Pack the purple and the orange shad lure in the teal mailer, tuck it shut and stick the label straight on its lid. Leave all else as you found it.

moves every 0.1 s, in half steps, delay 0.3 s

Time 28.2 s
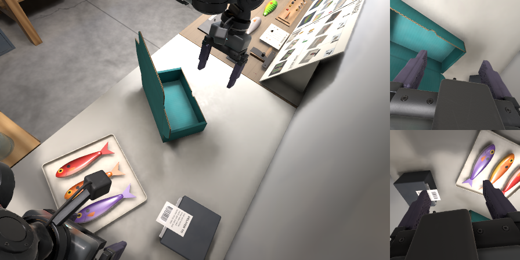C562 R474602245515599505410511543094e398558300 L534604346494596474577487437094e457559392

hold
B500504498
B499516493
B498530486
B498543480
B498552476
B497557473
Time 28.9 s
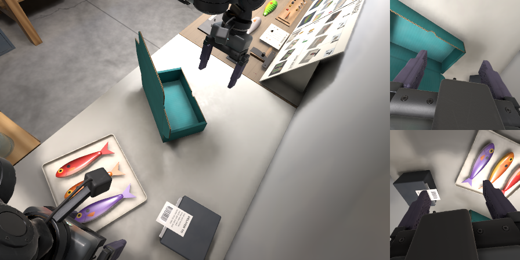C562 R474602247515599505411511544094e398558302 L535604347494596474576487436094e459559393

B497557473
B498551476
B498542480
B499529486
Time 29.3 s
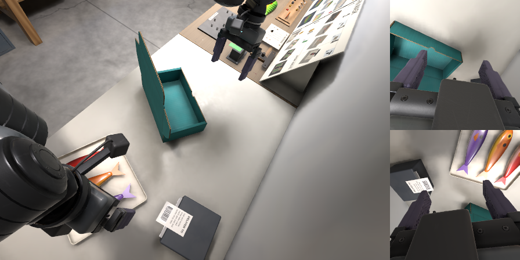C562 R477602261515599504415511551094e405558320 L545604356492596475571487430094e471559406

B499515493
hold
hold
hold
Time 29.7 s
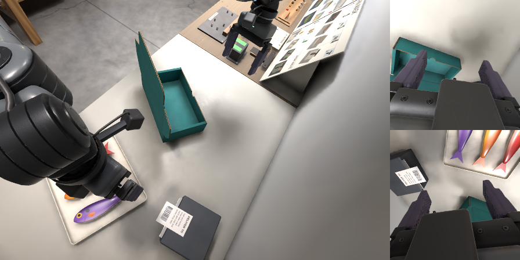C562 R479603270516599503417511555094e411558335 L553604361491596475567487426094e483559417

hold
hold
hold
R496500498493498504464 L500502500504512492460
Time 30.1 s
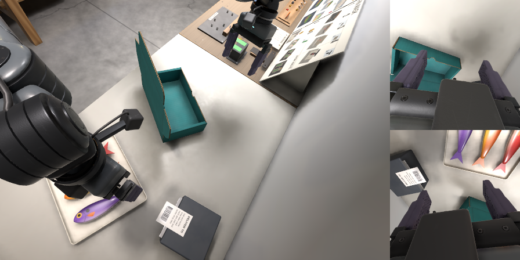C562 R479602270515599503417511555094e411558336 L552604361491596475567487426094e483559418

R493498495486498509500 L503504500509526482460
R489498493483498511500 L503504503511532478460
R488498492481496511500 L503502500509534477500
R488498492481496511500 L503504500511536475460
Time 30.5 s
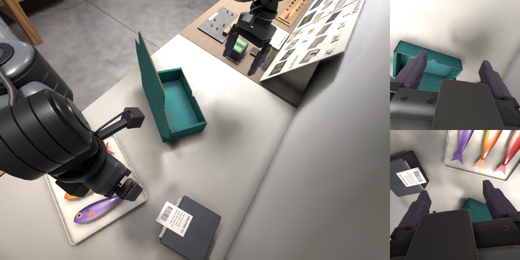C562 R479602270513599499417512554094e410559336 L553604361493597478561486422094e483559418

R488498492480496514500 L503504500514538476460
R490496490479496515500 L504504502515540474470
R487496490479496515500 L503504500515542474500
R485496492477494516500 L503504500518542475500
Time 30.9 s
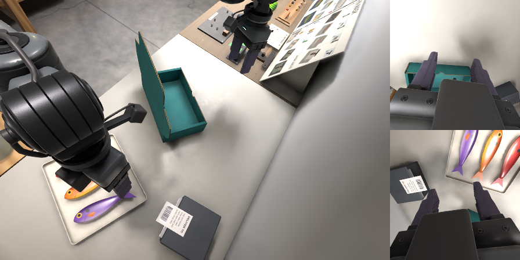C562 R476602268505599485414512550058e404560332 L553605361506599486535485407053e484562424

R485494492476492518500 L504504499521544475500
R484494490475492520500 L503504497522546477500
R483496488477492522500 L502504496522548477500
R481496487475488523500 L502504496525550477500
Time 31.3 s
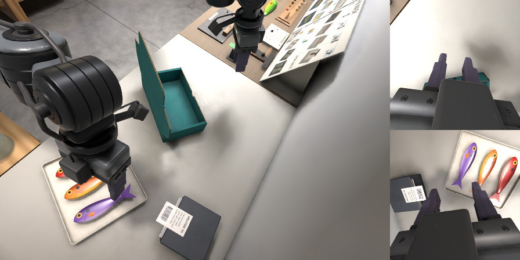C562 R473601266493594468411509545058e397559324 L554606361523597495501495400030e487563432

R481496487474484525500 L502504496528552477500
R480498485475480526500 L501506494529554479500
R479502484476474528500 L500506490529556479500
R479506484476462528500 L497508487532558479500
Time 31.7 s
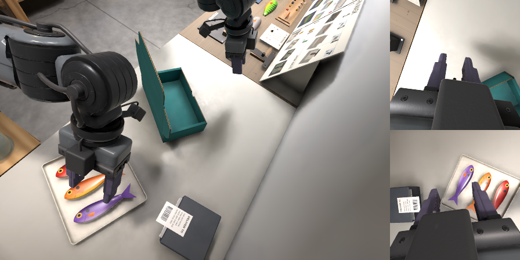C562 R469600263481584449407501536058e392554314 L555607361540592502465517408030e494562439

R480510483478452526500 L493510485536562481500
R485518482481442524500 L490512482537566482500
R490524482487434519500 L488514476537570482500
R494526487493436514500 L483518470535572486500
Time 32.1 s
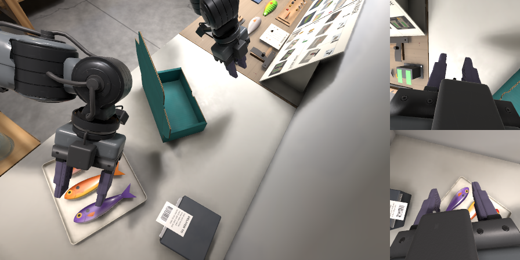C562 R465601260481568429402486513058e388547304 L554608358556583502435545438030e503558444

R496524493496442511500 L478520467534574490500
R500522497496448508500 L473522465532576492500
R502522496498452507500e483444467 L471524462529578494500
R501522494499450508500 L467524460526580497500
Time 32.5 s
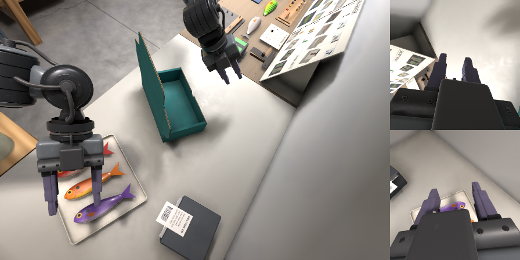C562 R463606256509559420409473470058e377536293 L551612352564576491423564494030e510552446

R499520496499448508500 L462524461523580496500
R500522500501450507500 L462522464523580496500
R500520500501452507500 L466520468525578495500
R502518499499452508500e484474490 L468514474526574494500
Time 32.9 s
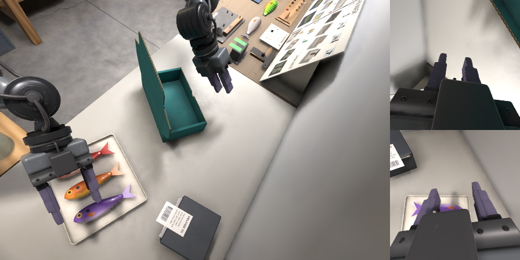C562 R463611255535559427429466438058e373524286 L544617344556577471441562552030e514549446

R499518498500454510500e491474489 L468512480526572494500
R500518500503456513500 L473508486526566494500
R498518501504458515500 L478506492528558493500
R496518501506458516500 L482504497527552495500
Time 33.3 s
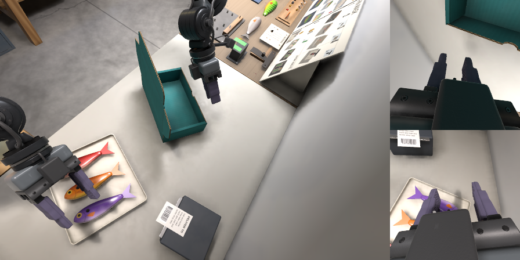C562 R463615255555562444458462417058e369518283 L536622338539582459486550586030e519545444

R496516501508460519500 L483502501527550498500
R496514501511462522500 L487500503526548497500
R496512501512466524500 L490500503526544497500
R494508499513470525500 L488500505526544500500
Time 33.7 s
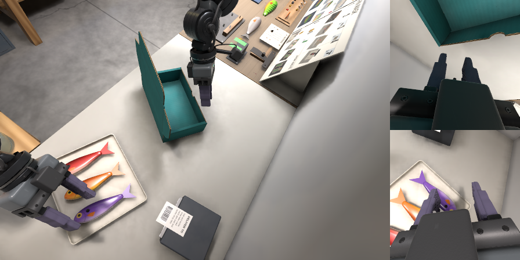C562 R462619255562571466492462408058e367514282 L531623336525589462528531591030e522540438

R494506499513472525500e543476493 L489498506527544501500
R494506502514474523500 L491498508525542502500
R494506502515478521500 L491498508524542504500
R494506502514480520500 L490498510524540504500
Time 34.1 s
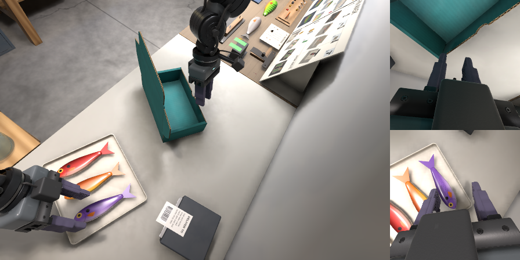C562 R461621256554583488522472406058e372509280 L529623337514595474559513580030e523535429

R496502501512482518500 L491496508521536503500
R496500501511486517500 L492496506518530506500
R496500501510488512500 L495498507515526506500
R496502501509490511500 L497498505512524505500
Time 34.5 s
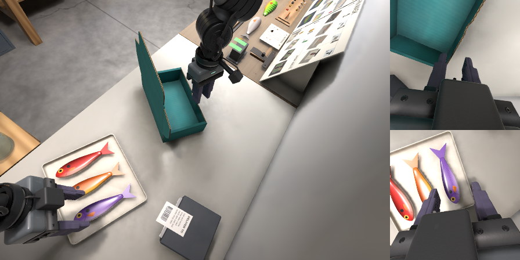C562 R459623256541591505541487410058e382506280 L527622339506599488581502559030e522529418

R496502501508490509500 L494500505511520504500
R498500501505494506500 L497498503507512502500
R500500500
hold
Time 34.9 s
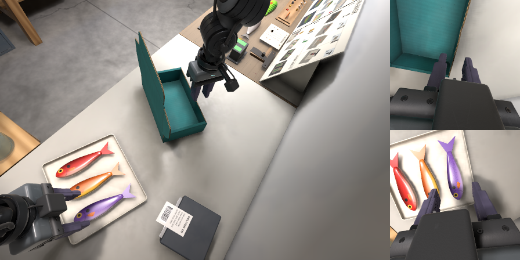C562 R458623256531594515550498413058e390506281 L525622340501600498591500542030e519526410

hold
R504516502 L502512499
R508534504 L502526499
R512556505500498500500 L501538502
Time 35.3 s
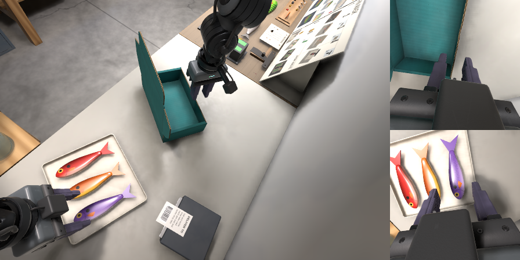C562 R458623256529594517551500414058e393506281 L525622341500600500592500538030e518525408

R514566504 L501544502
R512564505 L501542502
R508554504 L502538499
R506540501 L500530497
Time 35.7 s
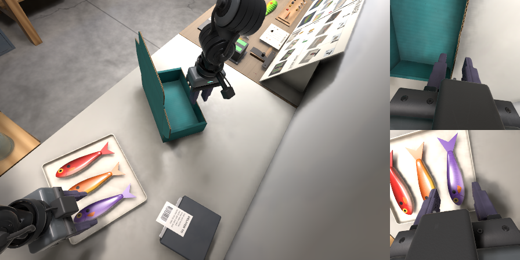C562 R460632257529594518552500414058e397513284 L525628341500600500592500538030e516527406

R504530502 L500522500
R503516500 L501512502
R501506502500498500500
hold
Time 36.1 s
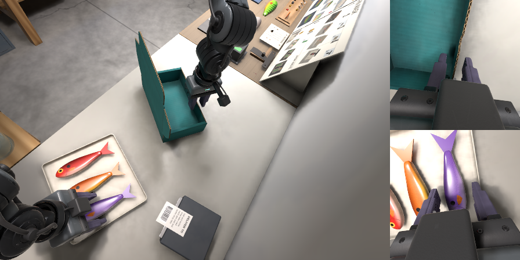C562 R462643258529594518552500414058e405525293 L526636341500600500592500539030e510529402

hold
R500500500500500500475 L500500500500500500470
hold
hold
hold
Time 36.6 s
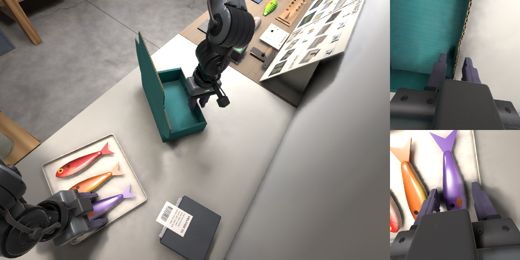C562 R462644258529594518553500415058e407528295 L526637341500600500592500539030e510530402

hold
hold
R500496500 L500500500500498500500
R500482500 L501500507500486500500
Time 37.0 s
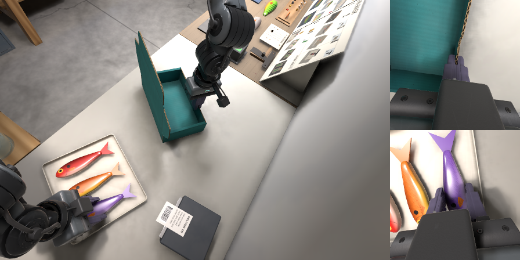C562 R462644258529594518553500415037e407528295 L526637341500600500592500538003e509530402

R499464498 L501500517500474500500
R499452498 L499500524500466500500
R500444500 L496500527500460500500
R500442500 L494500531500456500500
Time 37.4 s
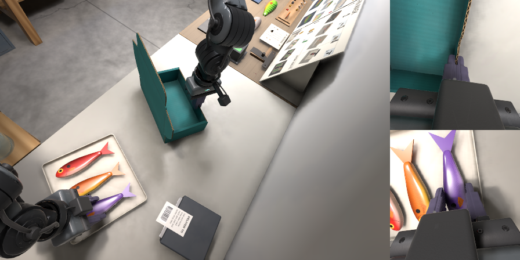C562 R462641258529594518552500415037e406525293 L526637342500600500589500545003e510530403

R500444500 L491500533500452500500
R500454500 L487500534500448500500
R500464500 L481500534500444500500
R500480500 L477500532500442500500
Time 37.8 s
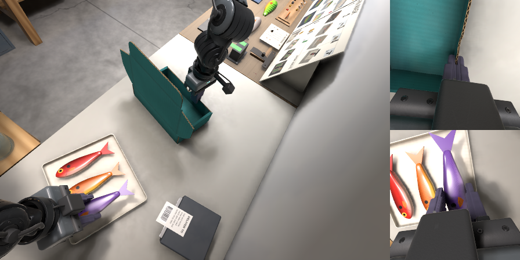C562 R462629258529594517552500415037e399514285 L525637348501600500571500571003e515533412

L471500531498440501500
R500500503 L469500528498440501500
L466500525501440502500
L463500521501440502500
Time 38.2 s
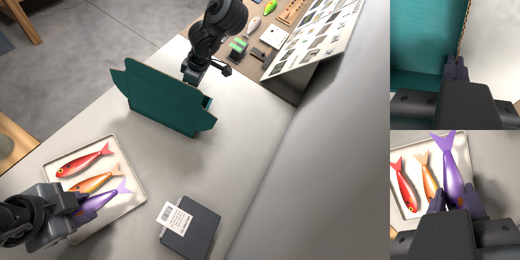C562 R462623258529594518552500415037e395508282 L520637355500600500534500594003e517538422

L460502515500442500500
R500500500 L462502511500446500500
L464500507500450500500
L466500502500454500500
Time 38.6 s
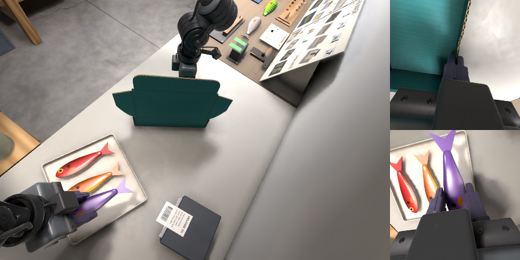C562 R462623258529594518552500415037e395508282 L512637361500600500488500599003e515544430

L469500500500458500500
L475500498500464500500
L479500497500472500500
L487500497500484500500
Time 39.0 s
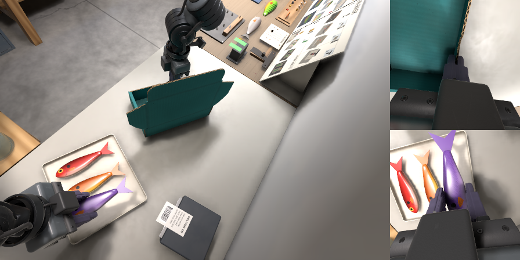C562 R462623258529594518553500415037e395508282 L505637362500600500452500588003e511549433

hold
hold
L500500500500500500521
hold
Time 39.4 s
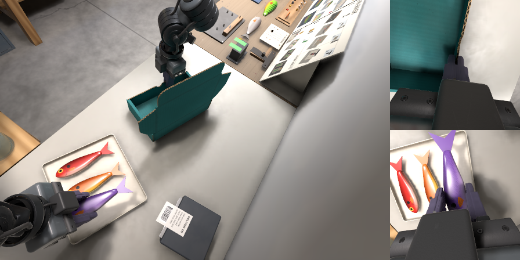C562 R462623258529594518553500415037e395508282 L501637361500600500437500578003e508551433

hold
hold
hold
hold
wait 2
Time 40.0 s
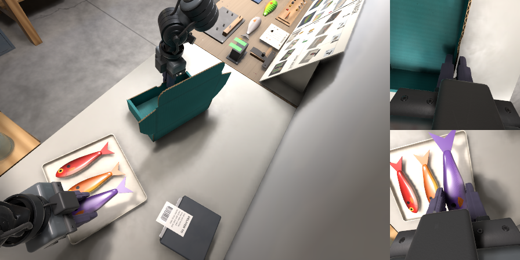C562 R462623258529594518553500415037e395508282 L501637361500600500437500578018e508551433

R500500503 L500496500
R494498521499498498500e484484493 L500478503
R487496544495496497500 L498456504e517488502
R481496571492494494500 L498430504498500501500e550456495
R476494590491492492500 L507412505497500503500e582418489
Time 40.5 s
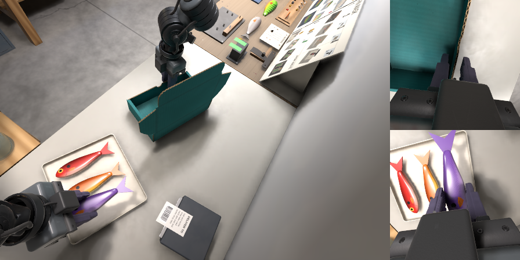C562 R462623259529594518553500415037e395508282 L501636362500600500437500578024e508551433

R474492600491492492500 L532414507498500507500e587404501
R475492601491492492500e442500496 L555424507495500512500e575408516
R485496604492492494500e454514501 L569432502492500515500e564414530
R502498602493492495500 L577438499490500516500e555416535
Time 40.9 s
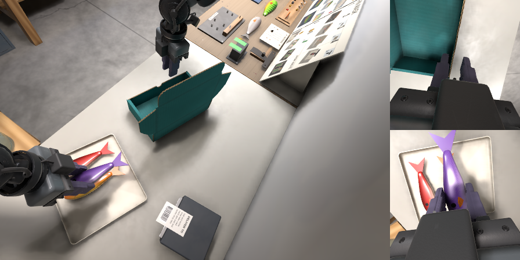C562 R457622275533594513557492418037e384503279 L502620362499600498438501578024e518542433

R531500591495494497500 L580442496487500516500e545420533
R558502582497496497500 L583442496487500516500e532438533
R576504572 L583444494489500515500
R582508565 L581450488489500515500
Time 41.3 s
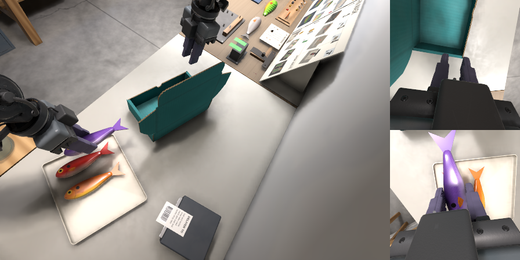C562 R455621298536593509561484422037e376505279 L517605363489599491437500578024e533523438

R585508562 L577468467492500512500e505468475
R585506562 L571488454495500507500e501466439
R584506560 L552500449
R585506562e587520542 L533506465
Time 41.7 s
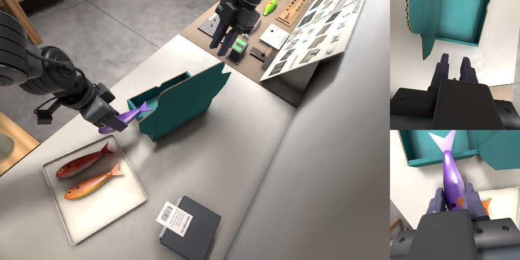C562 R472622313537593509561483423037e390510282 L535594361478596482437500578024e538512443

R582506562e582516546 L514506483
R581506557e576518551
R562504547
R542502532
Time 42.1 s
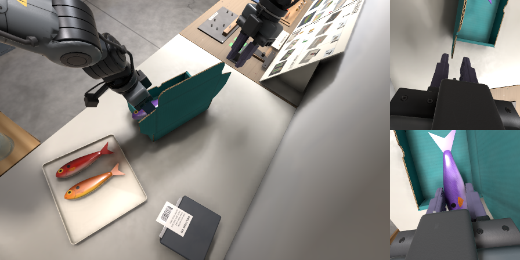C562 R491624327537593509561483423037e409515290 L545594351476595481437500578024e537508431

R520502512
R505500503
hold
hold
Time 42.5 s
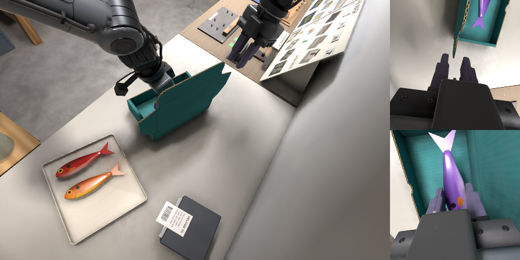C562 R504625336537593509561483423037e422519299 L546594351476595481437500578024e537507430

R503520497
R505544493
R505566493
R507574489499500498500
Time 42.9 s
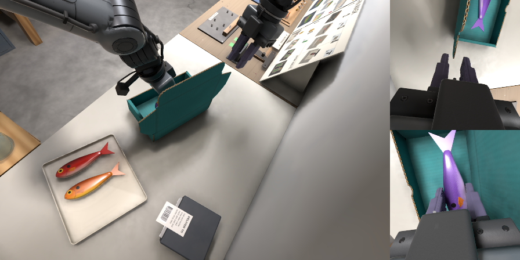C562 R504625336537592509561483423037e423519300 L546594351476595481437500578024e537508430

R506560492
R505540493e513518525
R502520496e509506514
hold
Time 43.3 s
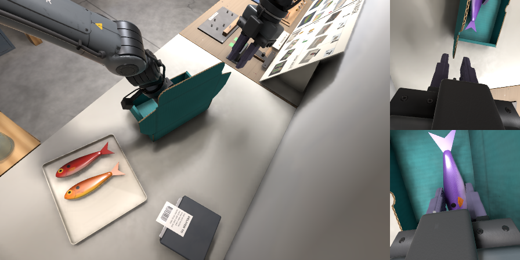C562 R505640334537593509562483423037e424527306 L546594351476595481437500578024e537508430

hold
hold
R502498499500500500510
hold
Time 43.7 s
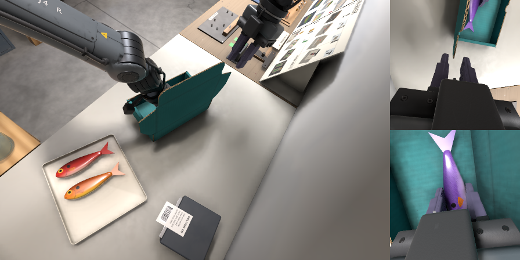C562 R506644334537592509561482423037e426529310 L545594351476595481437500578024e537507430

R500500500
hold
hold
hold
R500496500
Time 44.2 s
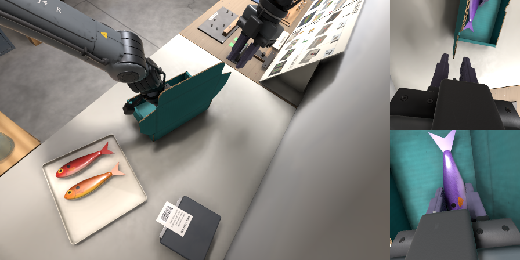C562 R506643334537592509561482423037e426529310 L545594351476595481437500578024e537507430

R497476503
R494452505
R489426506
R478412505
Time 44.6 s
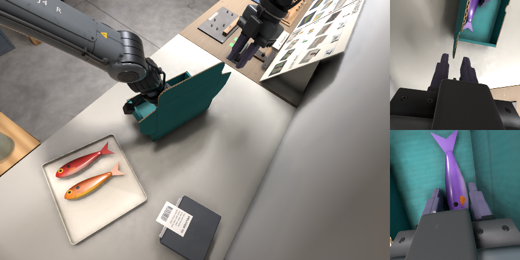C562 R506643334537592509561482423047e426529309 L545594351476595481437500578024e537507430

R455426483e459448441
R428452461e441454438
R414472446
R413482442
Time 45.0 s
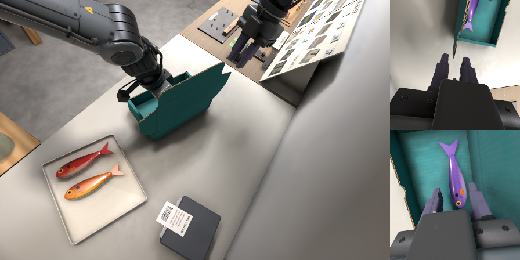C562 R503628335538592508561482423047e422521300 L546594351476595481437500578024e537507430

R420490434503500503500 L500500500
R425496425504500505500e425474466
R434502417505502503500e434476474
R441504414507504505500e439478480
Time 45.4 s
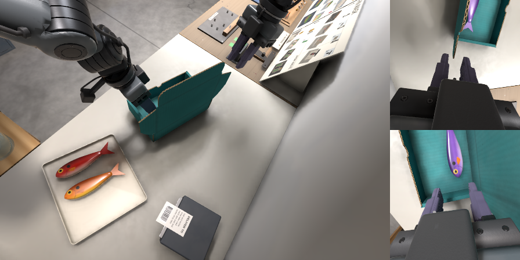C562 R486620324537592508561482423047e406513287 L545594351476595481437500578024e537508430

R443508409508504506500e447486487
R446508407508504506500e455486490
R448508408507504505500e462488492
R448506408507504505500e469490494
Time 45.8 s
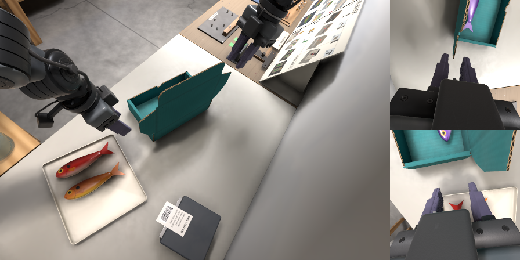C562 R471620307535593511560487421047e390508281 L545594351476595481437500578024e537508430

R446508410508504506500e476492496
R450508414507504505500e483496498
R461506434505504503500e492498499
R473504455503502503500
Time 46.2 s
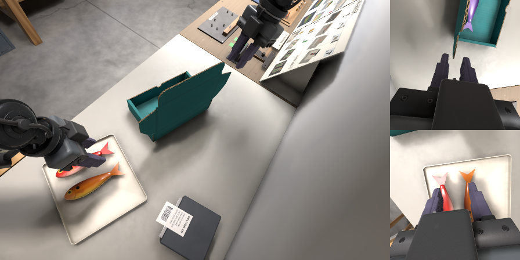C562 R459622286531594516558494419047e382505279 L545594351476595481437500578024e537508430

R488502476501500502500
hold
R498500501
hold
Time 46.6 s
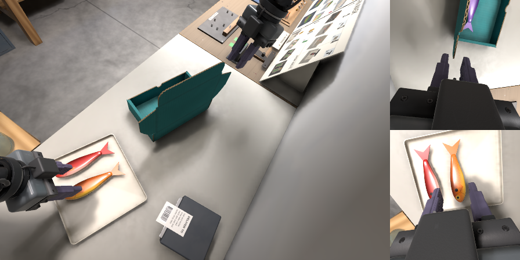C562 R450623271529594519557499418047e379505279 L545594351476595481437500578024e537507430

R500502500500500500511
R504516502
R507534505500502500500
R512554508
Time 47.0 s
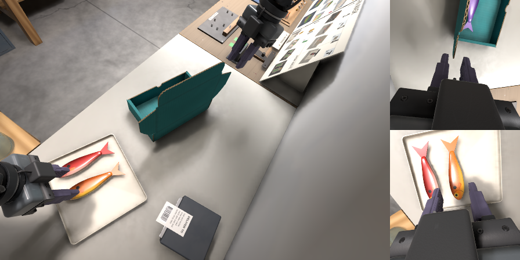C562 R449623270529594519557500418047e379505279 L545594351476595481437500578024e537507430

R513566510500502500500
R512564508
R508552506
R505540503
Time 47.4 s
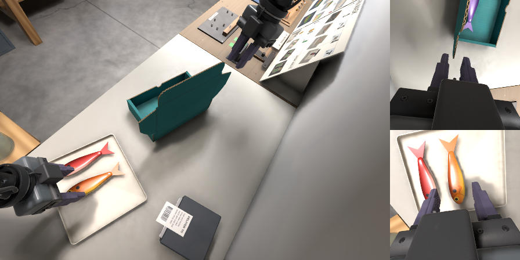C562 R451630271529594519556500417058e383510281 L545594351476595481437500578024e537507430

R503530500
R503516500
R501504502
hold
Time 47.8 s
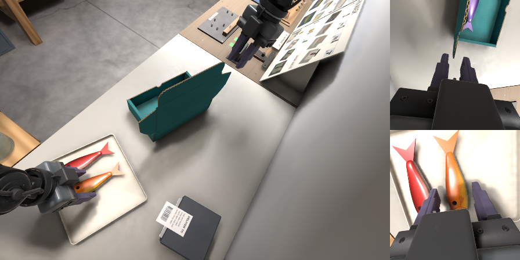C562 R453642273529594520556500417058e389519285 L545594351476595481437500578024e537507430

R499500498
R500500500500500500475
R500500500
hold
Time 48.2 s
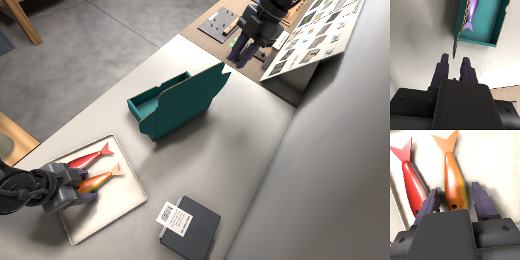C562 R453644273529594519556500417058e390521286 L545594351476595481437500578024e537507430

hold
hold
hold
hold
hold
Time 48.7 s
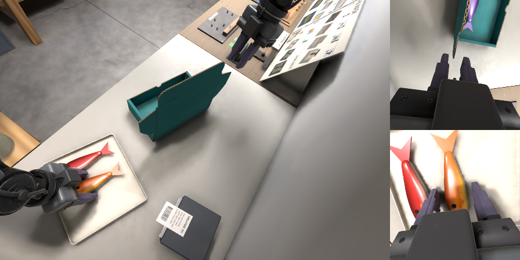C562 R453644273529594519556500417050e390521286 L545594351476595481437500578024e537507430

R500496500
R500478500
R500454500
R500426500e470442473
R501410507
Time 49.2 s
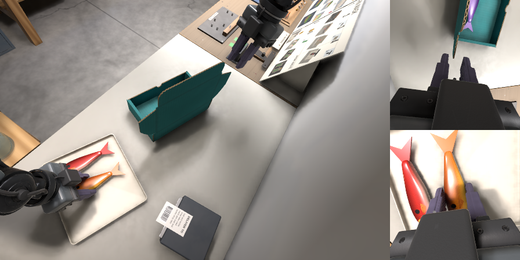C562 R453644273529594519556500417037e390521286 L546594351476595481437500578024e537507430

R501422536
R502446568500496500500
R501472592500494500500
R502490600501494502500
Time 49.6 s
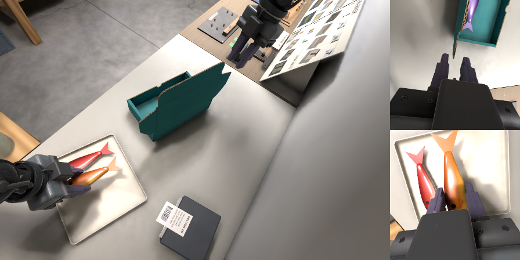C562 R453629273529594519555500417037e383509280 L546594351476595481437500578024e537508430

R502498602501494502500e506502501
R503500604500492500500e511504501
R512500602502494499500e519514505
R525502599502494499500e535518508
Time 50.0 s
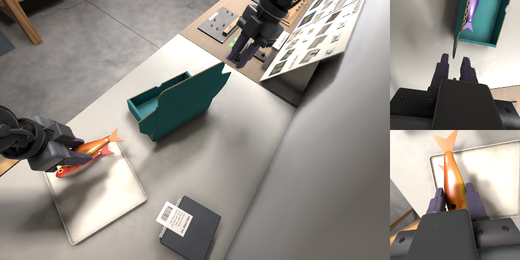C562 R453622292528594520558500419037e378506279 L545594351476595481437500578024e537508430

R547504588e557522512
R564508577e575524518
R576508567
R582506562
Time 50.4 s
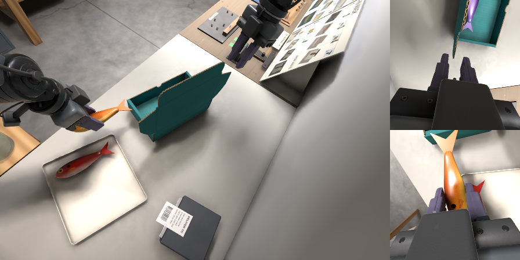C562 R456622314527594521562500422037e383508280 L545594351476595481437500578024e537508430

R584508560
R584508558
R581508557e584518548
R577506556
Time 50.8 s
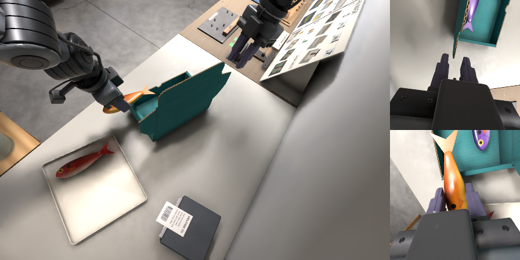C562 R472623330527594522563500422037e400514285 L545594351476595481437500578024e537508430

R561504543
R540504529
R519502513
hold
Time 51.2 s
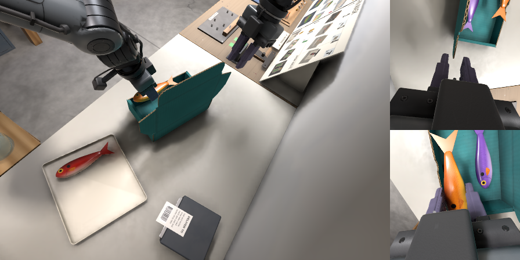C562 R490625343527594521563500422037e418518296 L546594351476595481437500578024e537508430

R500500500
hold
R500502500
R502520496
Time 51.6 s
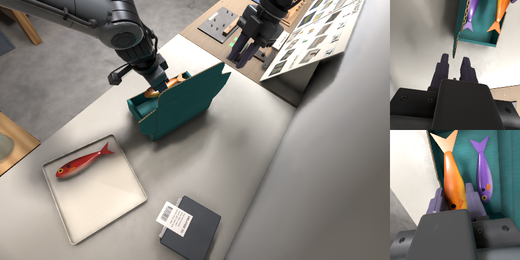C562 R495626347527594521562500422037e422520300 L545594351476595481437500578024e537508430

R503544495
R506564492
R508572491e515536537
R506560492
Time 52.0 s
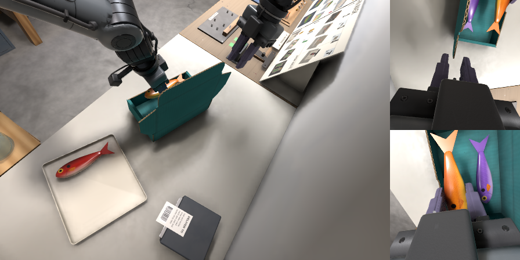C562 R496628346527594521563500422037e422521301 L545594351476595481437500578024e537508430

R503540495
R500520497
hold
hold
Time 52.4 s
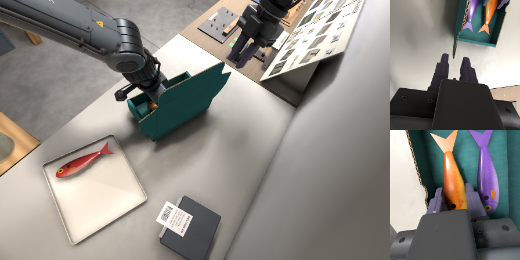C562 R497642345527594522563500422037e425528308 L546594351476595481437500578024e537507430

hold
hold
R499500498500500500510
hold
R500500500
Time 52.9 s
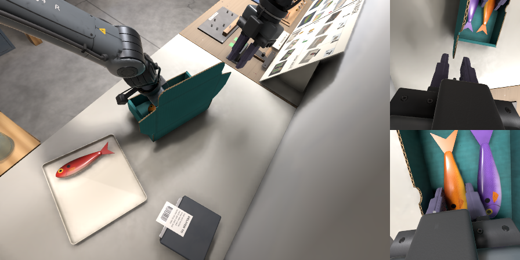C562 R497644344527594521563500422037e425530309 L545594351476595481437500578024e537507430

hold
hold
hold
R500496500
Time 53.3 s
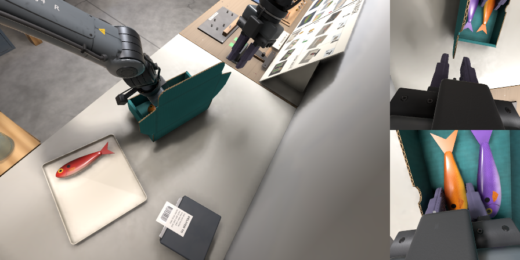C562 R497644344527594521563500422046e425530309 L545594351476595481437500578024e537507430

R498478501
R495454504
R493428504
R487408497e486444452
R478408477500500503500
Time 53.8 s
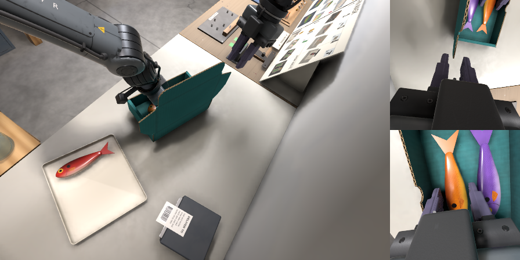C562 R497642345527594521562500422047e425529308 L546594351476595481437500578024e537507430

R471416456
R466424443
R460428437498500501500
R461430434e447442455
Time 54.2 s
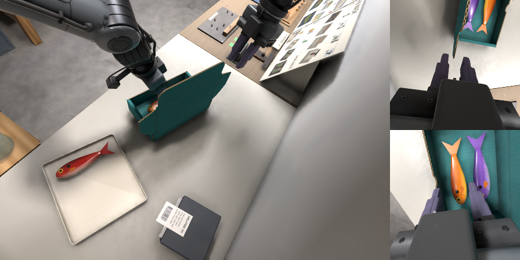C562 R494624343527594521562500422047e421518298 L546594351476595481437500578024e537507430

R461432434500498503500
R462432433
R470436429500500503500
R493456423
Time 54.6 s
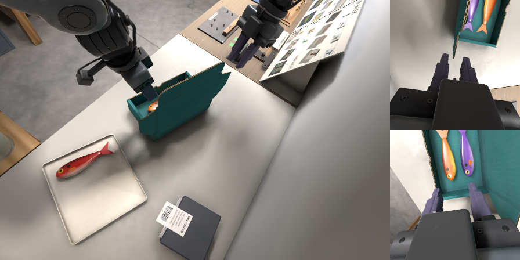C562 R486607329526594520562499422047e409506286 L545594351476595481437500578024e537508430

R519478422498500501500
R530496436
R528504459
R515506480
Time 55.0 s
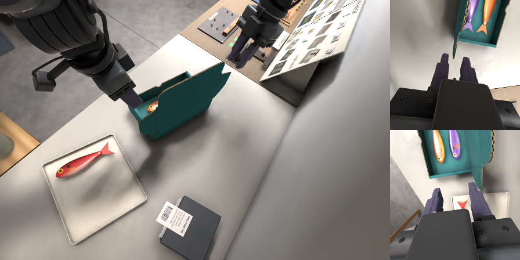C562 R480594313525595520563500422047e399496281 L545594351476595481437500578024e537508430

hold
hold
hold
R505516503500500500477e511502504 L497516497
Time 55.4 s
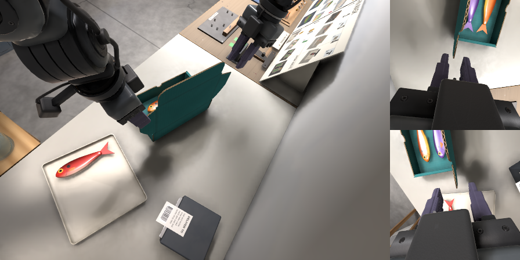C562 R485594303524595519563500422047e402496282 L546594351476595481437500578024e537508430

R508530506 L492532494
R508540509 L488542492
R509542508 L488542492
R509538508 L489538493
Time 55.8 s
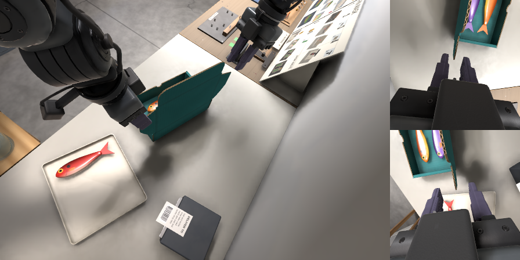C562 R486597304524595519563500422047e403496282 L545596351476595481438500578024e536508429

R508528506 L493528495
R505516503 L496516495
L499504498
hold
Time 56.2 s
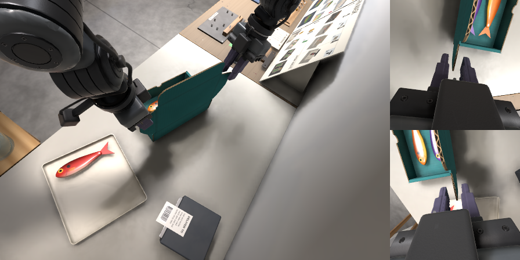C562 R488605306524595519563500422024e407501284 L543605349476595481437500578024e534513426

hold
R500500500500500500476 L500500500500500500476
hold
hold
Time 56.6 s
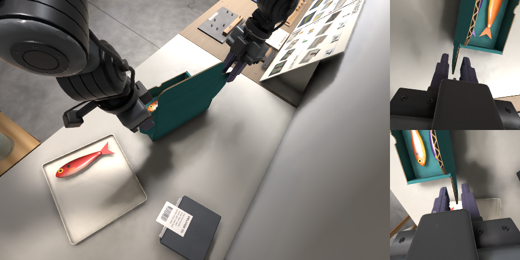C562 R488606306524595519563500422024e408502285 L542606349476595481437500578024e533514426

hold
hold
hold
hold
hold
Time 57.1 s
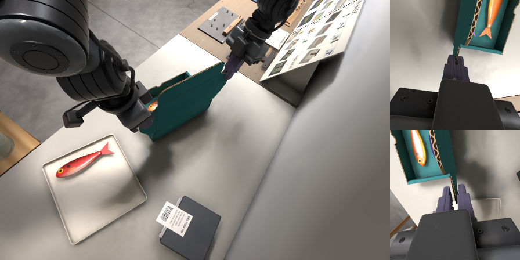C562 R489606306524595519563500422006e408502285 L542606349476595481437500578002e533514426

R498500501500502500500 L500500500500498500500
R497498503498514501500 L498500504500486500500
R497500505498526501500 L495500507502474499500
R495500509498536504500 L494500508503466497500
R493500511498542504500e494506499 L491500508503458497500
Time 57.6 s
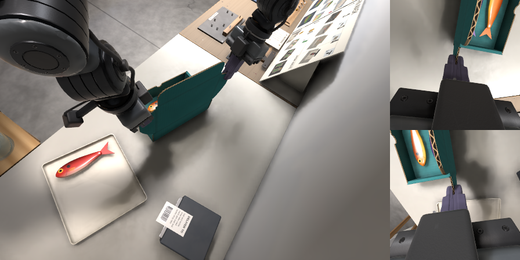C562 R488606306524595519562500422002e407503285 L542606349476595481437500578002e533514426

R495500512497546505500e498506501 L491500508505452496500
R496502514498552507500e507510505 L488502507506448498500
R496502514498556507500e515512508 L485502507506444498500
R498500517498560507500 L484500506506440498500
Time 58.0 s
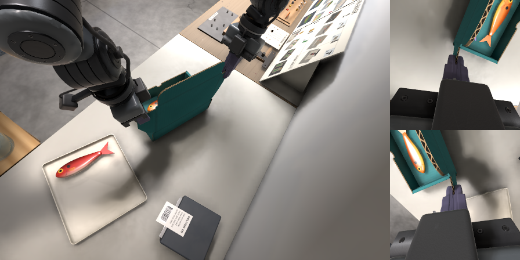C562 R487606308528595512540500408002e405504284 L541606350482595476419500559002e535516434

R501500517499562508500 L483502504507440499500
R503500516501562507500 L483502501507438499500
R504502517501560507500 L482502500507438499500
R506502516501558507500e542514525 L483502498508442501500e491510476
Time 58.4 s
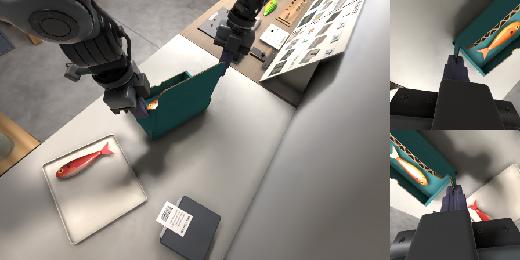C562 R487606311527596500498500400002e406507285 L538606352494596474402500520002e534520440

R507502515504556507500e542510525 L485502497507444502500e490508469
R507502515504554507500 L485504497507446502500e487510469
R506504513502550506500 L483504496505452503500
R506504511504544505500 L486504496505456503500
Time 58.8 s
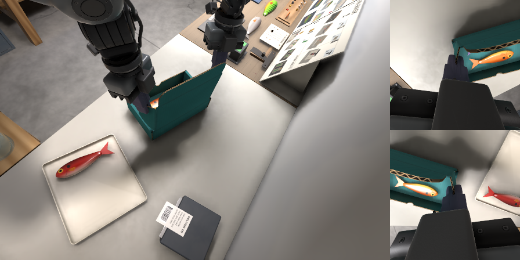C562 R488606314521597489453500412002e412511290 L535606351506597478404500474002e533524439

R505504509505536503500 L489504496504462505500e493498470
R502504509504530502500 L489506499503470503500e499490477
R494510515496518495500 L486510509493482498500e505500512
R485514520487506487500e483534504 L481514518485494492500
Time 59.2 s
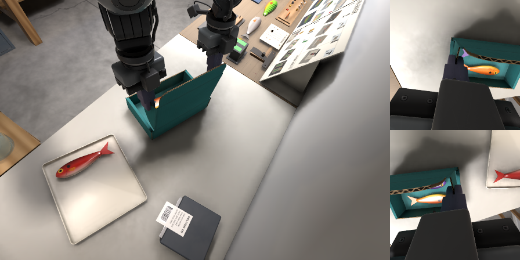C562 R490606317513598485423500436002e420514295 L532606350513598484420501439002e530526433

R481518524483500486500e465562508 L479518522481500487500e501526567
R481520524483500486500e460574515 L481520524481502487500
R482522522483498486500e462566516 L482524522481502487500
R484524521483498486500e465554514 L483526520481502487500
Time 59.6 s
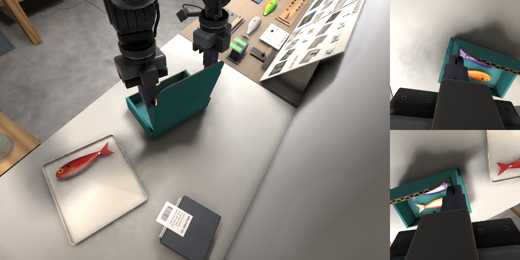C562 R489606319515596477415501448002e420518297 L530606351519596481430499428002e531526436

R483528520483498486500e466546512 L483528520481504487500
R484528518483496486500e466538510 L483530520481504487500
R484530518483496486500e471526503 L484532518481504487500
R486530517481496487500e485508497 L484532518483506486500
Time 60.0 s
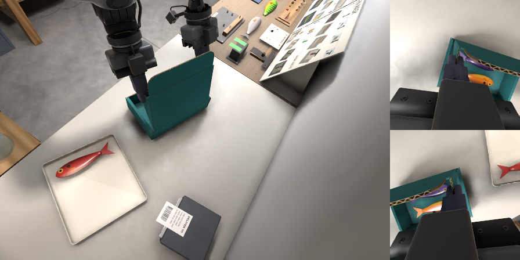C562 R486609323527588462415503447002e413531301 L526609355531588465430497429002e531529451

R486530517481494487500e505488493 L484532516483506486500
R486530514480494488500e525478495 L486530514484506484500
R488530510481492490500e538476505 L489532512485508482500
R489530509480492491500e547480513 L492532512485508482500
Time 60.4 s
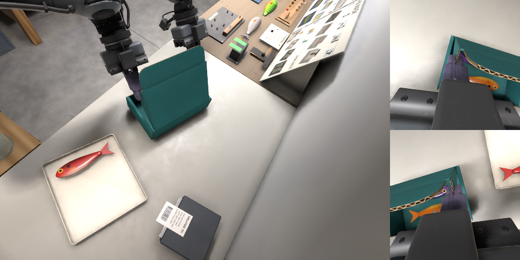C562 R483613327538577449417505445002e407537303 L523613359541577452428495431002e531529460

R491530508480492491500e548488523 L493532511486508480500
R489530506478492492500e543494530 L493530511488508479500e470544483
R491526505482494494500 L495526507492506484500e469542497
R494518502487496497500 L497520505495504488500e477530501
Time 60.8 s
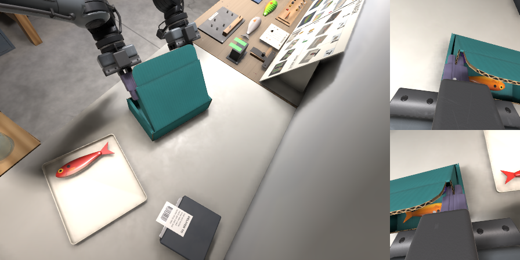C562 R480619330548563439419503441002e415534304 L521618362549563440425496434002e530531456

R497512500496496501500 L497512503499504493500e488516502
hold
hold
R500504500503500503540
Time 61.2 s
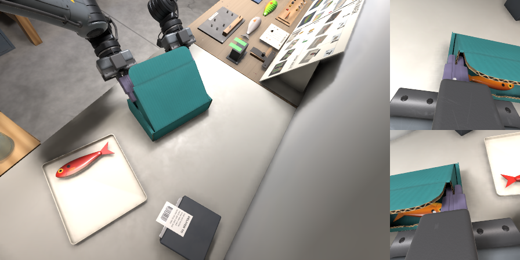C562 R479623331554549432422499438002e423534311 L521623364554550432422500438002e524540453

R500504500503500503540
R500504500504500502540
R500504500504498502540
R499504498503498503540
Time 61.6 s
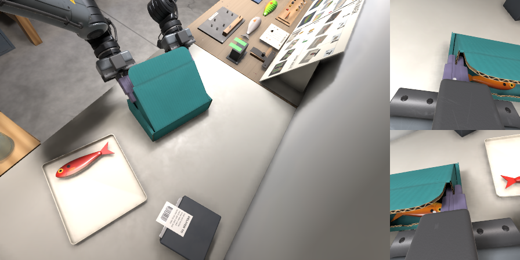C562 R478623331555548431422498437002e423534311 L521623364554549432421501438002e523540453

R500500500501500502540
R498500501501500502540
R498502501501500502538
R499502498
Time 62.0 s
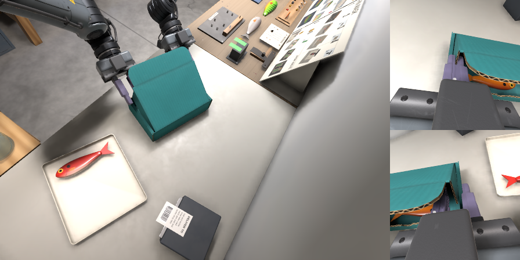C562 R479624331555549432423499437033e423534311 L521623364554549432421501438002e523540453

hold
hold
hold
R497498503
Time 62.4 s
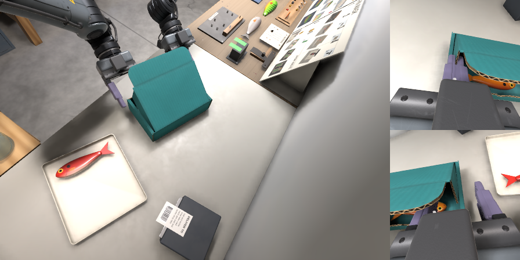C562 R478624331554550433423499437074e423534310 L521623364554549432421501438002e523540453

R489488515
R476480525498498501500
R463480518499490511500
R457480504498478523500e478472461
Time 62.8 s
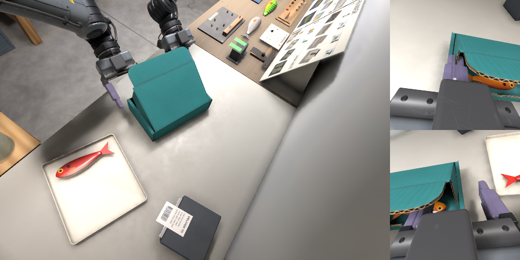C562 R478623331554550433423499437080e423534310 L521623364554549432421501438002e523540453

R460484489497470531500e483454452
R467488486495464535500
R487492490496458532500
R506494498497454528500
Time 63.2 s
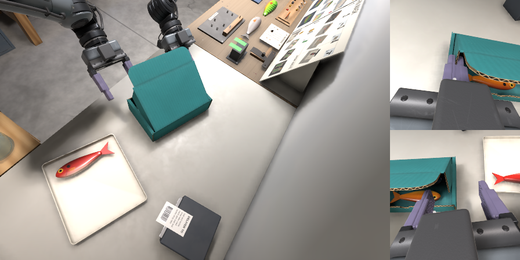C562 R470619334555556438431489428080e419532305 L521623364554549432421501438002e523540453

R517492502496454527500e566406508
R517494504495454525500e536420496
R515496506496456524500e488450473
R514494504498456523500e472462466
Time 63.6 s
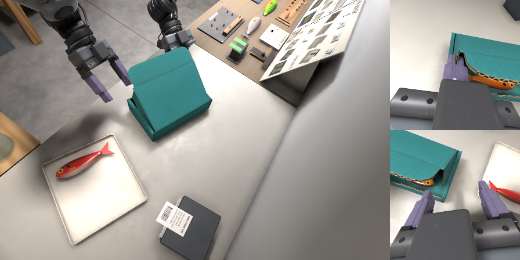C562 R468617332559567455463473411080e424516299 L521623364554549432421501438002e523540453

R515492506498454523500e484458477
R517492504496454524500e490460485
R515494506498454525500e485466482
R514494504498452525500e478474479
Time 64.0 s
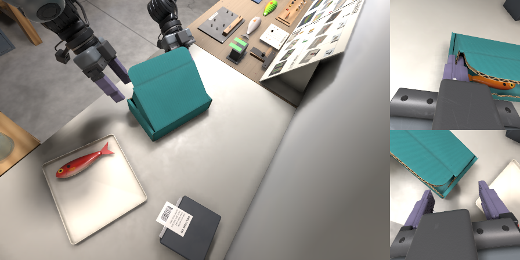C562 R472615334558577473500467406080e426503296 L521623364554549432421501438002e523540453

R516492507496452524500e482482484
R524492514498454523500e492492494
R542498532503468519500e506520508
R562500553506484513500e518550522
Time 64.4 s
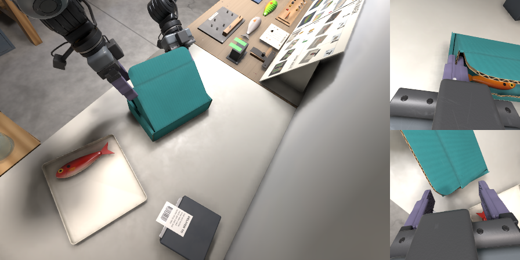C562 R475614335549587491540468414080e422495292 L521623364554549432421501438002e523540453

R569504565505494509500e527562532
R565508563505500506500
R549510553
R532510539
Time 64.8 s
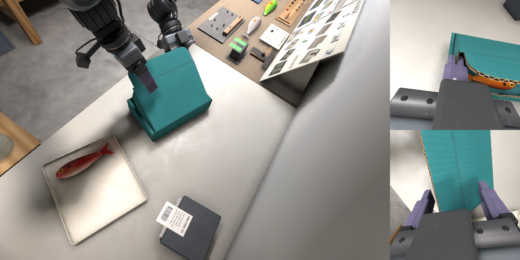C562 R486613343539592502561476424080e423499293 L520623364554549432421501438002e523540453

R515508521500500500500
hold
hold
hold
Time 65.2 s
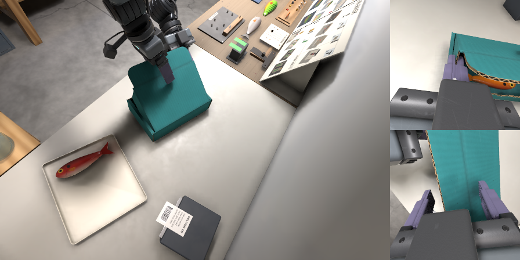C562 R496615354537593504561479424080e431507302 L520623364554549432421501438002e523540453

hold
hold
R499502498
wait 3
R497500500 L500504500504500502514
hold
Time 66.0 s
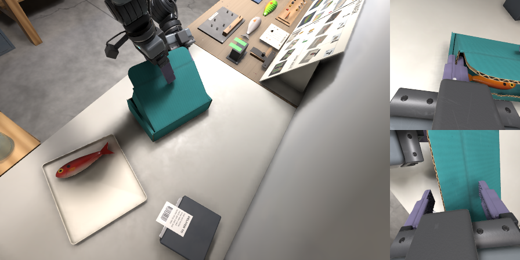C562 R496616354537593503561479424080e432508302 L520623364554549432421501438002e523540453

hold
hold
hold
L500500500
L495496507
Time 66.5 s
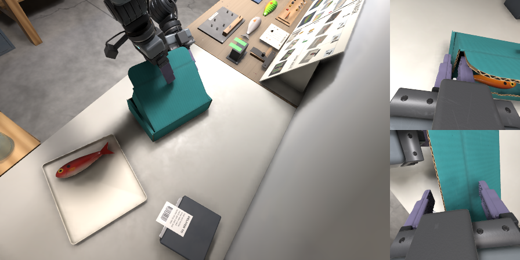C562 R496616354537593503561479424080e431508302 L520624364554550432421501438016e523540453

L484486521500502500500e498504525
L485478538e499500545
L509478555502502499500
R501502502 L532480551503512497500e518464566
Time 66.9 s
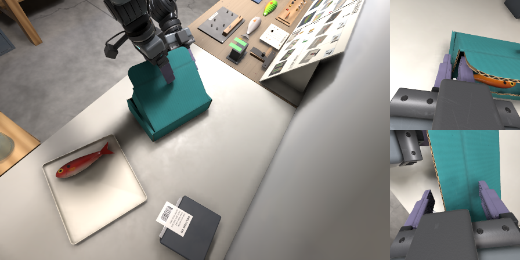C562 R496616354537593503561479424080e431508302 L520623365554550432421501438016e523540454

R500504503501502502500 L538488521509530492500e529446559
R497508505 L532492492517544489500
R495508504504500502500 L526494475519550489500
R495510504 L522498477521552491500
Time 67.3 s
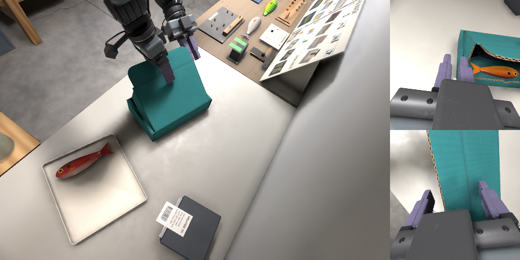C562 R496616354537593503561479424080e431508302 L522619375550551430417504444016e525536466

R497510505503500503500 L522498477522554489500e524448506
R495510507503500503500 L522496477522554489500
R495510507504500502500 L522496477522552489500
R494512505504500502500 L522498477522552489500
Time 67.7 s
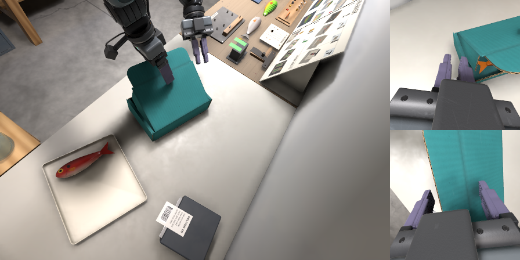C562 R495617355536593505561481423080e431509302 L528618371526559423404518480016e532522471

R494514505503500503500 L522498477522552489500
R495514507503500503500 L523496478521552488500
R497514505504500505500 L525496480519552489500e513474447
R495514504e504502505 L523498478521552491500
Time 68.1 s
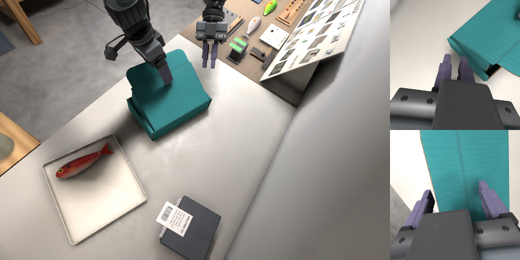C562 R494619356535594507561483423080e431511303 L533617366502570428406526523016e537513467

R495514504504500502500 L524502472521550491500
R497512503504500502500 L520510455518544493500
R495514504504500505500 L508526431510530500500
R497514503 L497538409502518506500
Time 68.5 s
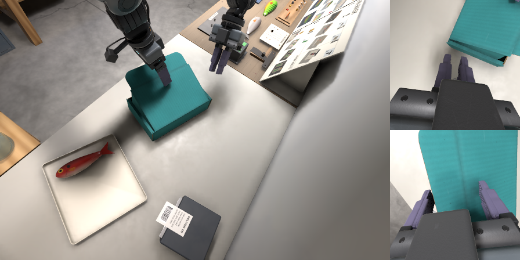C562 R493622357533594508561486422080e431512304 L539616361482580443426527561016e540507455

R497514503504502502500 L491546401498508510500
R497514503504502502500 L481546404496502511500
R497512503503500503500 L458546415496500508500
R498510501503500503500 L437544427497500503500
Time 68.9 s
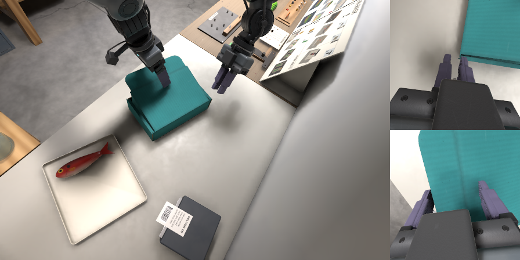C562 R493625358531595511562489422080e431514305 L540623344470583453440522577016e536510431

R498510501 L425542440
R498510501501500502500 L426536455
R498510501503500503500 L442526478
R500508500 L465514495
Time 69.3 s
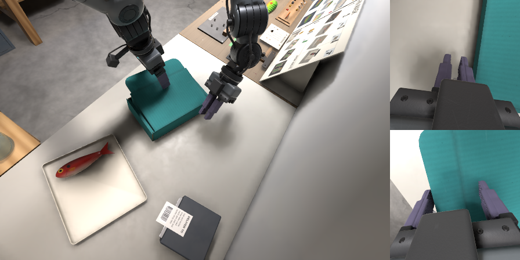C562 R492627358530595512561491422080e431515305 L529632326465580451440521577016e522524412

R502504496499500498500 L486504501500500500500
R508502491497500497500
R511502485497500497500
R514504483492500494500
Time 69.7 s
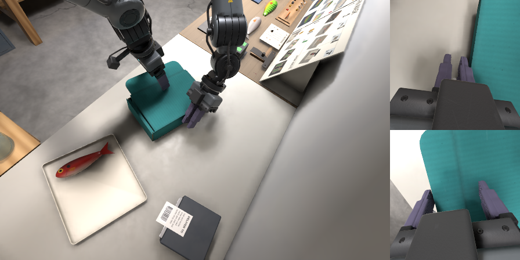C562 R492628358529595513562492422080e431516306 L519637322466580451439521577015e516529408

R513510481484500487500
R513516484476502481500
R511518485472502479500
R511516485472502479500e496530514 L492504506
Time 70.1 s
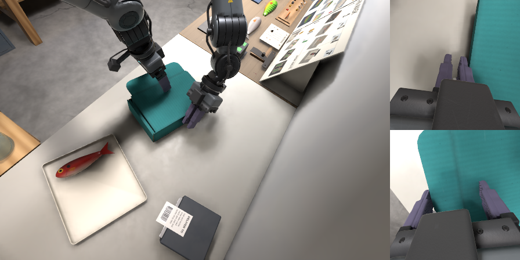C562 R493629357532594510562487423082e431517306 L519637321466580451440522577014e516529408

R513512484474502478500e493532514
R513504484476502481500e492526509
R513486481483502486500e489514499
R516470479487502490500
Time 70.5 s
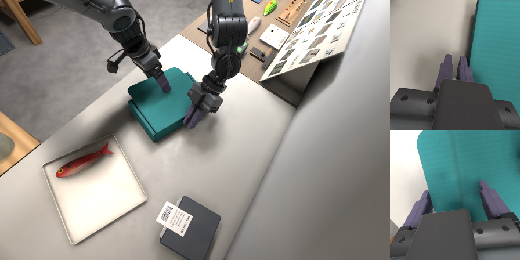C562 R494633356544589494559466427082e431522309 L519636321466580451440522577013e516529408

R521460475491502492507
R524458472494504492500
R526464466495504494500
R531476462497504497500
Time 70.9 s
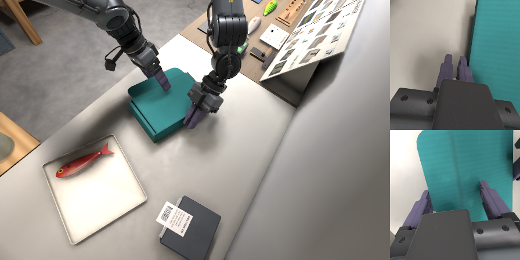C562 R494630356550585486557455431084e429525309 L520636321466580450440522577012e516529408

R534492456499504498500
R530504464504502502500
R527510467508500506500e503490497
R522510474513500510500e503492497
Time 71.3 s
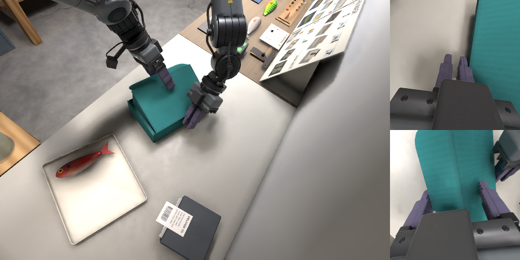C562 R498624351551585486556455430081e428521305 L519637321466580451440522577014e515529408

R511508485515502511500e500496497
R503506495516502513500
R498510501519500513500
R495514507520500515500
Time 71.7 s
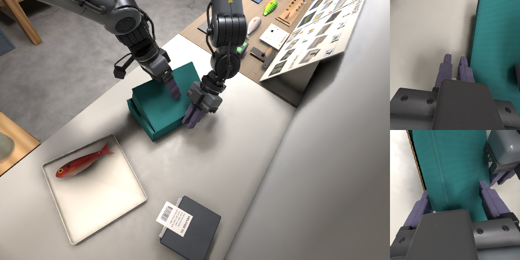C562 R502626346545589492558464427082e428520305 L519637321466580451440521577014e516529408

R492518509521500516500
R492522512524502516500
R489524512523502515500
R490520510515500511500
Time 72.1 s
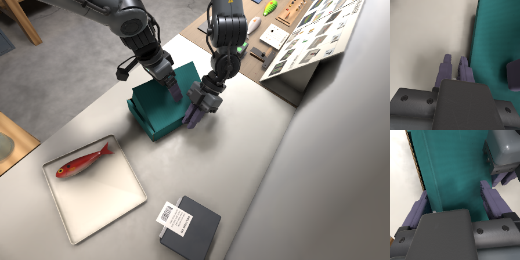C562 R503626345539592499560474424085e428519304 L519637321466580451440521577015e516529408

R495516504
R497514503
R497514503505500503500
hold
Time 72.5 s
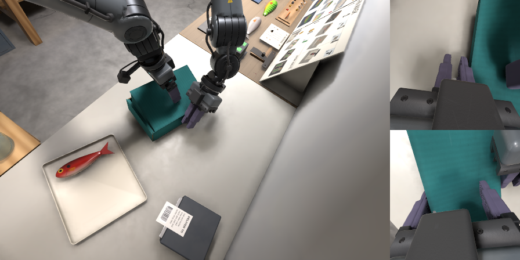C562 R502628347533594508561485422083e428521305 L518637322465580451440521577015e516529408

hold
hold
R497512503507500505511
hold
hold
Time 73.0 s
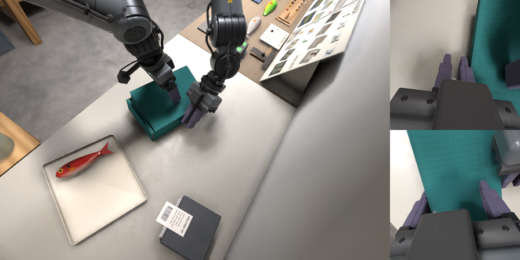C562 R501629347533594508561485422083e428521305 L518637322465580451440521577015e516529408

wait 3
R500508497
hold
hold
R499502498510498510500 L511486504
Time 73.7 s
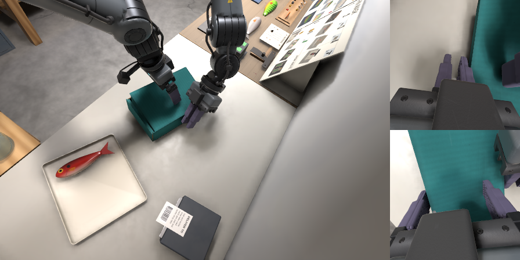C562 R501630347532594509561486422094e428522305 L518637322465580451440521577015e516529408

R497498500521498516500 L523470509
R498488501519500513500 L534456513
R495478504509500508500 L532450520504500502500
R480474527501500502500e497482487 L522452533511500504500e541446521
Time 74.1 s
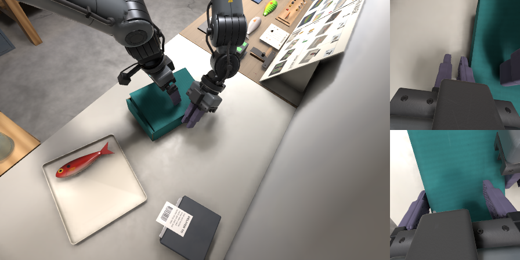C562 R501630347529595513562491422094e428521306 L519636322465580451440521577016e517528409

R460478552499500498500 L511456545515498503500
R453496557499500498500 L499462555519498505500
R465514545 L496464558519498507500
R480528527 L498466551518500506500
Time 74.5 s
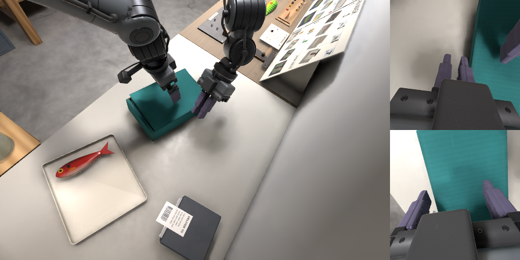C562 R499626349524595520562501422094e428519304 L525626327465581454439517577016e526519414

R492538512 L497472544517500504500
R497534503 L498484525
R498524501 L500496510504500502500
R498512501
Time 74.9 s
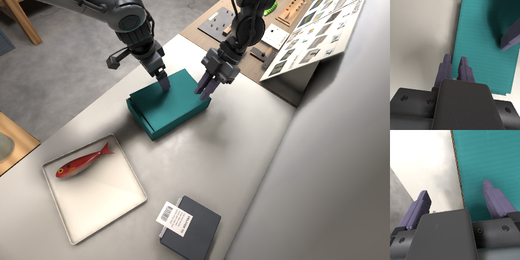C562 R491628359525595519562500422094e426522304 L525617339462586465438504578016e533508421

hold
R496496501
R496480501501500502500e502482490
R491458495497500497500
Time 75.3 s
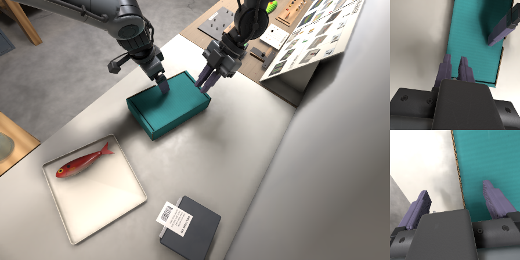C562 R491632359525595519562499422094e426525306 L525615342461587469437500578016e534506422

R481444490491498492500
R475452492489500493500
R483466496492500494500
R493482498
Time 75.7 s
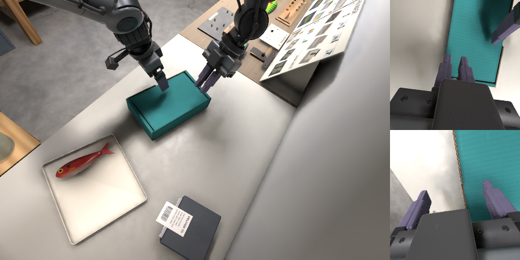C562 R490627359526595517562497422094e425521303 L525615343461587469437500578016e534506422

R496494498
hold
hold
hold
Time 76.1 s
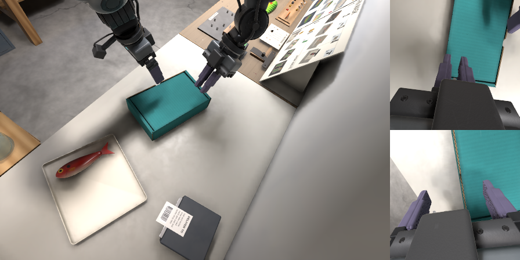C562 R486619358530595512562490423094e422517298 L525615342461587469437500578016e534506422

hold
hold
R501500502
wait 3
B502501498
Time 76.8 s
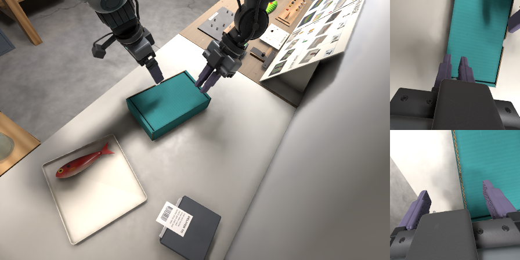C562 R486619358530595512562490423094e422517298 L525615342461587469437500578016e534506422

B508509488
B518521474
R506500500499500498500 B527531461
B533537453
B536540450
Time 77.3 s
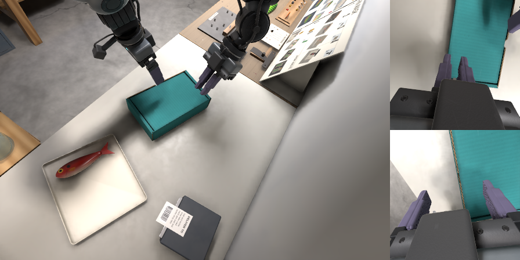C562 R487619356530595511560490421094e422517298 L526616340460587470439500580016e536506420

B534538452
L500500500 B528532459
B520523471
B510511486
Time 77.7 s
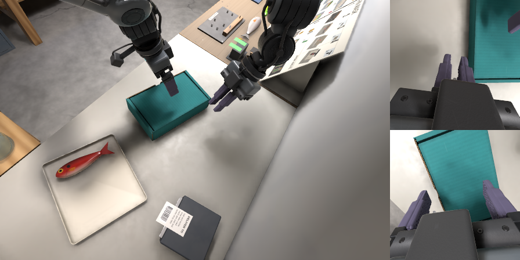C562 R501619347532594506548489413094e427517299 L537615325456587476451500587016e556506404

hold
hold
hold
hold
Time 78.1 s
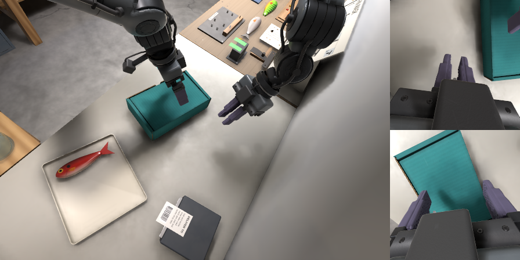C562 R508619341533594504542489410094e431517299 L541615317455587479458500591016e569506392

hold
R497500478491498496460 L500500500500500500484
R491500451483494490460
R486500425475490484460
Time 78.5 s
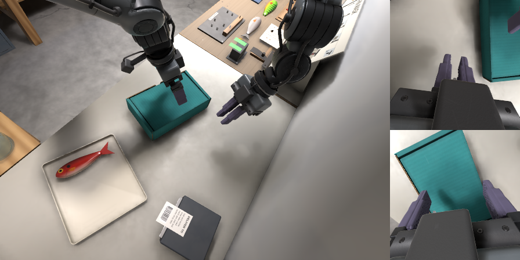C562 R507619342533594504542489410094e430517299 L540615318455587479458500591016e568506392

R482500407467488481460e451478476
R482498397464486478460e445480477
R482498397465486477468e428500484
R482500397462486477500e413522493
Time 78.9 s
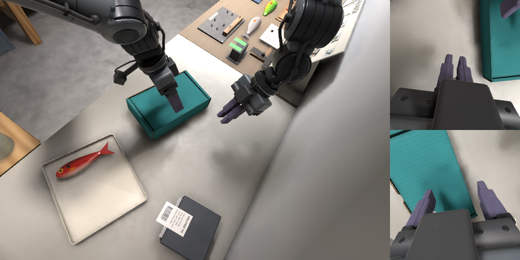C562 R505619329541591492545472415069e425516297 L541615318455587479458500591004e569506392

R481498398462486477500e412532502
R479498397462488477500e418536509
R480496396462488477500e431540516 L498500503
R482494397461486476500e444538518 L490500517500496500500
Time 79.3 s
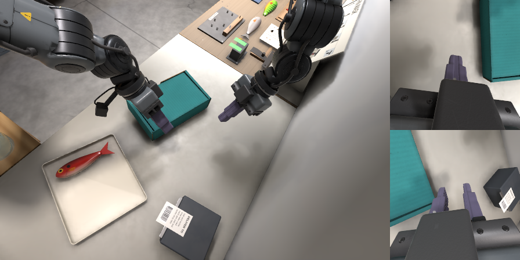C562 R501619306557578473546443433030e410515293 L541615317455587479458500591000e569506392

R481494398462486474500e461536519 L478500536500490500500
R479496400463486475500 L465500557500484500500
R481498404462486477500e495540524 L455500571500480500500
R493518415468488479500e515560536 L450500577500480500500
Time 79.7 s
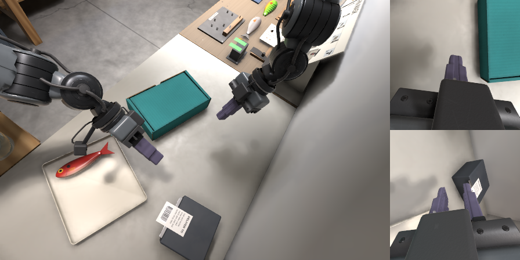C562 R496618284572557461540419457030e395523296 L539615320455587478456500590000e570506394

R506542435476492485500e540574547 L451500576499480502500
R516546462489496492500e548562543 L463498560499484502500
R516538485 L476498539500490500500
R509522494 L487500518500494500500
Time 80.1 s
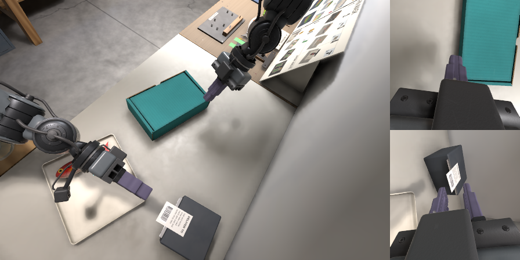C562 R494620263583534457529406482030e394532301 L529615336459587472443500582000e577506408

hold
hold
hold
R513504492
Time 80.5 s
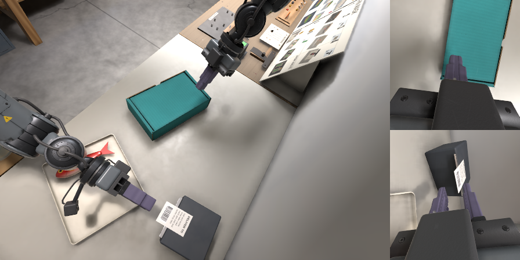C562 R496627260585531457527405486030e402542308 L524615343462587468437500578000e580507416

R528506486
R536504485
R535504483 L500500500
R529502484
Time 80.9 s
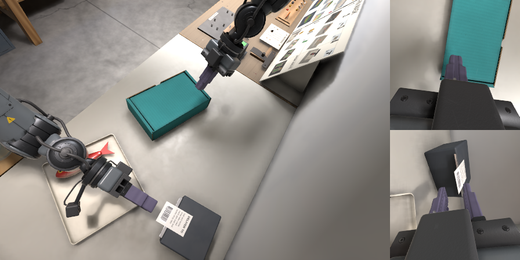C562 R498627259585531457527405485030e403542309 L524615343461587468437500578000e580507416

R523500489
R512500494
hold
hold
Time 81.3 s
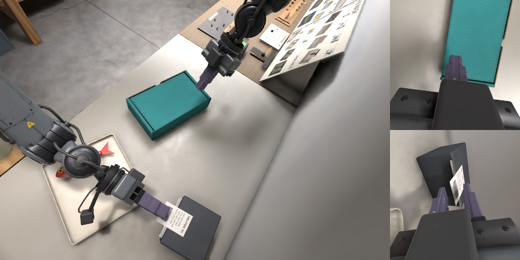C562 R505628255585531457527405485030e411545312 L524615343461587468437500578000e580507416

R500500500500500500470
hold
hold
hold
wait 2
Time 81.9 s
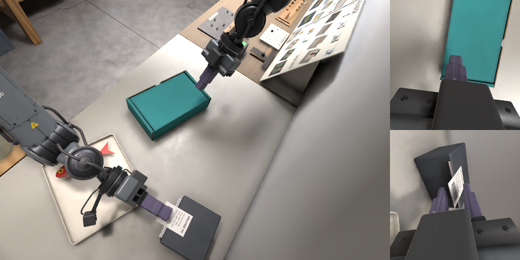C562 R506628255585531457527405485030e413546313 L524615343461587468437500578000e580507416

hold
hold
R499502502
R499488502
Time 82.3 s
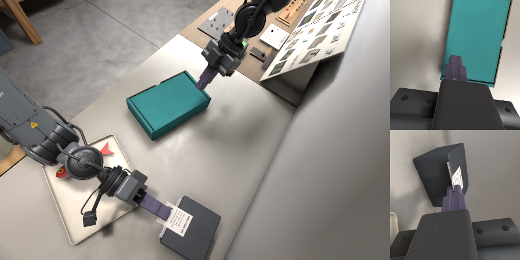C562 R506627255585531457527405486000e413546313 L524615343461587468437500578000e580507416

R496470502
R480452507500500500500
R467444521
R466456549500504500500e442454464
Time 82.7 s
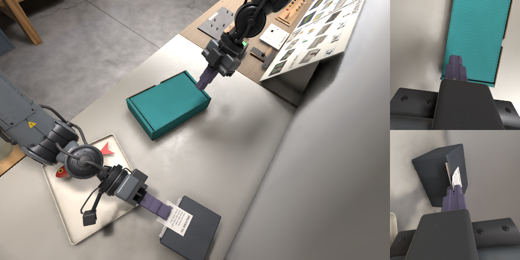C562 R506626255585531456527405485000e411545312 L524615343461587469437500578000e580507416

R473472577500508500500
R484490595500512500500
R489500599500514500500
R493504600498512499500e499530522
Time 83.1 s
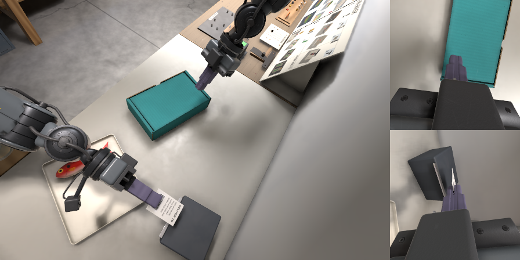C562 R500615263583531454527405485000e399534302 L524615343461587468437500578000e580507416

R492504598498512499500e508534526
R493504600501514498500e512542534
R493504600501514498500e517548540
R493504600498514499500e519554549
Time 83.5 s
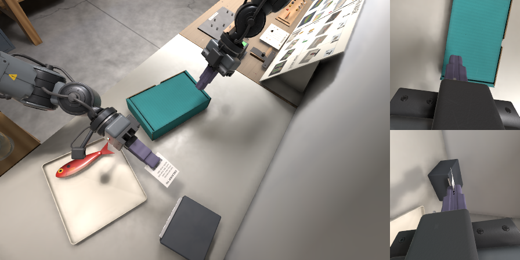C562 R497615284578531446526405483000e394537304 L524615343461587469437500578000e580507416

R492504598498514499500e507564568
R491504600500514500500e492572588
R491504600500514500500e485572604 L497502500
R491502600498514499500e487566615 L484506495
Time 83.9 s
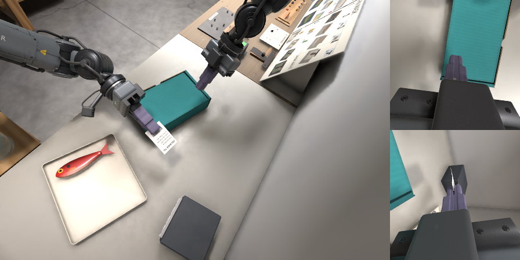C562 R495616306572531438524405480000e397547313 L524615343461587469437500578000e580507416

R492502598498514499500e491558623 L468508489
R495506598498514499500e495548631 L449514482
R502514591500512500500e503538634 L438522479
R526532562500508500500e518524620 L443528480
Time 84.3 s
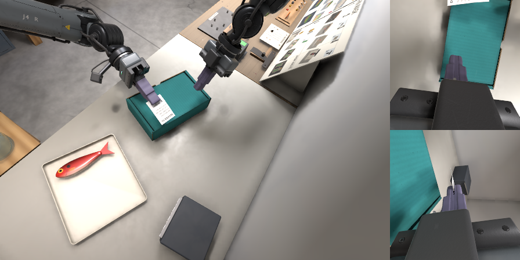C562 R493616329566531431521405477000e395562334 L522616342461587469437500578000e580508415

R549548531e536514599 L453530483
R539546511500502500500e532506568 L471526486
R516536505e516502542 L479522492
R504522501e503500520 L489512494
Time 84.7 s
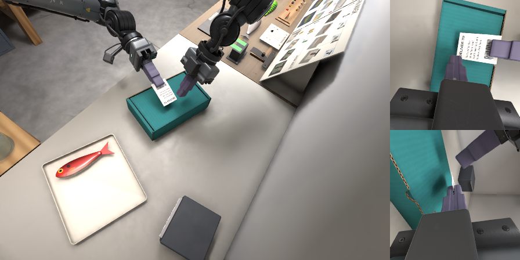C562 R496622345560531426520405476000e396570362 L509621338461587469437500578000e575514407

L497504498
hold
hold
R498500499500500500513 L499510502
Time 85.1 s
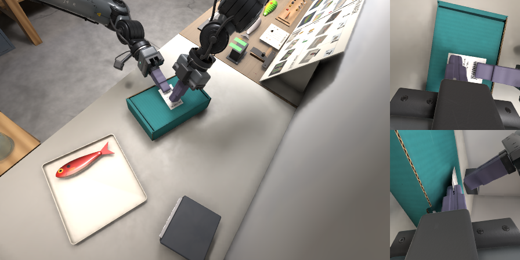C562 R500628346559531426519405476000e400571373 L505625336461587469437500578000e571518403

L500518500
L500522500
L500522500
L499518502
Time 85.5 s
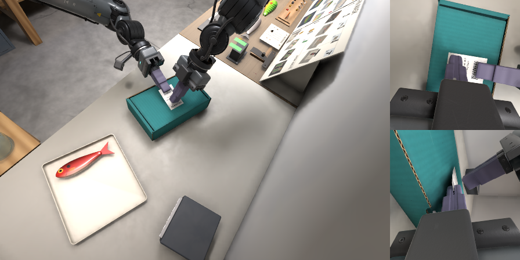C562 R500628346559531426519405476000e400571373 L506627336461587469437500578000e571518403

R499500502 L499510502
R495500506
R492500511 L500506500
R487498518
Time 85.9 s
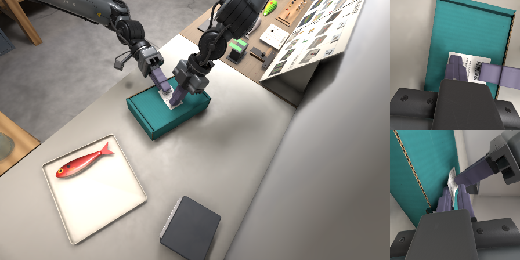C562 R500628346559531426519405476013e400571373 L506630336461587468437500578000e569521403

R482498521e482500517
R477496521e474498525 L497496500
R476490519e468496526 L494488505
R474484515e463496520 L485488516
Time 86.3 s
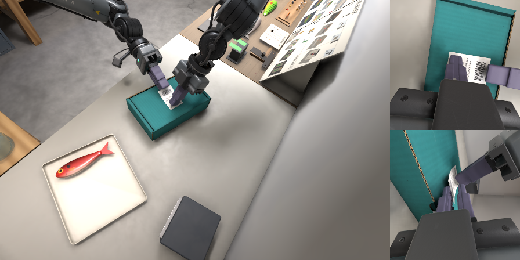C562 R498628349560531426519405476013e399571374 L506630336461587468437500578000e569521403

R470480507e461496509 L479496529e505498506
R468474499e455494504 L482510524
R469468492e450492503 L491516508
R470466487e454492495 L496514502
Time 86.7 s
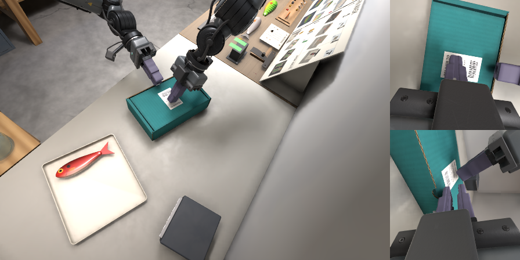C562 R492625353559531426520405476013e392571379 L503629339461587468437500578000e570520404

R471468486
R474472485 L498498503
R480478490 L495490506
R489486494 L487488518
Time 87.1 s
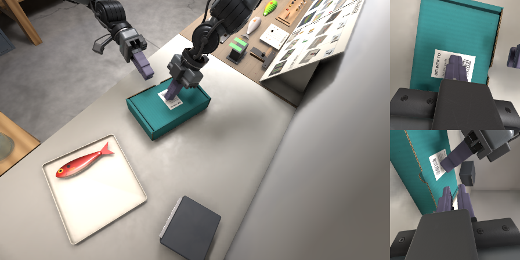C562 R486618351560531426520405476013e382569379 L502630341461587468437500578000e570521404

L480494527
L483508522
L492518511
L496514502
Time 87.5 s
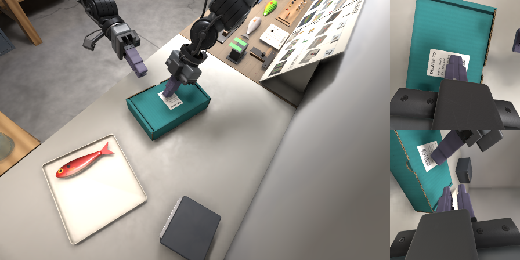C562 R482614349559531426519405476013e376568377 L500629344461587468437500578000e571521405

hold
L500496500
L500484500
L501470498
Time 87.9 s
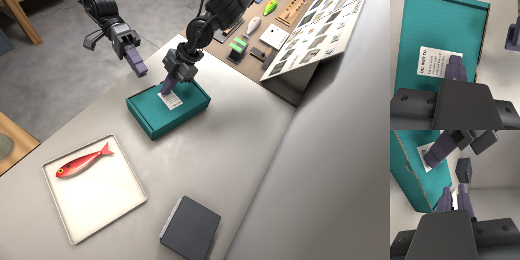C562 R482614349559531426519405476013e376568377 L498631346461587468437500578000e570523406

L502468497e510476497
L502480497
hold
hold
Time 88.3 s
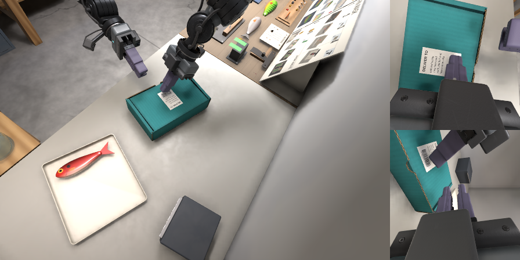C562 R482614349559531426519405476013e376568377 L498626346461587468437500578000e571521407

R494494495500500500540 L514486508500500500540
R487486488500500500540 L532468514500500500540
R479478482500500500540 L550452520500500500540
R472470477500500500540e461488486 L558440526500500500540
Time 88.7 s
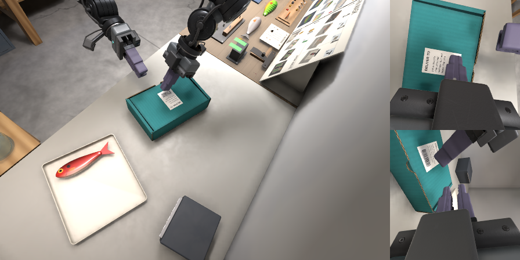C562 R482614349559531426519405476013e376568377 L498624346461587469437500578000e572519406

R468468476500500500540e455484497 L564434528500500500540
R471472479500500500530e459484495 L563438526502502501540
R479478482 L549452521502502501540
R487486488 L530468513500500500530
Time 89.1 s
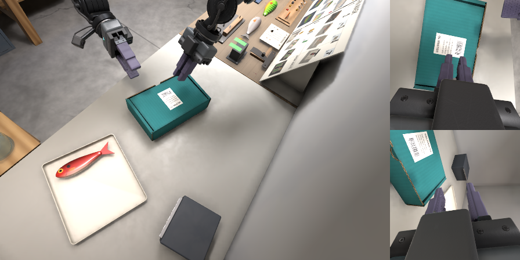C562 R477609344560531426520405476047e370566374 L510613351462587468437501578019e579511415

R492494494 L514484508
hold
hold
hold
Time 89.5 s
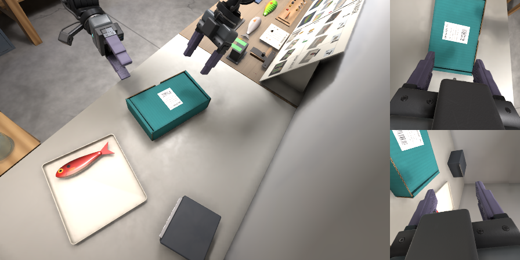C562 R472604341560531426520405475070e364563372 L519603355461587468437500578070e584501426

hold
hold
hold
hold
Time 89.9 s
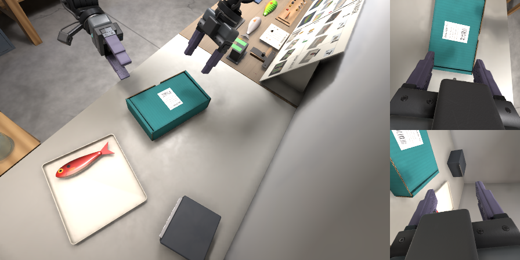C562 R472604341559531426519405476070e364563372 L519603355461587469437500578070e584501427

hold
hold
hold
hold
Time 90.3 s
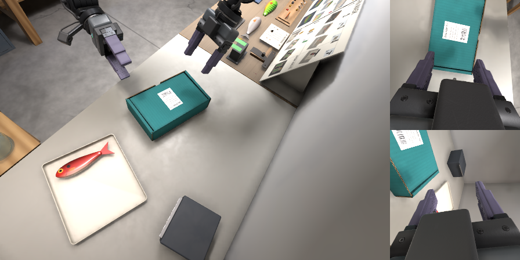C562 R472604341559531426519405476070e364563372 L519603355461587469437500578070e584501427

done
